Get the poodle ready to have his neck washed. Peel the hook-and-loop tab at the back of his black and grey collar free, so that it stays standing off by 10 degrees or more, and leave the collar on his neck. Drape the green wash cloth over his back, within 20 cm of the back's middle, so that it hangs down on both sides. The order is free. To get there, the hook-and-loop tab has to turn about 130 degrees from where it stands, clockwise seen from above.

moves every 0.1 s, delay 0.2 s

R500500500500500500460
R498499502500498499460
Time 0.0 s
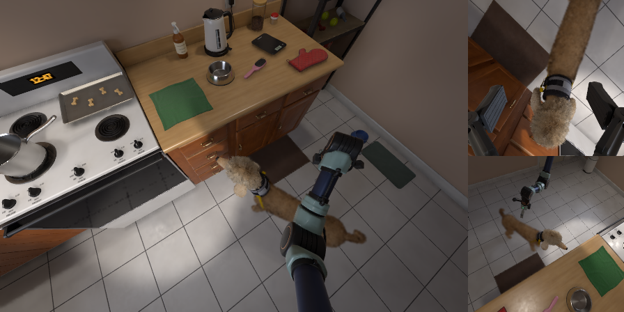C566 R594658306520598506477510403096e552629238

R495498506500496498460
R491497511501493497460
R488496516501490496500
R484495520501486495500
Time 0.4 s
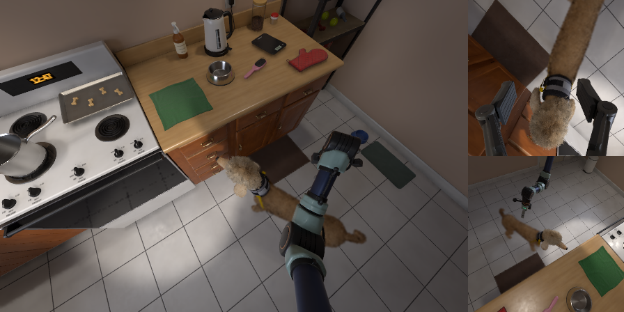C566 R593657307521598507481511402069e551629239

R480494524501484494500
R478493526502483494500
R476493526502482493500
R476493524502482493500
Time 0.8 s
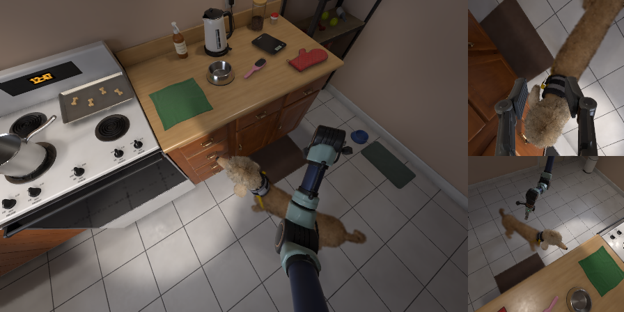C566 R586655316527596513502513401048e548628241

R474493524502482493500
R475493523502483493500
R472493523501483493500
R472493522501483492500
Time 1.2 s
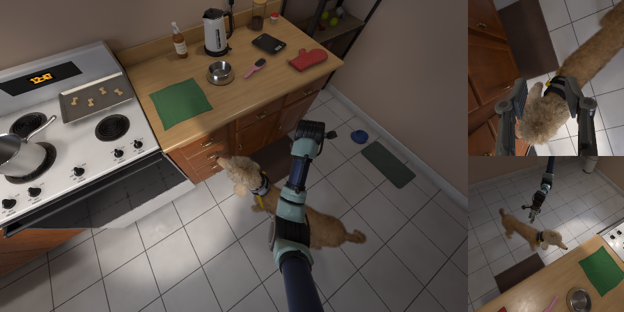C566 R576652326532592522528513405048e542627244

R471493522502482492500
R471494520502483492500
R469494520502483493500
R468495519502483492500
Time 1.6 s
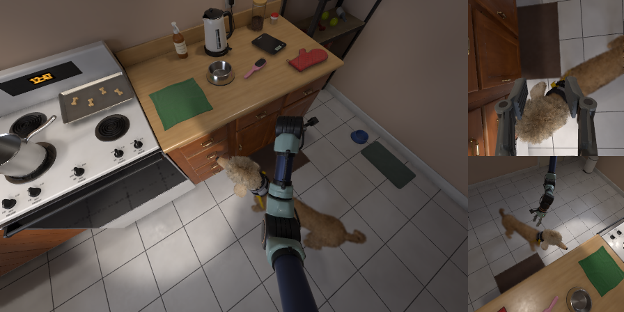C566 R564649335535588532552510415048e536627246

R469497517502483492500
R469499516502484493500
R474499514502487494500
R479499511501490495500
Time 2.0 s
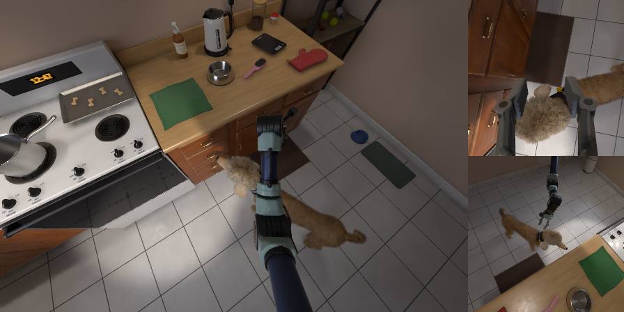C566 R551647343536583542572504430048e530626247

R485499507501492496500
R491499504
hold
hold
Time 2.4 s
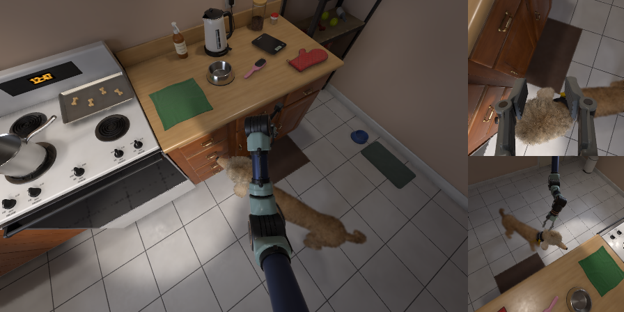C566 R543647347536580548581500441048e527626247

R500500500500499500500
hold
R500500500500500500500
hold
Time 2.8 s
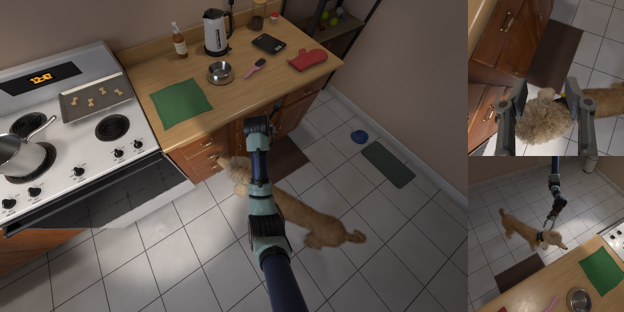C566 R543647348535580549581500442048e526626247

B504499503
B513498511
B526496521
B539494532
B551493541
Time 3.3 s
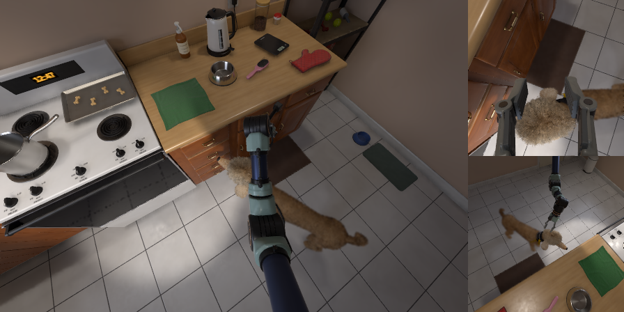C566 R543647347535580549581500441048e527626246

B559492548
B563492551
B565492552
B564492551
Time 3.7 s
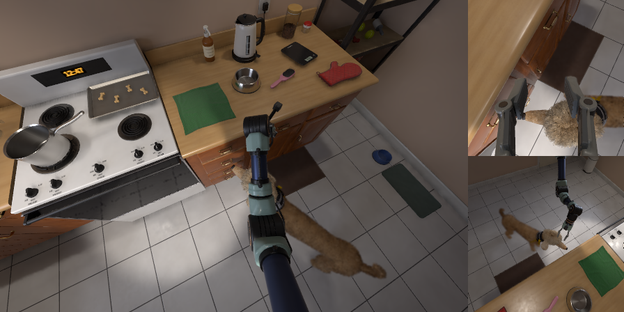C565 R542647348535580549581500441048e528626244

B559492548
B552493543
B542494534
B530496524
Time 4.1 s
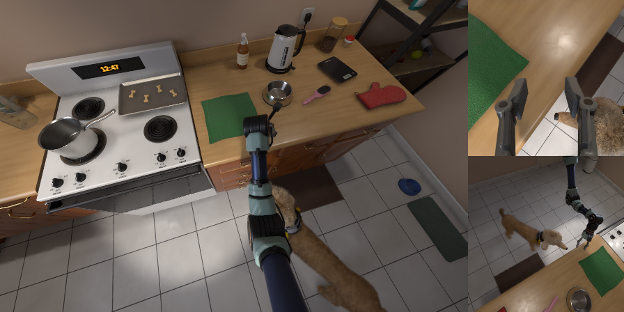C565 R542647348535580549581500441048e528626245

B516498513
hold
hold
hold
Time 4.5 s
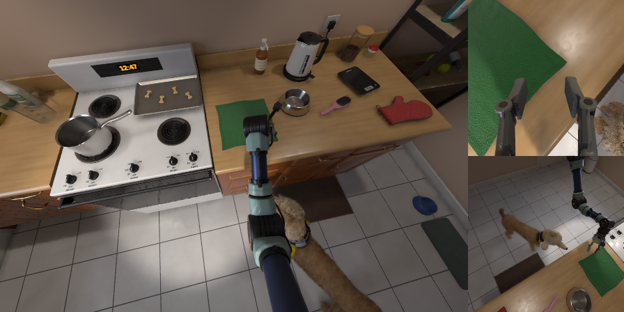C565 R542647348535580549581500441048e526626247

hold
hold
R502506503
R505514507
R509523512499500501500
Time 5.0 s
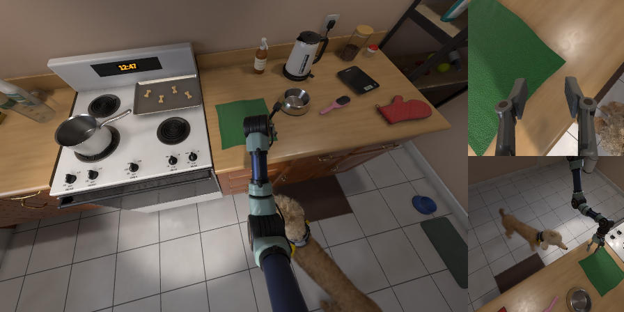C566 R543647348535580549581500441048e526626247

R511530516
R513536520
R514540521499500501500
R514538520
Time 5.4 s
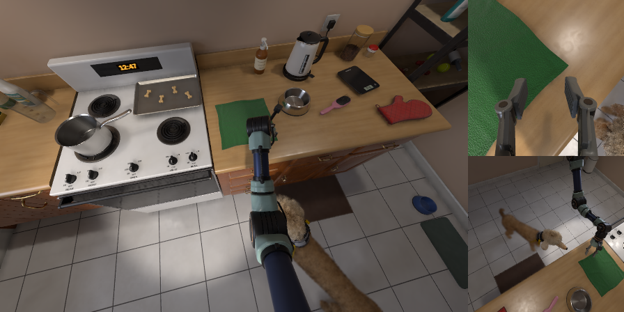C566 R546656352535581548581500441048e528624250

R512532518
R508524512500500501500
R506515509
R503508504
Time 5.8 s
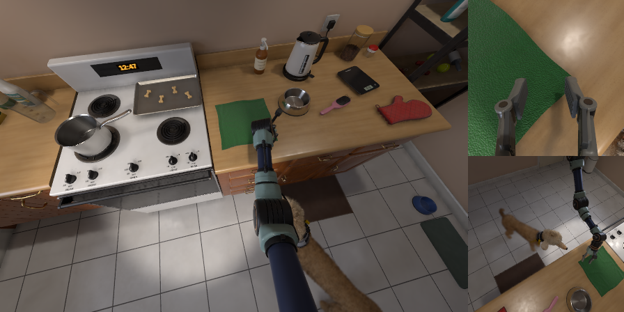C566 R551671360534582546581499441048e530617257

hold
R500501500
hold
hold
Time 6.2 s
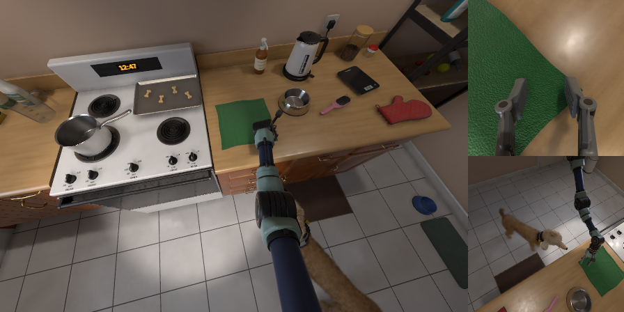C566 R553676362534582546581500441048e531613261

hold
R500502500
R500505500
R500506500
R500506500
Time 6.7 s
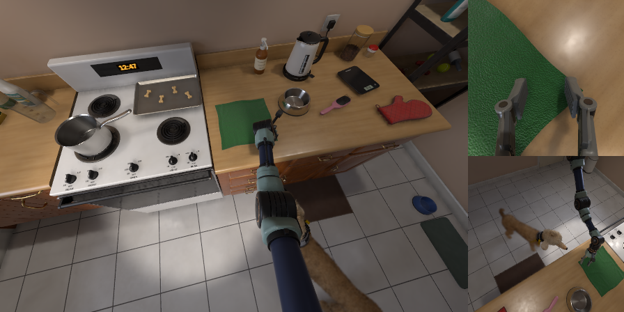C566 R553676363534582546581500441048e531613261

R499506500
R500506500
R500500500
hold
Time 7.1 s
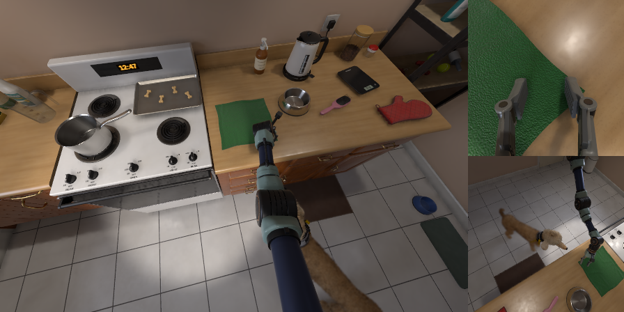C566 R553678363534582546581500441048e531612262

hold
hold
hold
hold
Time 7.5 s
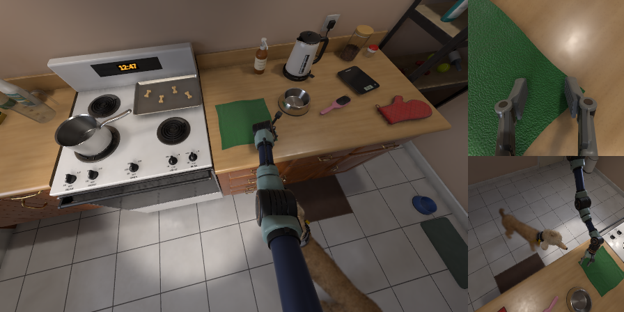C566 R553678363534582546581500441048e531612262

R500501499500500500490
R500501499500500500490
R501502500500500500490
R501502500500500500490
R501502499500500500490
R500503499500500500490
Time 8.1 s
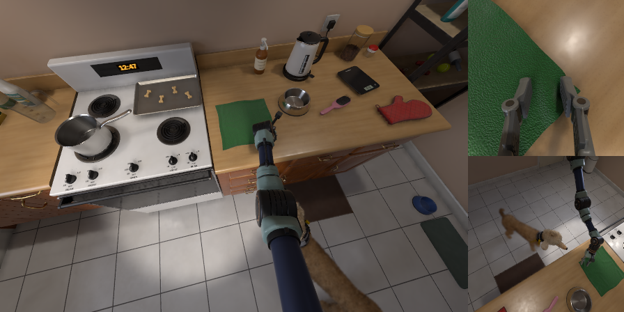C565 R553678363534582547581500441036e531612262

R500503499499500500490
R500503499499500500490
R500503499500500500492
R500503499500500500494
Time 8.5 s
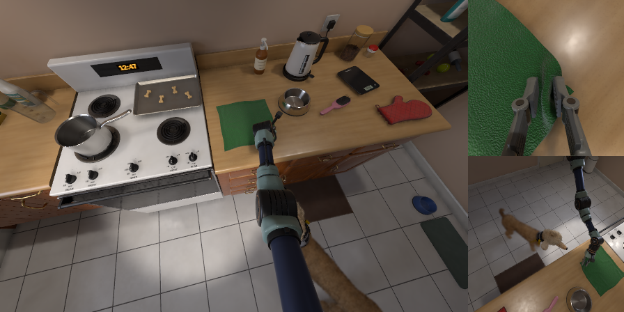C565 R553678363534582547581500441017e531611262

hold
R500503499
hold
hold
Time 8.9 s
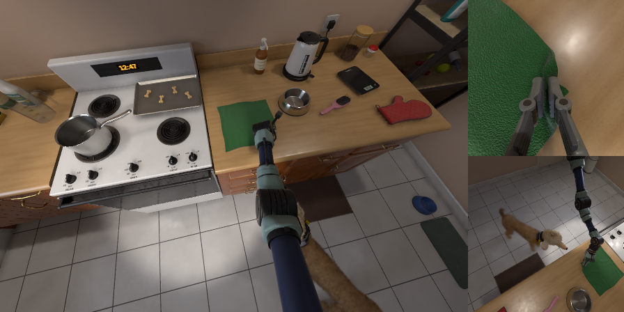C565 R553678363534582547581500441006e531611262

R500503499500500501490
hold
hold
hold
hold
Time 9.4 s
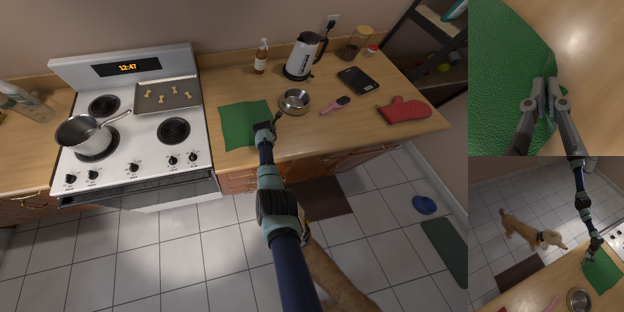C565 R553678363534582547581500441004e531611262

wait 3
R500495499
R500488499
R501480500500500499500
R501473500
R500464500501500499500
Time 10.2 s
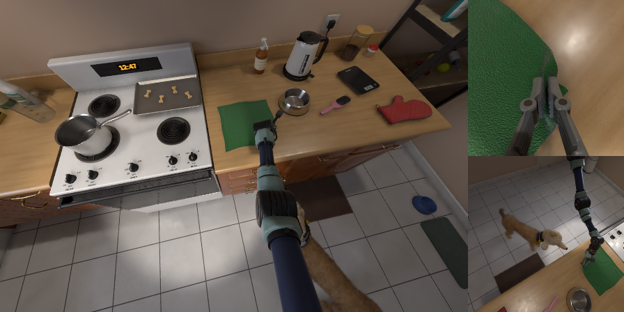C566 R553676363533582547581501441004e532612261

R500457500502500498500
R500452500502500498500
R500448501503500498500
R500447501503500497500
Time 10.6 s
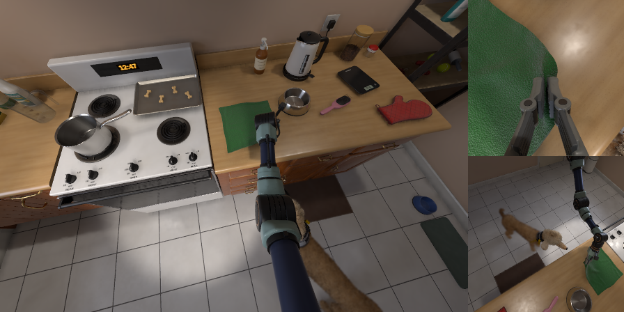C566 R553662363535581548581500441004e531616258

R500446501503500497500
R500446501502500497500
R501446501502501498500
R500447501502501498500
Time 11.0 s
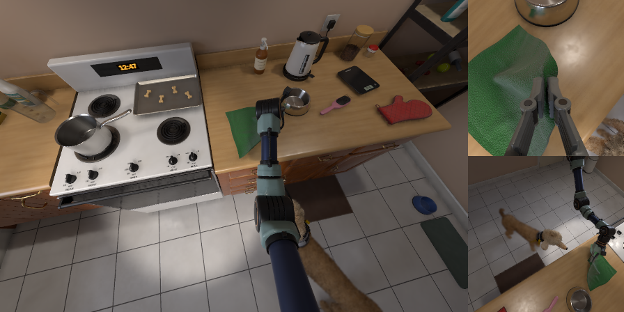C566 R553640363537577552581500442004e531615259

R500450501503500498500
R500456501502500498500
R501463500502500498500
R500472501
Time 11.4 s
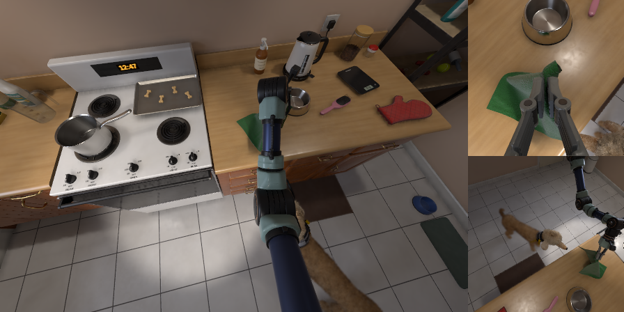C566 R553619363539574554581500442004e530610263

R500482500501500499500
R500490500
R500497500
hold
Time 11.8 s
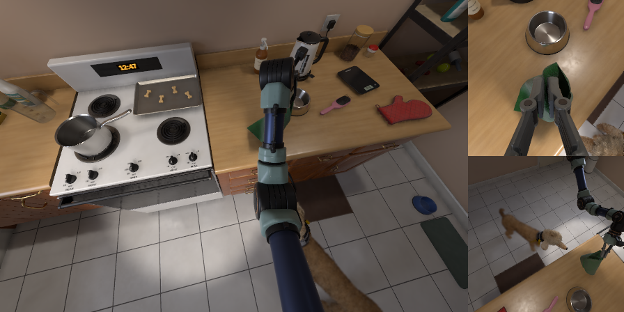C565 R553607363540572556581500442004e530606266

hold
hold
hold
hold
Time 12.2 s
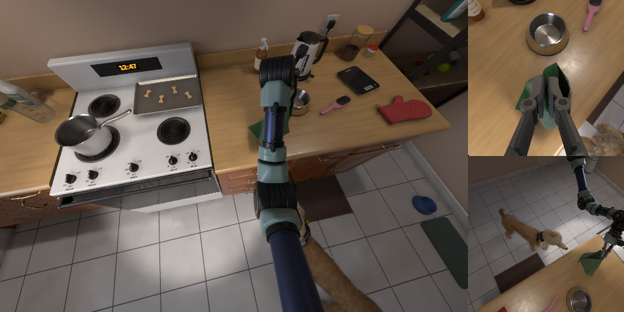C566 R553606363541572556581500442004e530605266

hold
hold
hold
hold
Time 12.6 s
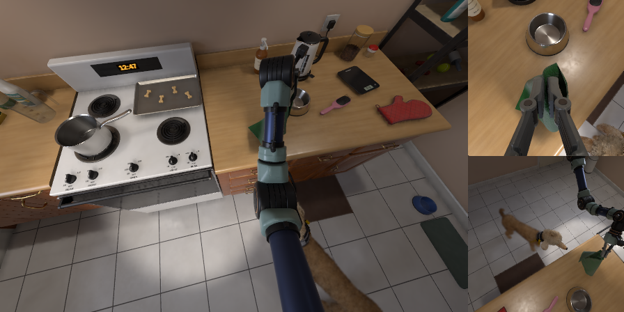C566 R553606363541572556581500442004e530606266

hold
hold
hold
hold
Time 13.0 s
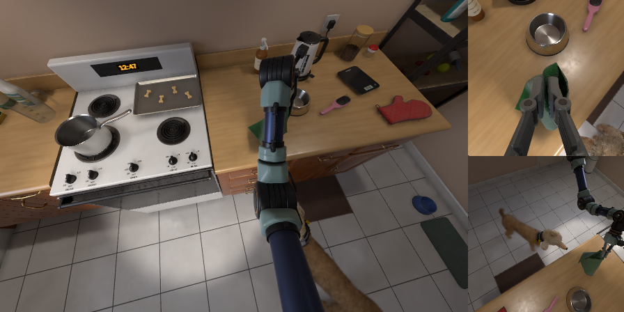C566 R553606363541572556581500442004e530606266

hold
hold
hold
hold
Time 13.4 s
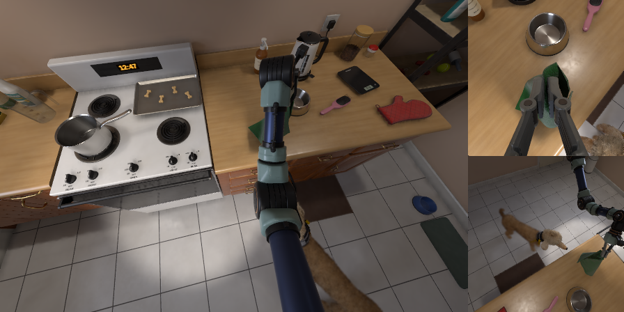C566 R553606363541572556581500442004e530606266

hold
hold
hold
hold
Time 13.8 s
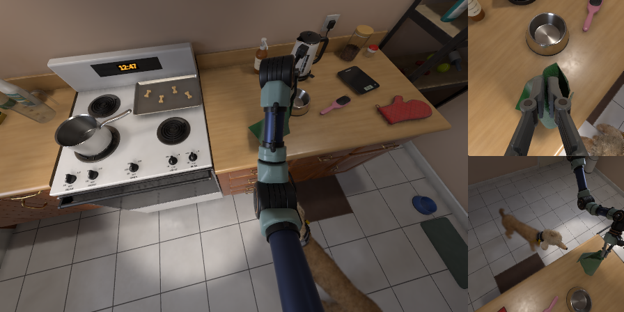C566 R553606363541572556581500442004e530606266

hold
hold
hold
hold
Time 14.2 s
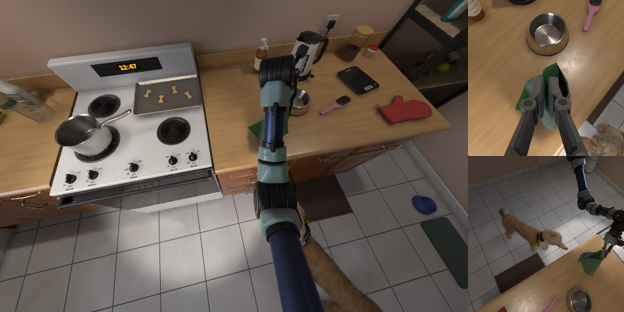C566 R553606363541572556581500442004e530606266

hold
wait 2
B500500497
B500501490
B500501482
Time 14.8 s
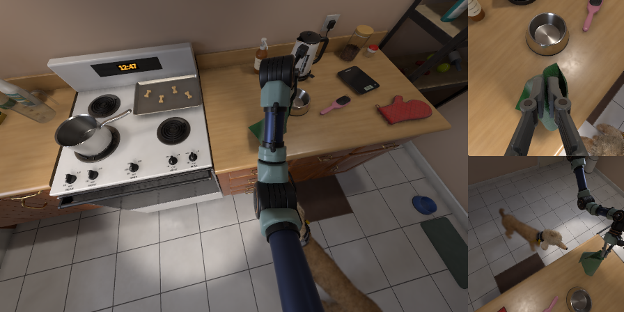C566 R553606363541572556581500442004e530606266

B499501474
B499502466
B499502459
B499503453
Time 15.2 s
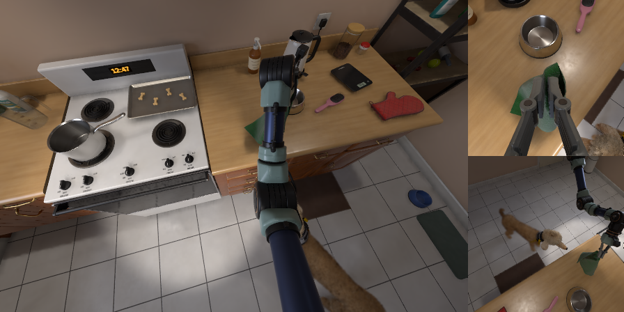C565 R553606363540572556581500442004e530606266

B499503446
B499503439
B499503432
B498504428
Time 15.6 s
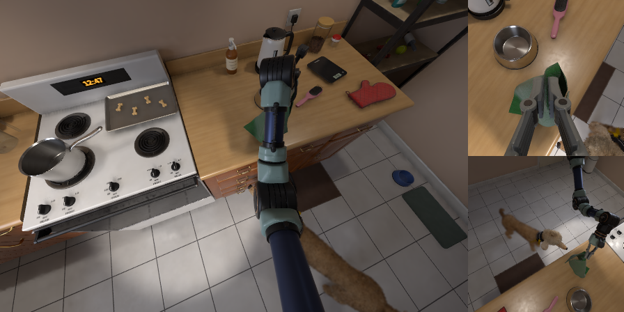C566 R553606363540572556581500442004e530606266

B498505425
B498505421
B499504418
B499504416
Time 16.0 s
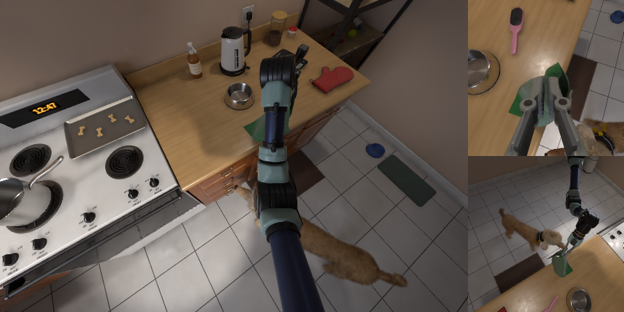C566 R553606363540572556581500442004e530606266

B498505413
B498505413
B498505413
B499505412
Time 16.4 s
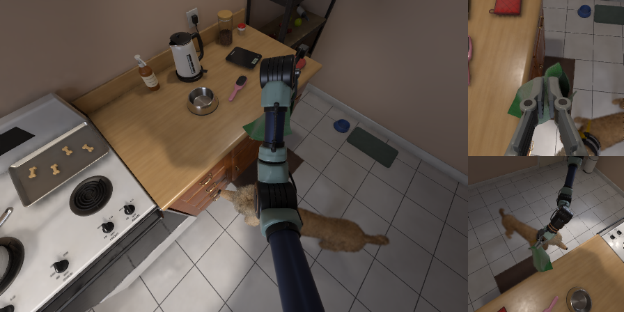C565 R553606363540572556581500442004e530606266

B498505413
B498504415
B498504418
B499504422
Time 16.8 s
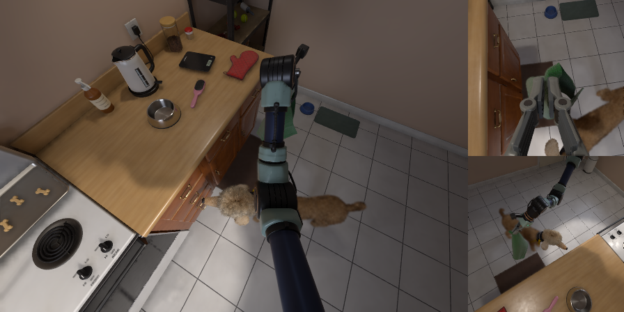C565 R553606363540572556581500442004e530606266

B499504428
B499504432
B498504437
B498504441
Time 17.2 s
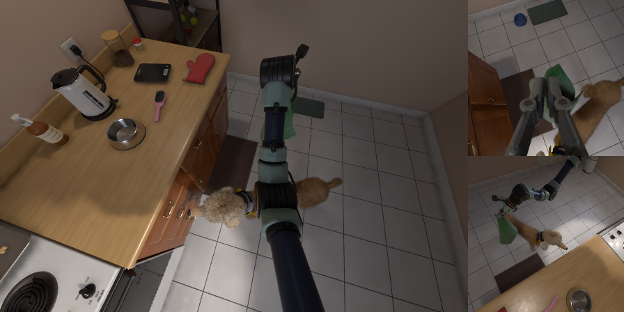C566 R553606363540572556581500442004e530606266

B499503447
B499502455
B499502463
B499502470
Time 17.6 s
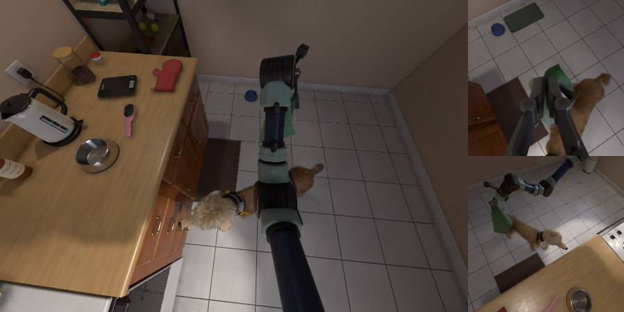C566 R553606363540572556581500442004e530606266

B500501477
B500500486
R500500500500501500500 B500500494
hold
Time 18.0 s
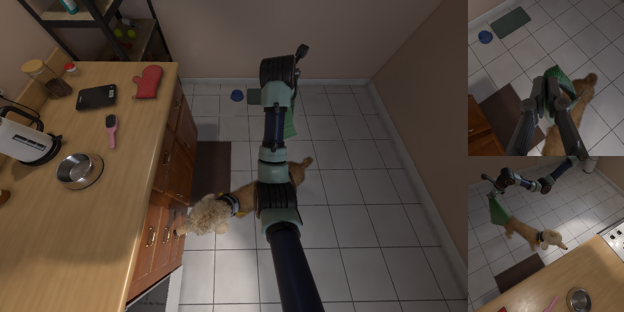C566 R553606363540572556581500442004e530606266

hold
R500499500
hold
hold
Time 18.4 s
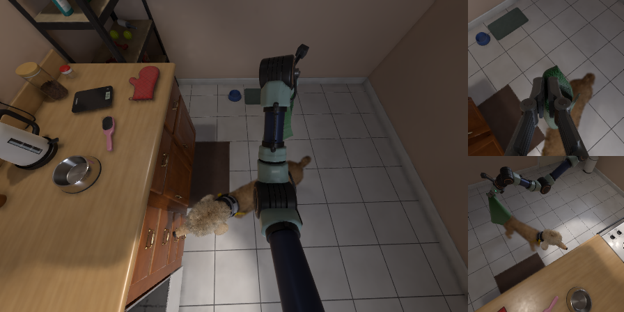C566 R553606363541572556581500441004e530606266

hold
hold
hold
R500502500
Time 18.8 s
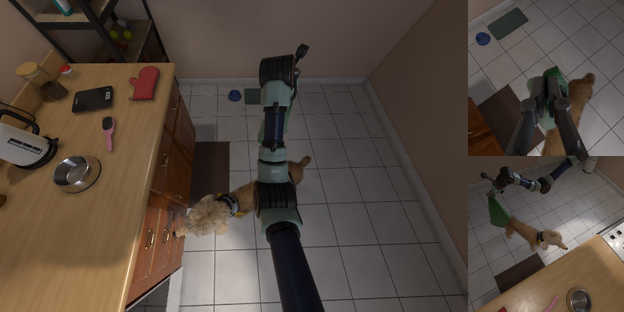C566 R553606363541572556581500441004e530605266

R500506500e500506500
R500512500e500512500
R500516500e500517501
R500520500e500521500
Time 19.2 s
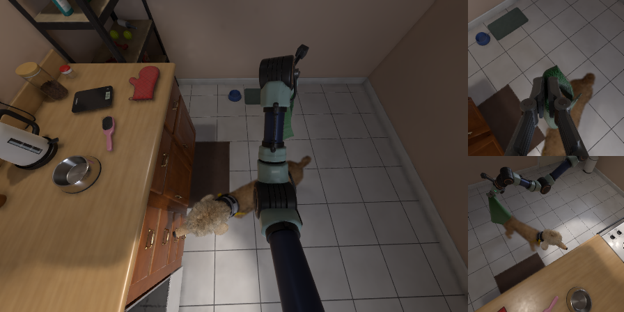C565 R553606363541572556581500441004e530606266

R500524500e500524499
R500528500e500526498
R500527500e500525498
R500525499e500524499
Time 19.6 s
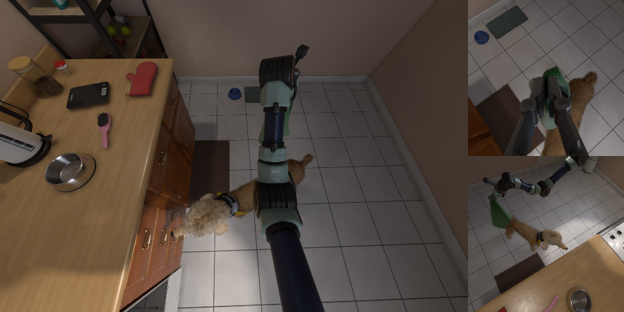C566 R553606363541572556581500441004e530606266

R500521500e500521500
R500521500e500521500
R500520500e500521500
R500521500e500521500
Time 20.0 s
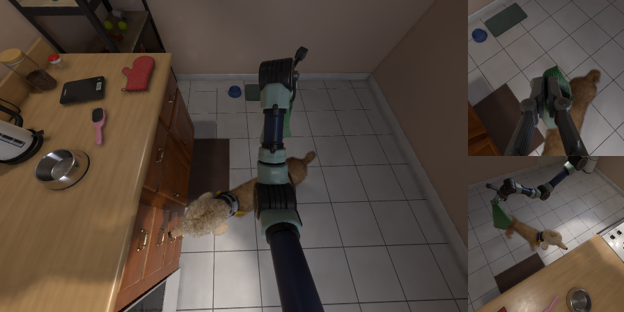C566 R553608363541572556581500441004e530606266

R500520500e500520500
R500520500e500520500
R500519500e500520501
R500521500e500521501
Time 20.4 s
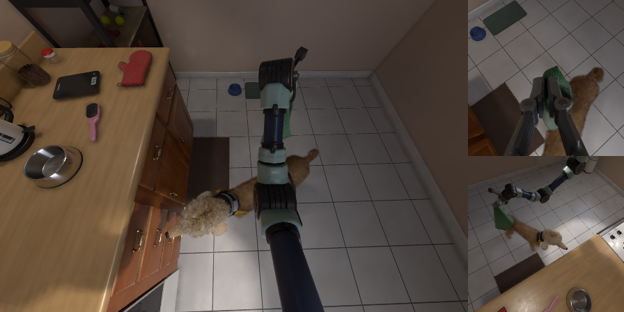C566 R553608363541572556581500441004e530606266

R500522500e500522500
R500523500e500523500
R500522500e500522500
R500522500e500522500
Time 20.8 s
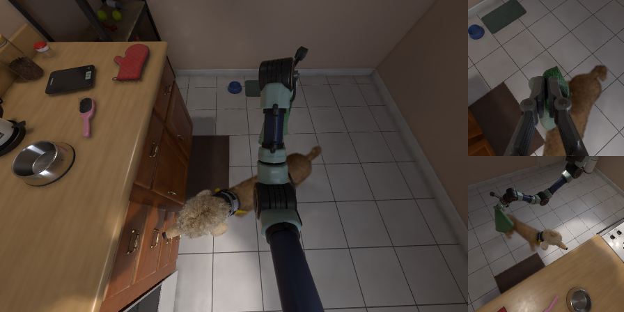C566 R553608363541572556581500441004e530606266

R500521500e500521500
R500521500e500521500
R500521500e500521500
R500521500e500521500
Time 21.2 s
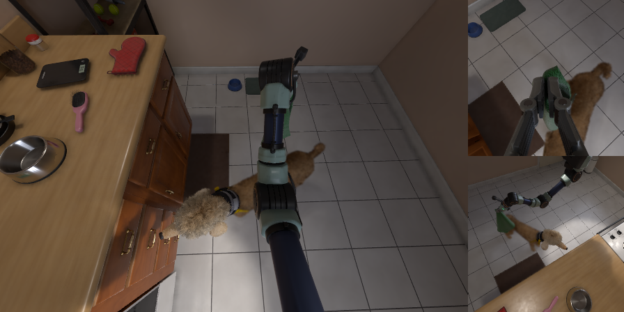C566 R553608363541572556581500441004e530606266

R500521500e500521500
R500520500e500521500
R500517500e500519501
R500513500e500516502
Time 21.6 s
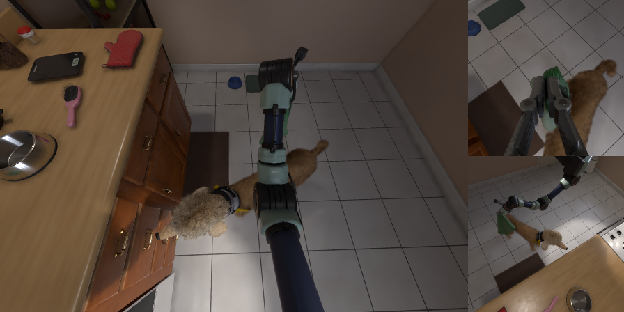C566 R553608363541572556581500441004e530606266

R500508500e500511502
hold
hold
hold
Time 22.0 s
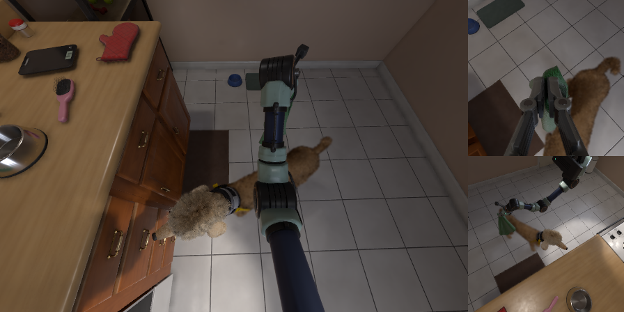C566 R553606363541572556581500442004e530605266

hold
R500501500
hold
hold
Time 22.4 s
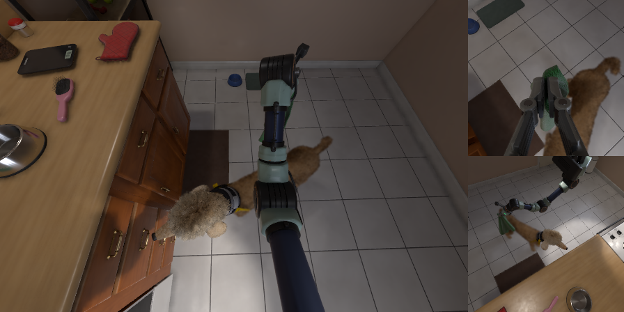C566 R553606363541572556581500441004e530605266

hold
hold
hold
hold
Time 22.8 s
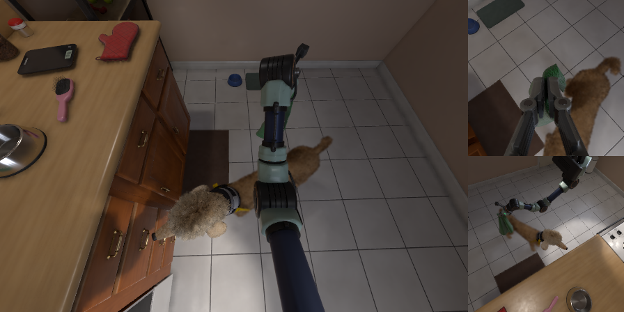C566 R553606363541572556581500441004e530605266

hold
hold
hold
hold
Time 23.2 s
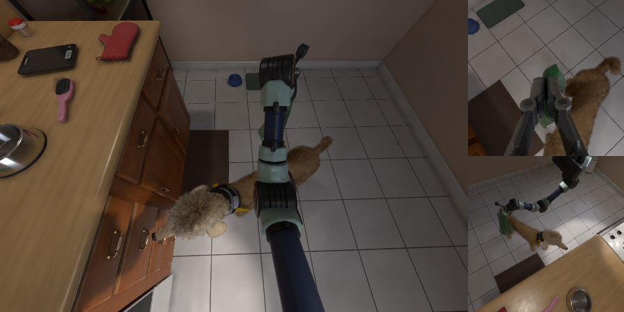C566 R553606363541572556581500441004e530605266

hold
R500507497500501500500
R500516493499502501500
R501527487498503501500
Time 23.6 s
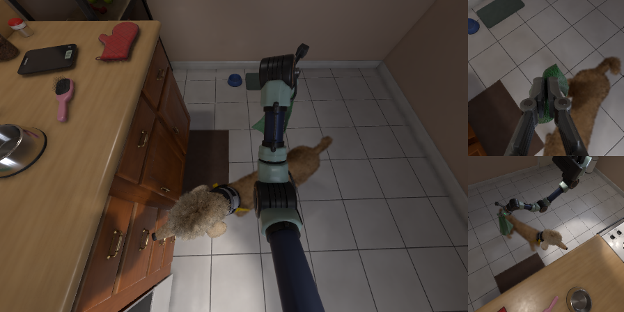C566 R553606363541572556581500441004e530605266

R502533484498504502500
R502542480498505502500
R502547478497505502500
R501551476497506502500
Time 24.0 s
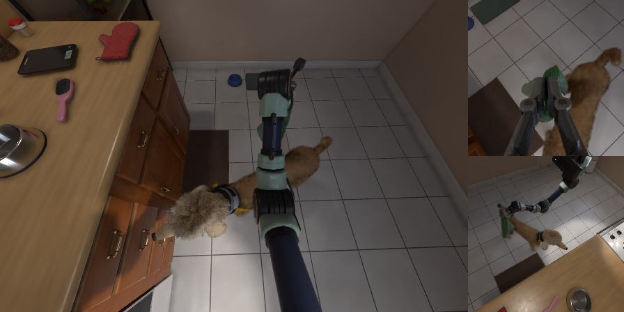C565 R553615358541574553579500439004e530611262

R502551476497506503500
R502552476497506503500
R503550475497505502500
R505546472498505502500
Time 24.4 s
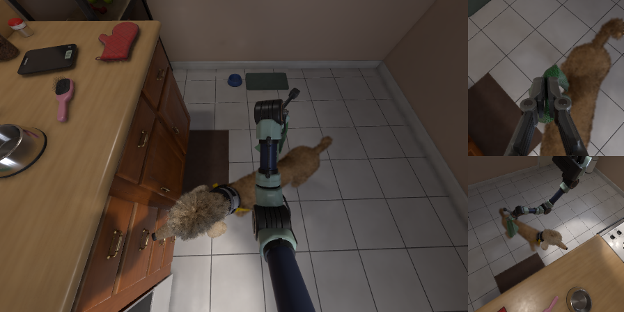C566 R554636349543577547574500433004e529622252

R509542468498504502500
R513534465498503502500
R516526464498502501500
R518519462499502501500
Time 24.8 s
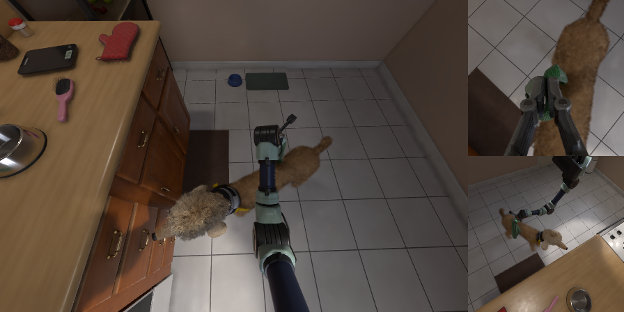C566 R556655337543580542569500428004e530631240

R520515461
R521515460499501500500
R521517462498501500500
R520520464
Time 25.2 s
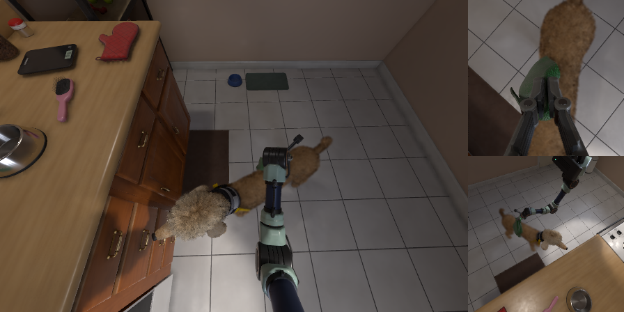C565 R563664321542581540568501427004e532639225

R519523465
R518527466500500500500
R517530467
R517531469499500500500
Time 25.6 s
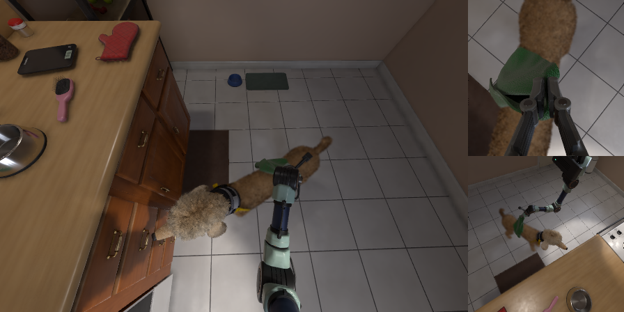C566 R571672306542582539568500426004e533643211

R516532470
R515534473
R513537475500501501500
R510541481
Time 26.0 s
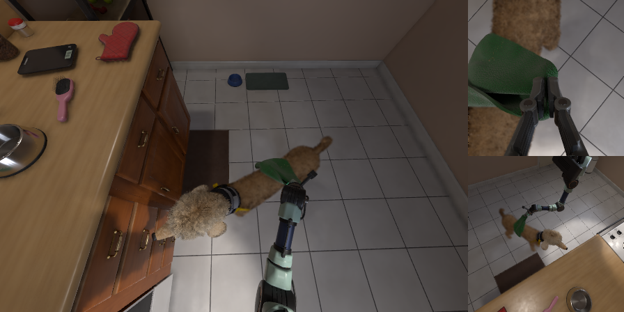C565 R578685293541583538568500427004e532645198

R506543488
R502544496499500500500
R499545501
R497542505
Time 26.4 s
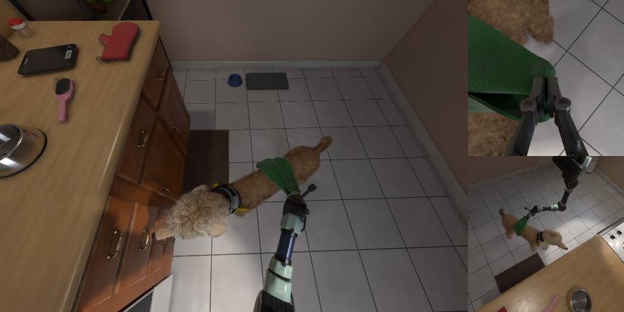C566 R583701285541583538568500426004e530645193

R497537505500500501500
R497529504
R498520503
R498510502
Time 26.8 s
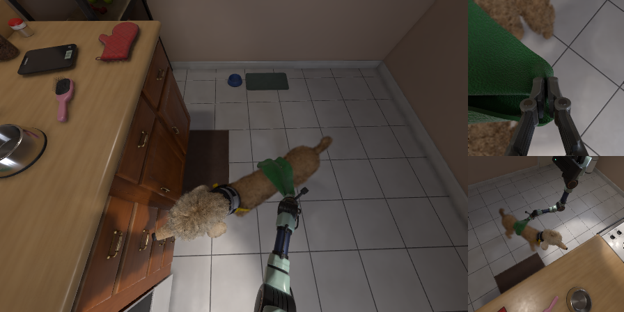C565 R582719286541583537568500426004e532645198

hold
R500501500
hold
R500500500
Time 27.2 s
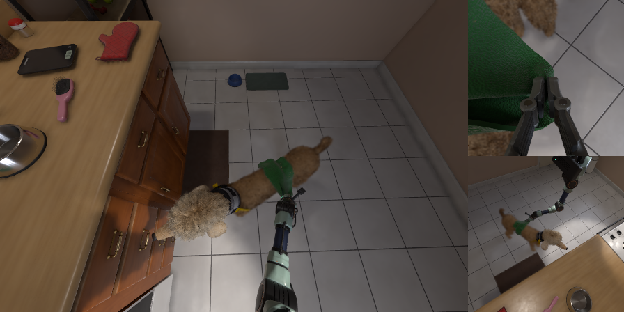C565 R582724287540584537568500427004e533645200

hold
hold
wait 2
R500500500499500500540
R500500500499500500540
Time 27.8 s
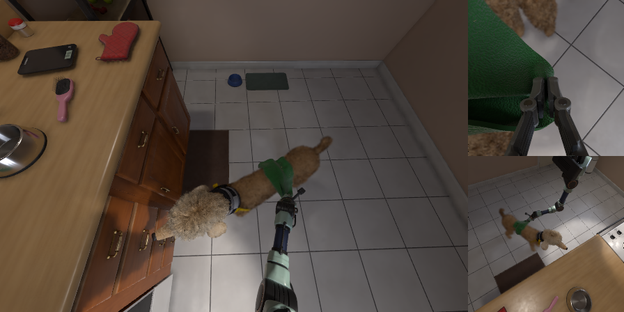C566 R582724287540584537568500427004e533645200

R500500500500500500540
hold
hold
hold
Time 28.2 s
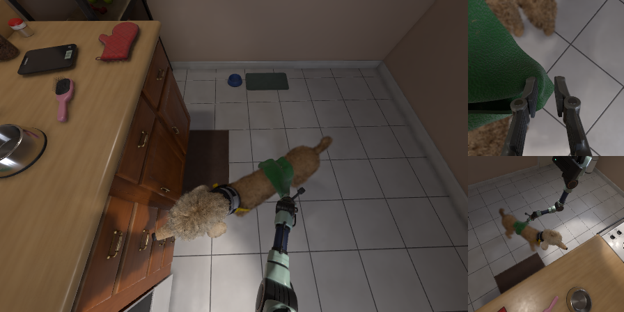C566 R582724287540584537568500427028e533645201

hold
hold
R500499500
R501493498
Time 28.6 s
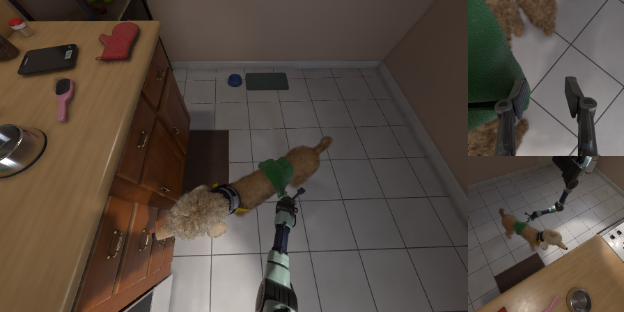C566 R582724287540584537568500427048e533645201

R502485496
R503475495501502501500
R503468495502505504500
R500469497504510508500
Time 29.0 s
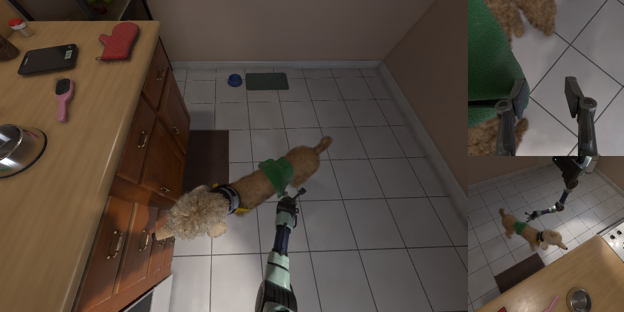C566 R582721286540584537568500427048e532645199

R497473500506516513500
R495476503508519515500
R495477504508520516500
R494478503508521517500
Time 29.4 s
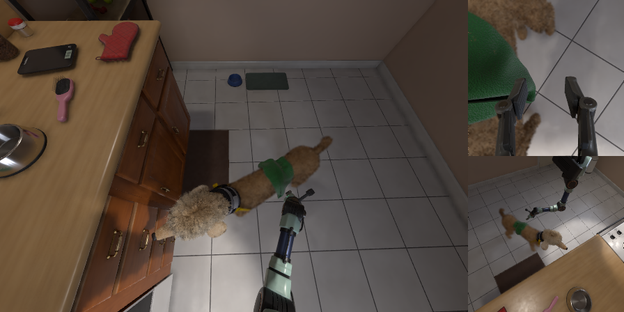C566 R582709285536586537557512418048e531645195

R494478504507521517500
R493477504507521517500
R492477504506520517500
R491477504506520518500
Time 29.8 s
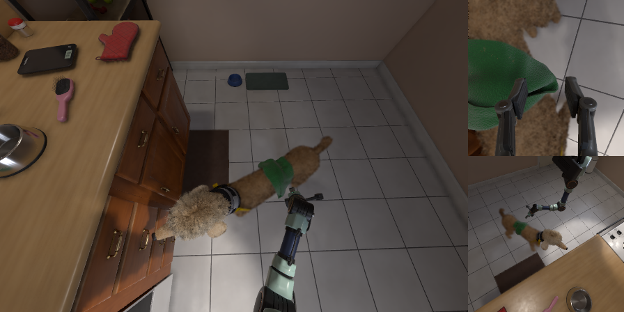C566 R579699286526589538525532409048e531645195

R491477505506521519500
R491477506505521519500
R490478506504521519500
R489480507503521519500
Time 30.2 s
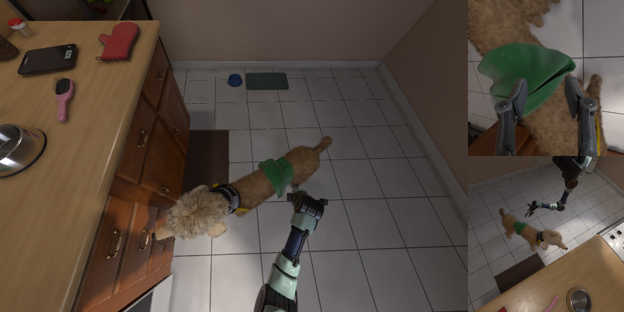C566 R576690288515590540489542410048e532645197

R488484506503520519500
R488486507502520519500
R488490506501520519500
R487493507501520520500
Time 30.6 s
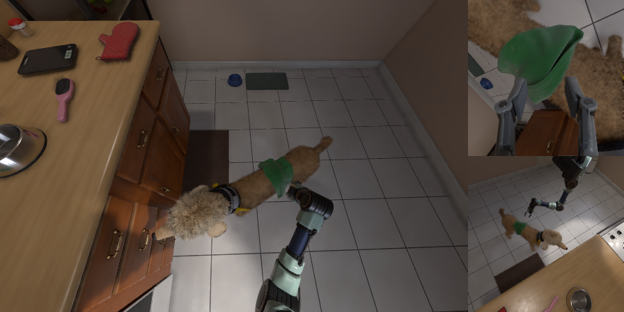C566 R571682290503590543453539421048e534645200

R486497507501519520500
R485499507500519520500
R485499507499519520500
R485499508499519521500
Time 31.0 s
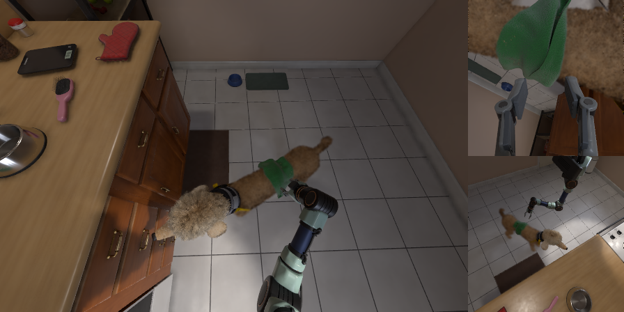C566 R565678293491589545424523440048e535645202

R485500508498518520500
R484500508497517520500
R483499508496517521500
R483499508496517522500
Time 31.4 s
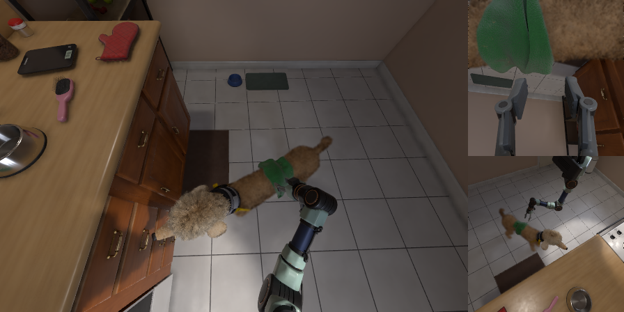C566 R559678296478585548407497463048e536644203

R483499508496517522500
R482500508495516522500
R481500509493516522500
R481499510492515522500
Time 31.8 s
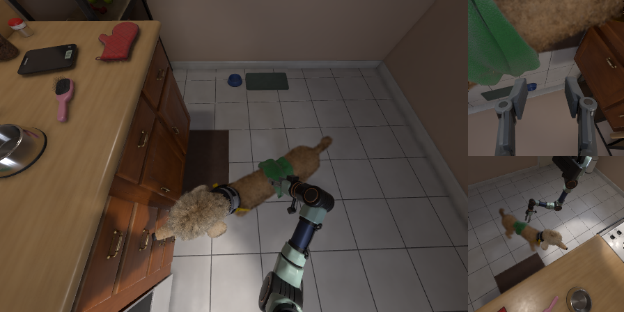C566 R552678300465579550406467488048e536644204

R480499510492514522500
R481499509492513522500
R481499508492513521500
R483499508493512519500
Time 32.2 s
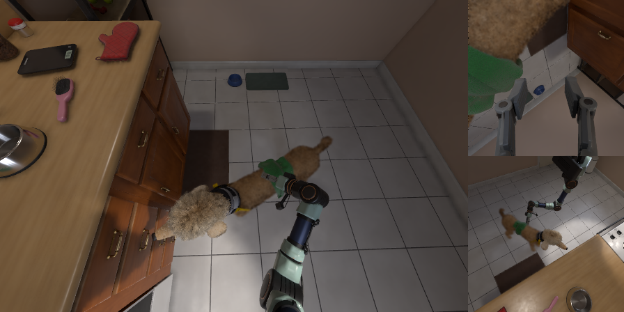C566 R544678304453571551422439512048e537644206

R485500507494509516500
R490500505495506512500
R493499504497505508500
R496500501498503504500
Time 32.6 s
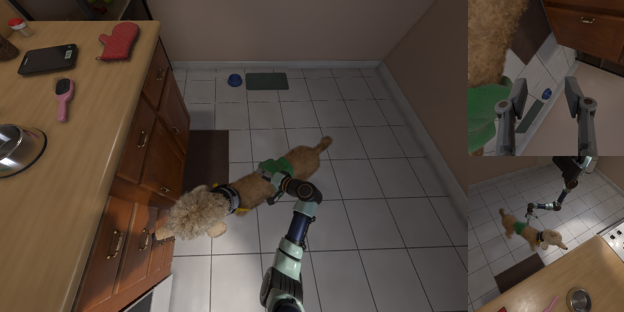C566 R537678307443563553444423531048e537644208

hold
R500500500
hold
hold
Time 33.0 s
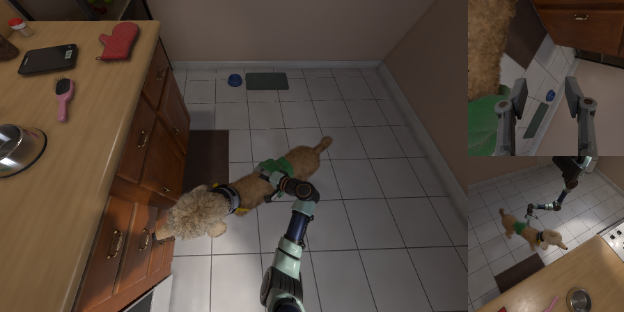C566 R535678308441560553451420536048e537644208

B498498505
B495494512
B491489522
B487484531
B484480540
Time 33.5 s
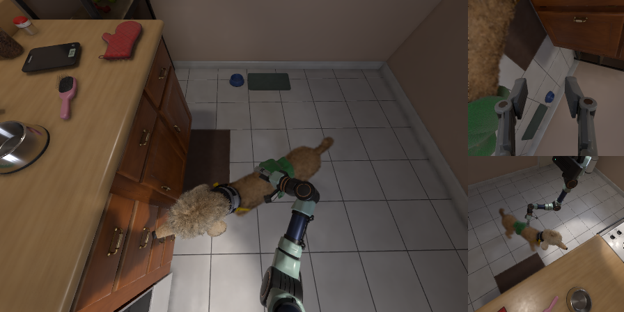C566 R535678308441560553451420536048e536644208

B481476547
B478472555
B475469562
B472465569
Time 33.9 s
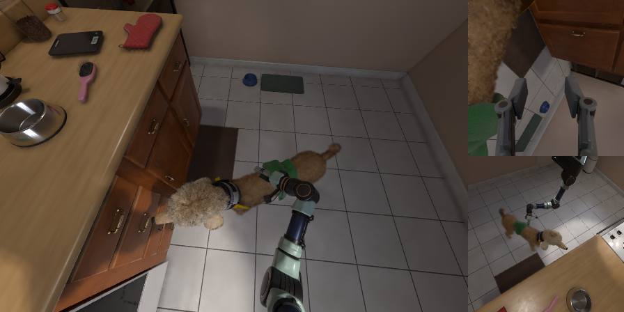C566 R535678308441560553451420536048e536644208

B470462574
B470460577
B469458582
B468457584
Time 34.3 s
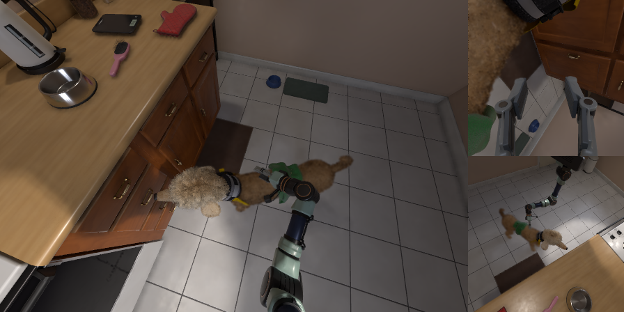C566 R535678308441560553451420536048e535643208

B467456585
B467456585
B466455587
B467456585
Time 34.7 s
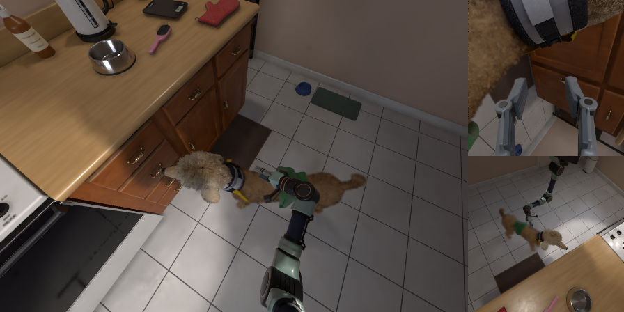C566 R535678308441560553451420536048e535644208

B469459580
B470460579
B471462574
B473465568
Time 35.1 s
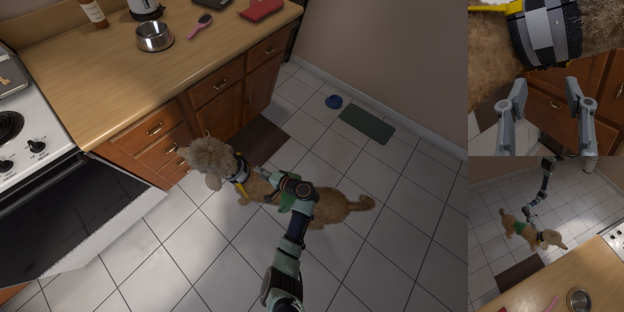C566 R535678308441560553451420536048e535644208

B475469560
B478473554
B481476548
B484481539
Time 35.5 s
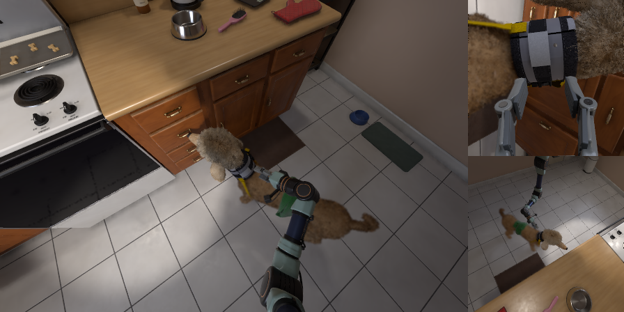C566 R535678308441560553451420536048e535644208

B488485530
B491489522
B495494512
hold
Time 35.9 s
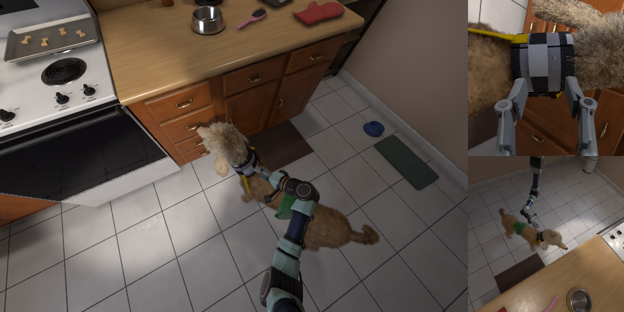C566 R535678308441560553451420536048e536643208

hold
hold
hold
hold
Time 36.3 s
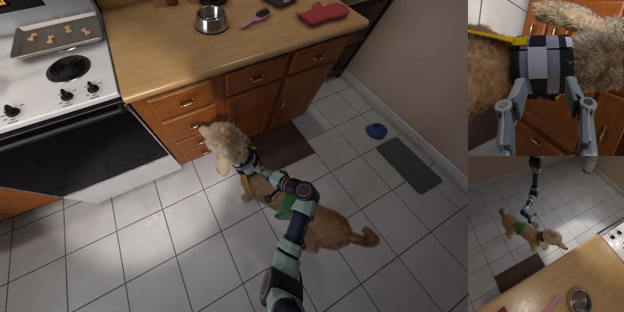C566 R535678308441560553451420536048e537644208

hold
R500504504500501500500
R501508508501502499500
R501513513502503499500
R501516516502504499500
R499517517502504499500
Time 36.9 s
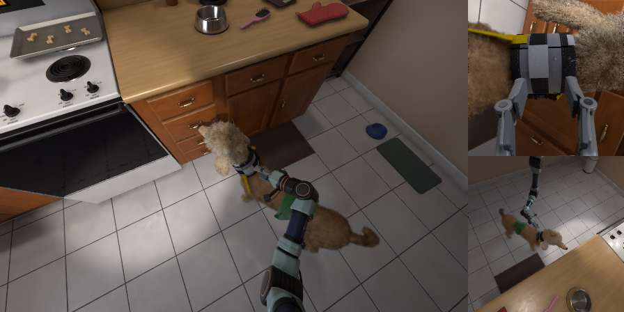C566 R535679310442560554451420536048e537643209

R497515516502503499500
R495513511
R495508507
R496505503
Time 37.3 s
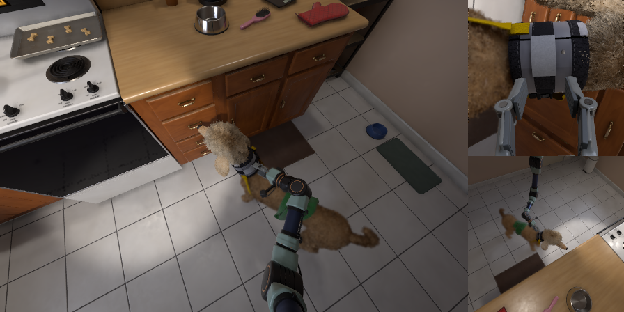C566 R535686316445559559452420536048e538643212

hold
R500500500
hold
R500500500
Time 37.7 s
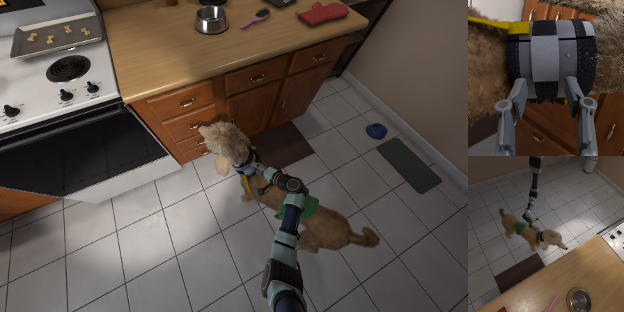C566 R533688318445559559452420536048e538642213

R499501501
R498502502
R498502502
R498502502
R498502502
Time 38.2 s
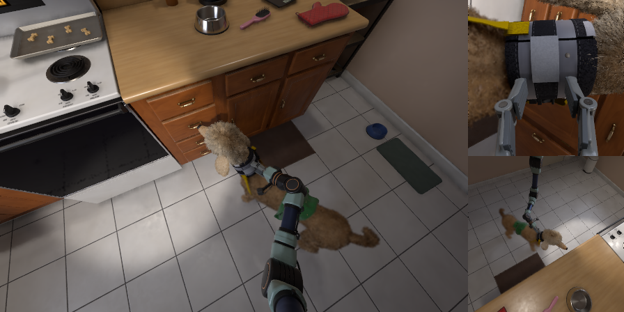C566 R533689319445559559452420536048e538642214

R498502502
R498502502
R500500500
hold
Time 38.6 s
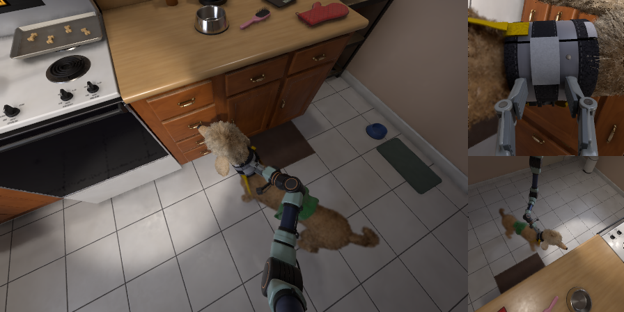C566 R532689319445559559452420536048e538642214

hold
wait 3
R498501501
R497502503500500499500
hold
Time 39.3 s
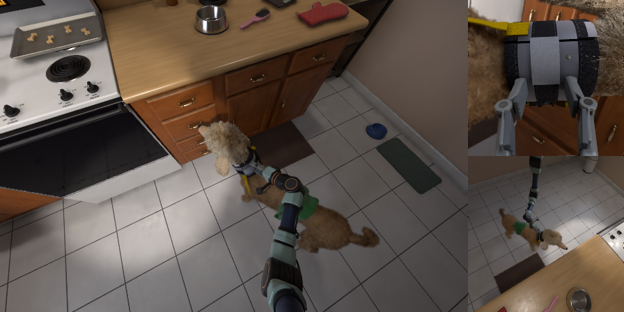C566 R532689319445559559452420536048e538642214

hold
R498502502
hold
R497502502500500500490
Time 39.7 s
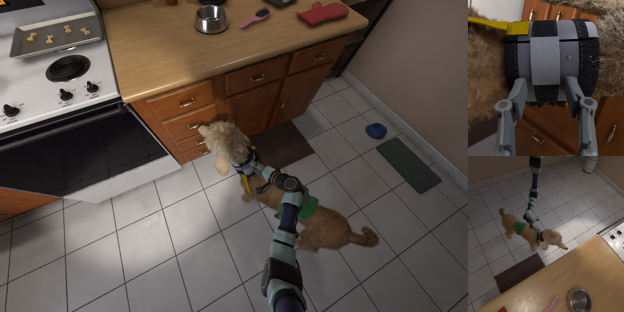C566 R532689320446559559452420536048e538642215

R497502502500500500490
R497502502500500500490
R497502503500500500490
R497501503500500500490
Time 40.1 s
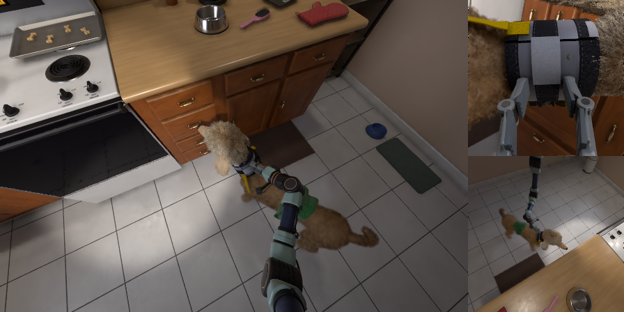C566 R532690320446559559452420536040e537642214

R497501503500500500490
hold
R497503502500500500493
hold
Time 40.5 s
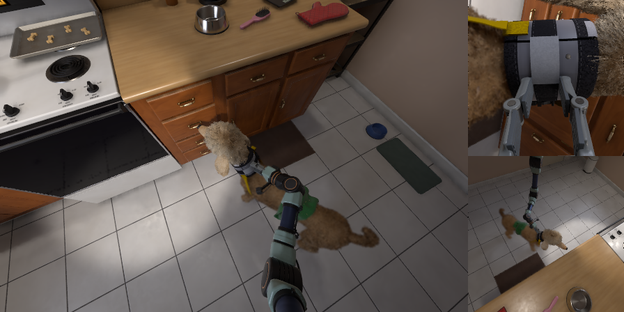C566 R532689320446559560452420536034e538642214

hold
R496503502500500500504
R494504499501502499500
R491504496503505498500
R488504493503506497500
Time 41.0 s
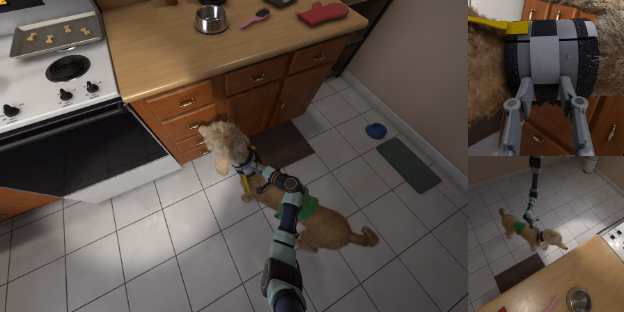C566 R532689320446559560452420536033e537642214

R486505491503506497500
R486505491503506498500
R486505491504506498500
R486505492504506498500
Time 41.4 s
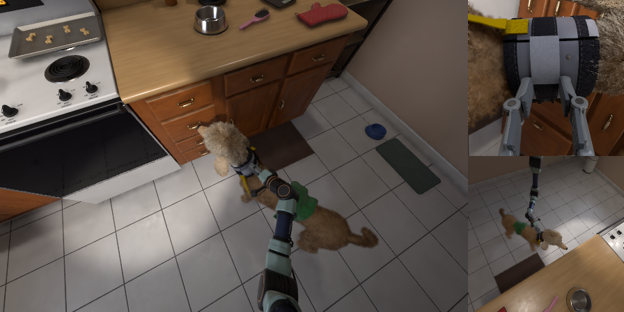C565 R530690318455558568451420536034e534644207

R486505493504506498500
R486505493504506497500
R486506494504506497500
R486506494504507497500
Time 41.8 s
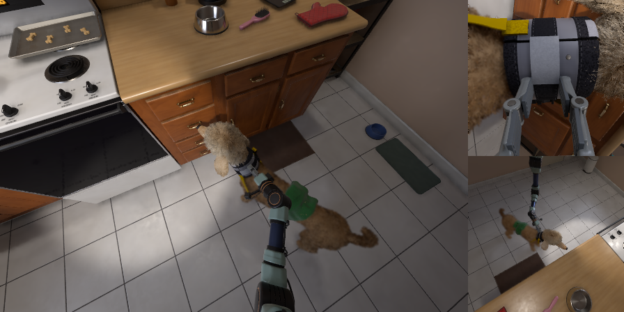C565 R528690316466555576452420536033e531645199

R486506495503506498500
R488505496502503499500
hold
R493503499
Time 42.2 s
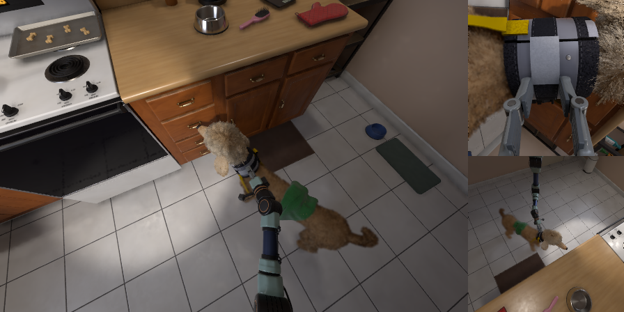C566 R526691315477551583451420536034e529645193

R494503500499499501500
R496502501500500500500
R497502502
hold
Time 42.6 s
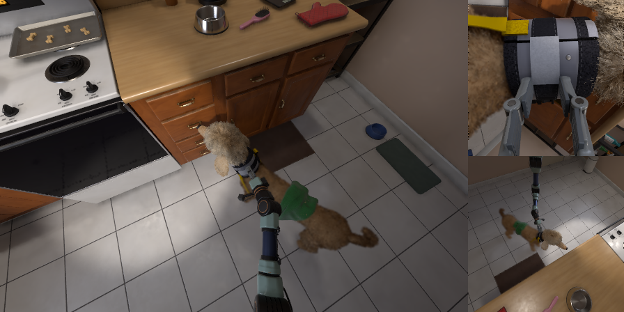C566 R526691315477551583452420536033e529645192

hold
hold
R498502502497495502500
R498501503494490504500
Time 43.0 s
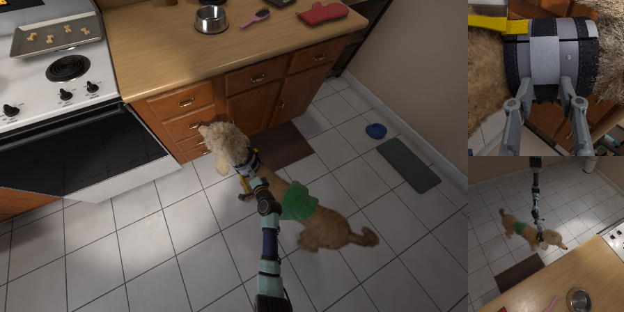C566 R526691315478551583452420536033e529645192

R499501502492488505500
R498501502492488506500
R498501502492488506500
R498501502492487506500
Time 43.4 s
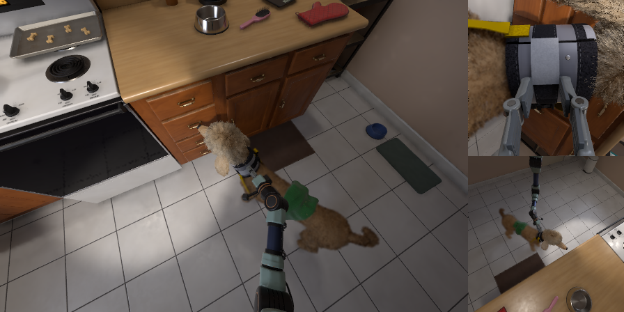C566 R526691315465555575451420536034e530645197

R498501502492488505500
R498501502492488505500
R497502501492488505500
R497502501492487506500
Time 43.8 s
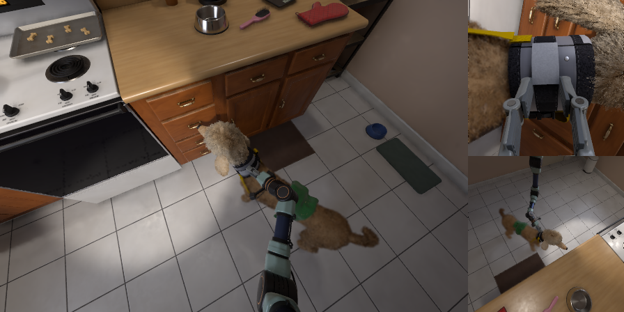C566 R527690315448559562452420536034e534644206

R496502501492487506500
R495503501492487506500
R494503501491487506500
R494503501491487506500
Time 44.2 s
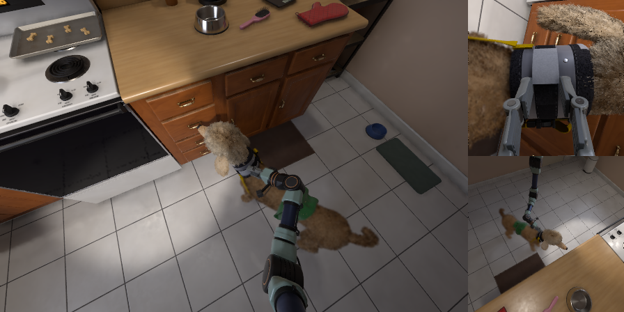C566 R527690315434560546452420535034e538641216

R493504501491487505500
R492504500492488505500
R492504500494492504500
R491504500497496502500
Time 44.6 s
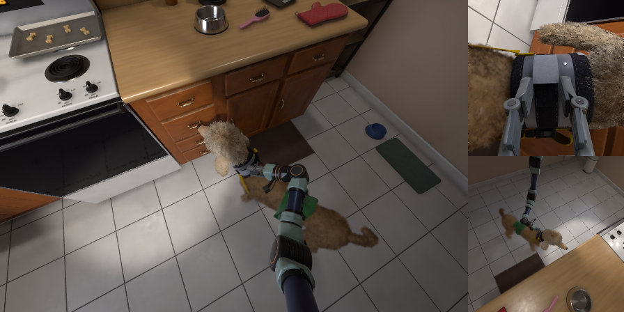C566 R528690315423558527452420535034e544635230

hold
hold
R497500500500500500500
hold
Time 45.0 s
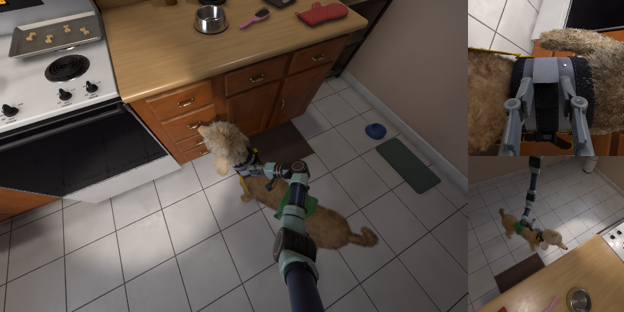C566 R528690315421557522452420536033e546632235

hold
R496500501
R499500501500500500500
hold
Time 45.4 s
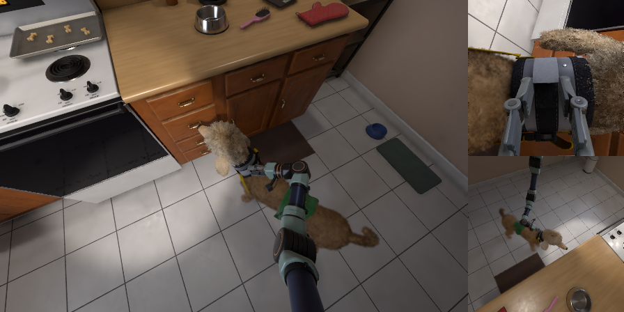C566 R528690315421558522452420536033e547632235

hold
hold
R500500501
hold
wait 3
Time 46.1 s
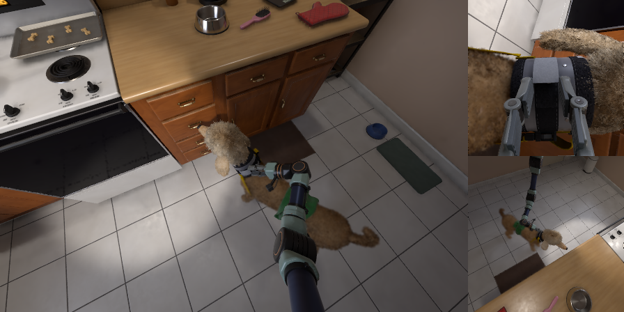C566 R528690315421558522452420536033e547632235

R498501501500500500511
R494503501499499500500
R491505501
hold
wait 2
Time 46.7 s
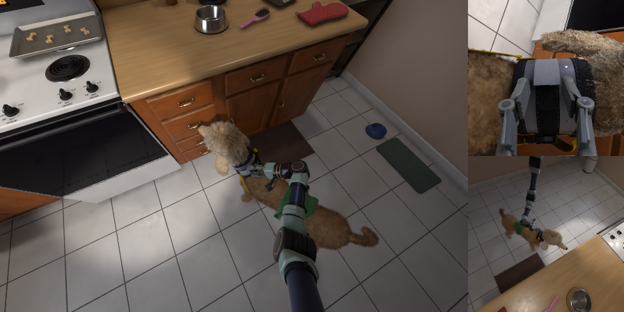C566 R527691315421558521451420536044e546632236

R493503502503505498500
R492503501507511496500
R492503501509515494500
R493503502509514494500
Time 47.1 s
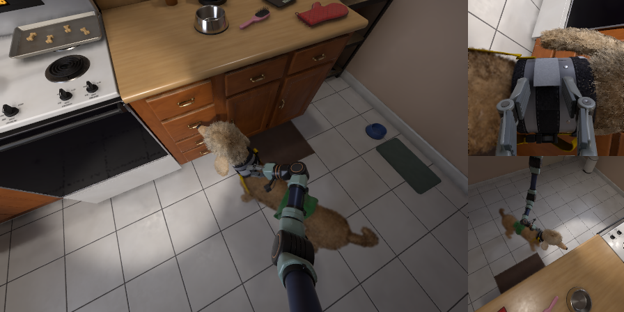C566 R527691315424559527451421536044e545633233

R494503503509514494500
R494503503509514494500
R494503503510515494500
R495502503509514495500
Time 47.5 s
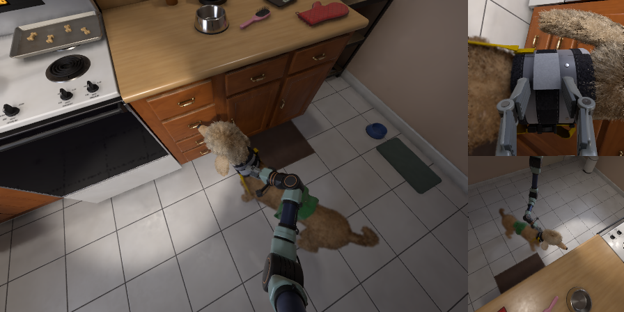C566 R526691315437561549451421536044e538641218

R496502503505508497500
R497501504502503499500
hold
hold
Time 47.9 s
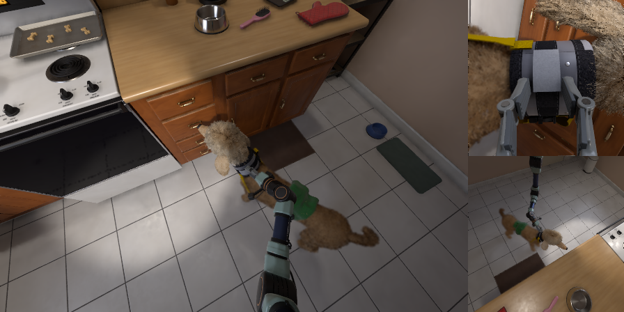C566 R525692314450559564452420536044e533644205

R498500504500499500490
R498499503500499500490
R498499503500500500490
R497501504500499501490
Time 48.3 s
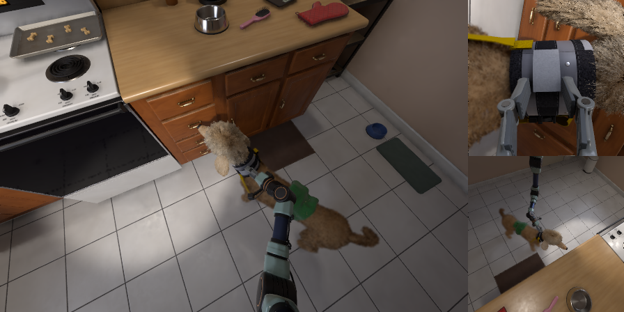C566 R525691314450559564451420536041e533644205

R497502503497495502500
R496501502494491504500
R495502501493488505491
R495502501493488506500
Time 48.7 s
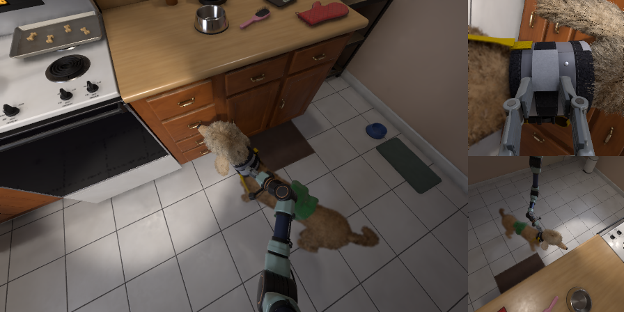C566 R525691314447559560451420536034e534644206

R494502501492487506500
R494502501492487506500
R495502501492487506500
R495502501492487506500
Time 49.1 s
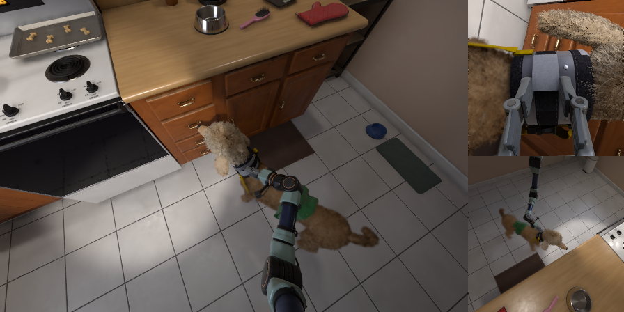C566 R525691314434560545452420536034e537642216

R495502502492487506500
R495502502492487505500
R495502503493488505500
R496502503493489505500
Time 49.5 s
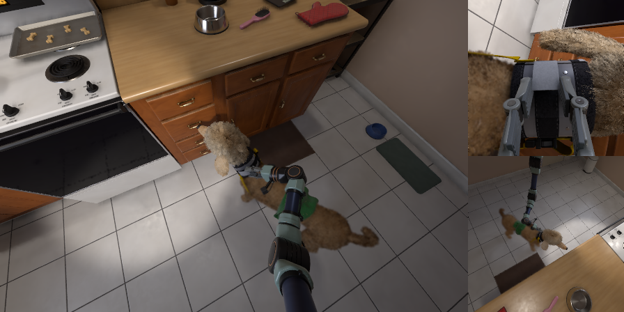C566 R525691314423558526452420536034e543636229

R496502502495492503500
R496501502
hold
hold
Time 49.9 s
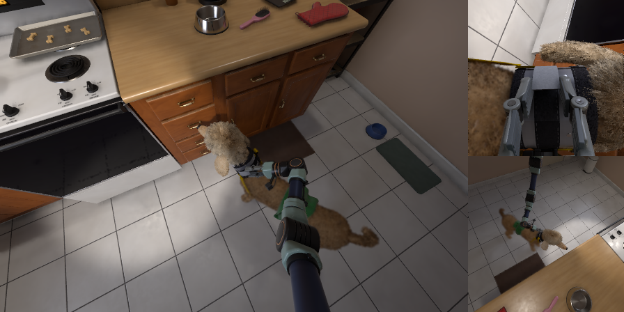C566 R525691314417555512452420536034e548627242

R495502503
R495502504
hold
hold
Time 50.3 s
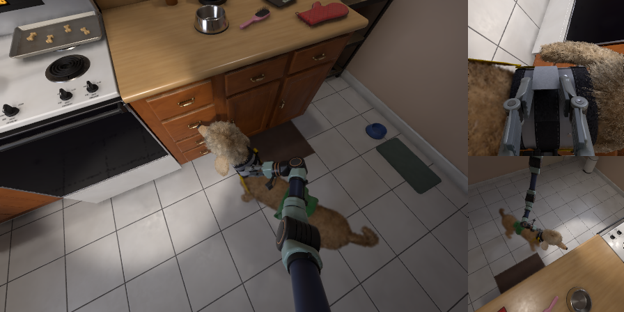C566 R525691314417555511452420536033e548627243

R495503504500500500511
hold
hold
R496501505
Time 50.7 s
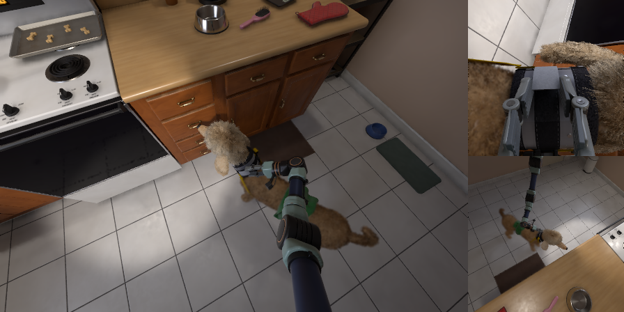C566 R525692314417555511452420536038e549626244

hold
hold
hold
hold
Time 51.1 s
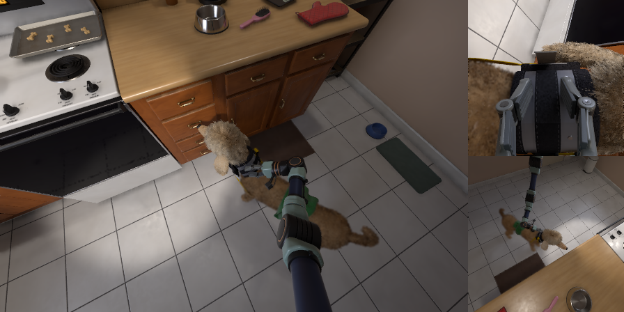C566 R524692314417555511452420536043e549625245

hold
hold
hold
hold
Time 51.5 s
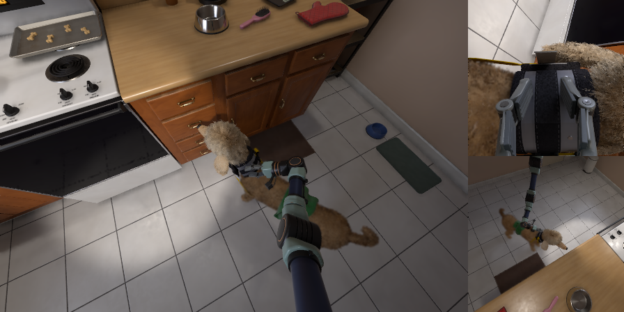C566 R524692314417555510452420536043e549625245

hold
hold
hold
hold
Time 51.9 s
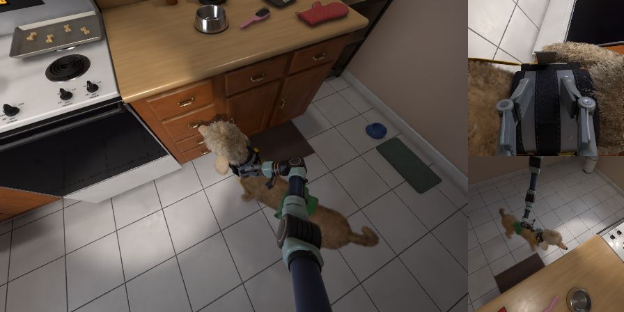C566 R524692314417555510452420536043e549625245

hold
R497501504
R497500503
hold
R498499502
R498499501501501500497
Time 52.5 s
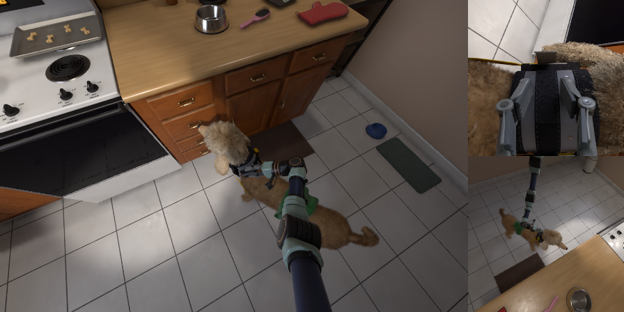C566 R524692314417555511452420536043e549626244

R498499501501501500496
R497499501
R497499501500500500500
R497499500
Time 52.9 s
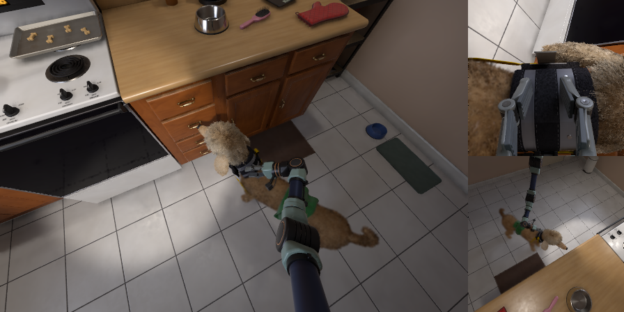C566 R525691314417555511452420536040e548627242

R498500499
R498500498
R499499498
R499499498500500500503
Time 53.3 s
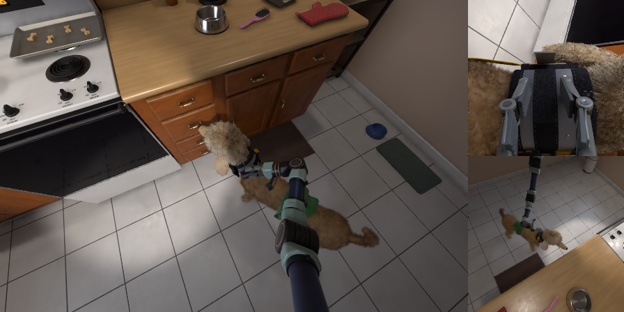C566 R525691313418556511451420536041e548628241

R500499497
R500498497
R501498496
R501498497
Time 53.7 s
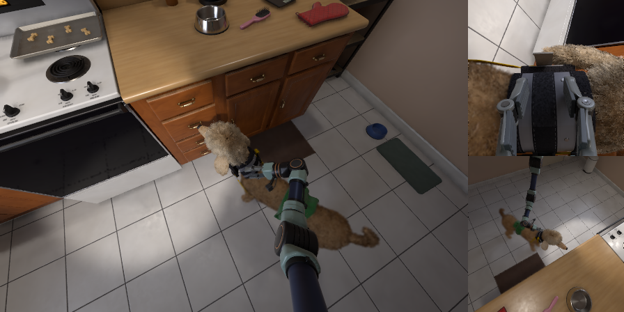C566 R525690312418556511451420536044e547630239

R501498496
R501497496
R501497495
R501497495
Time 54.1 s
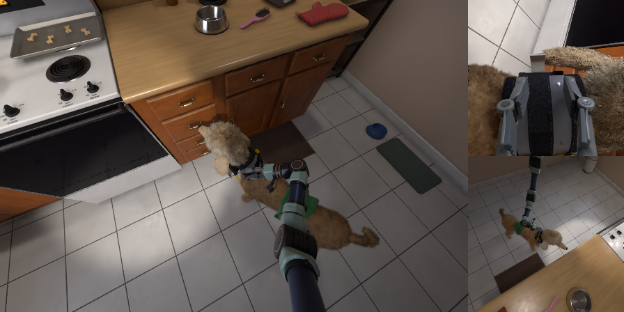C566 R525689311418556511451420536045e547631237

R501496494
R502495491
R503494489
R506490488501501500500
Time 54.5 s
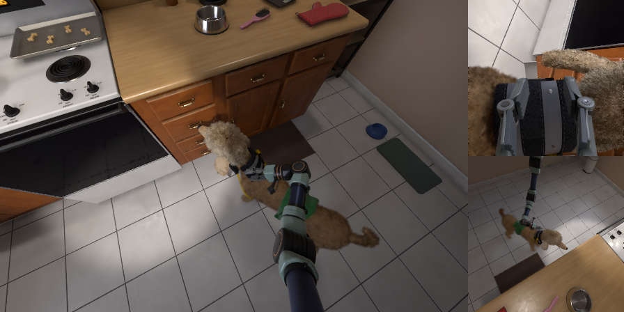C566 R526688309418556511451420536044e546633234

R509486487502502500500
R512481486503505499500
R515478487504507497500
R517476487504508497500
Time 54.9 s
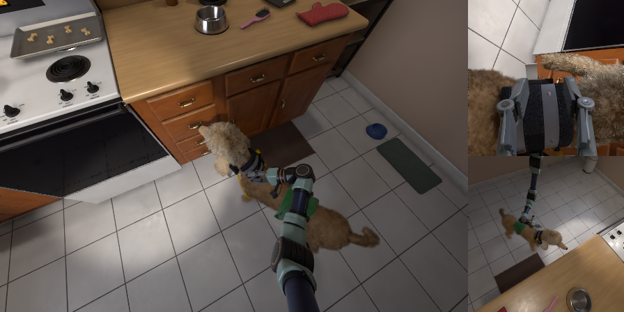C566 R528684304418556514451420535044e545636227

R518476489505507497500
R515479490504506498500
R512482492503505498500
R510486494503504498500
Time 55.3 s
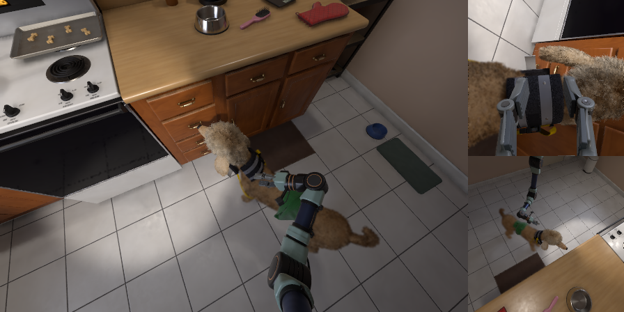C566 R535674299423559526451420536045e543641217

R507490496502503499500
R504495498501502500500
hold
hold
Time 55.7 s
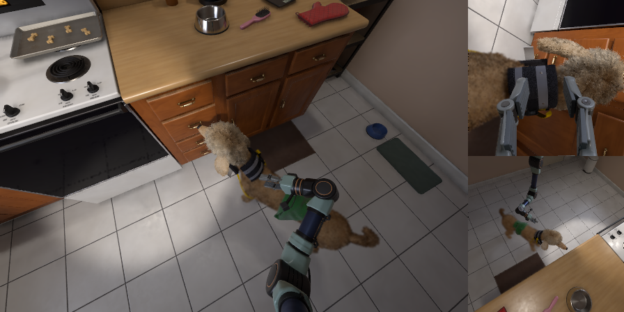C566 R539668296427560533451420536044e542642212

hold
hold
hold
hold
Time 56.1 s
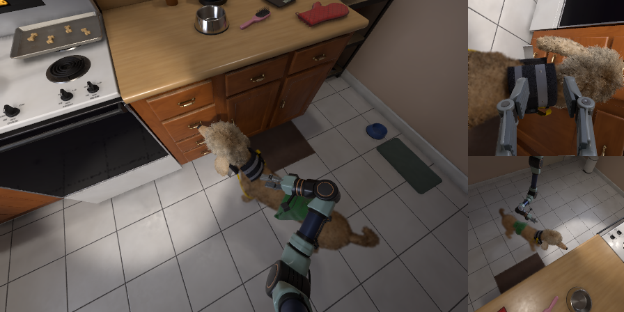C566 R540668296427559534452420536044e542642212

hold
hold
hold
hold
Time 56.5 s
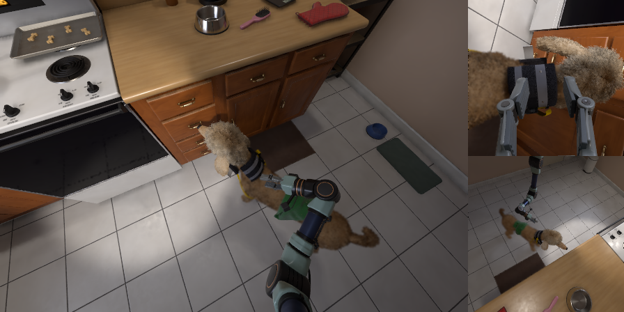C566 R540668296427559534452420536044e542642212

done
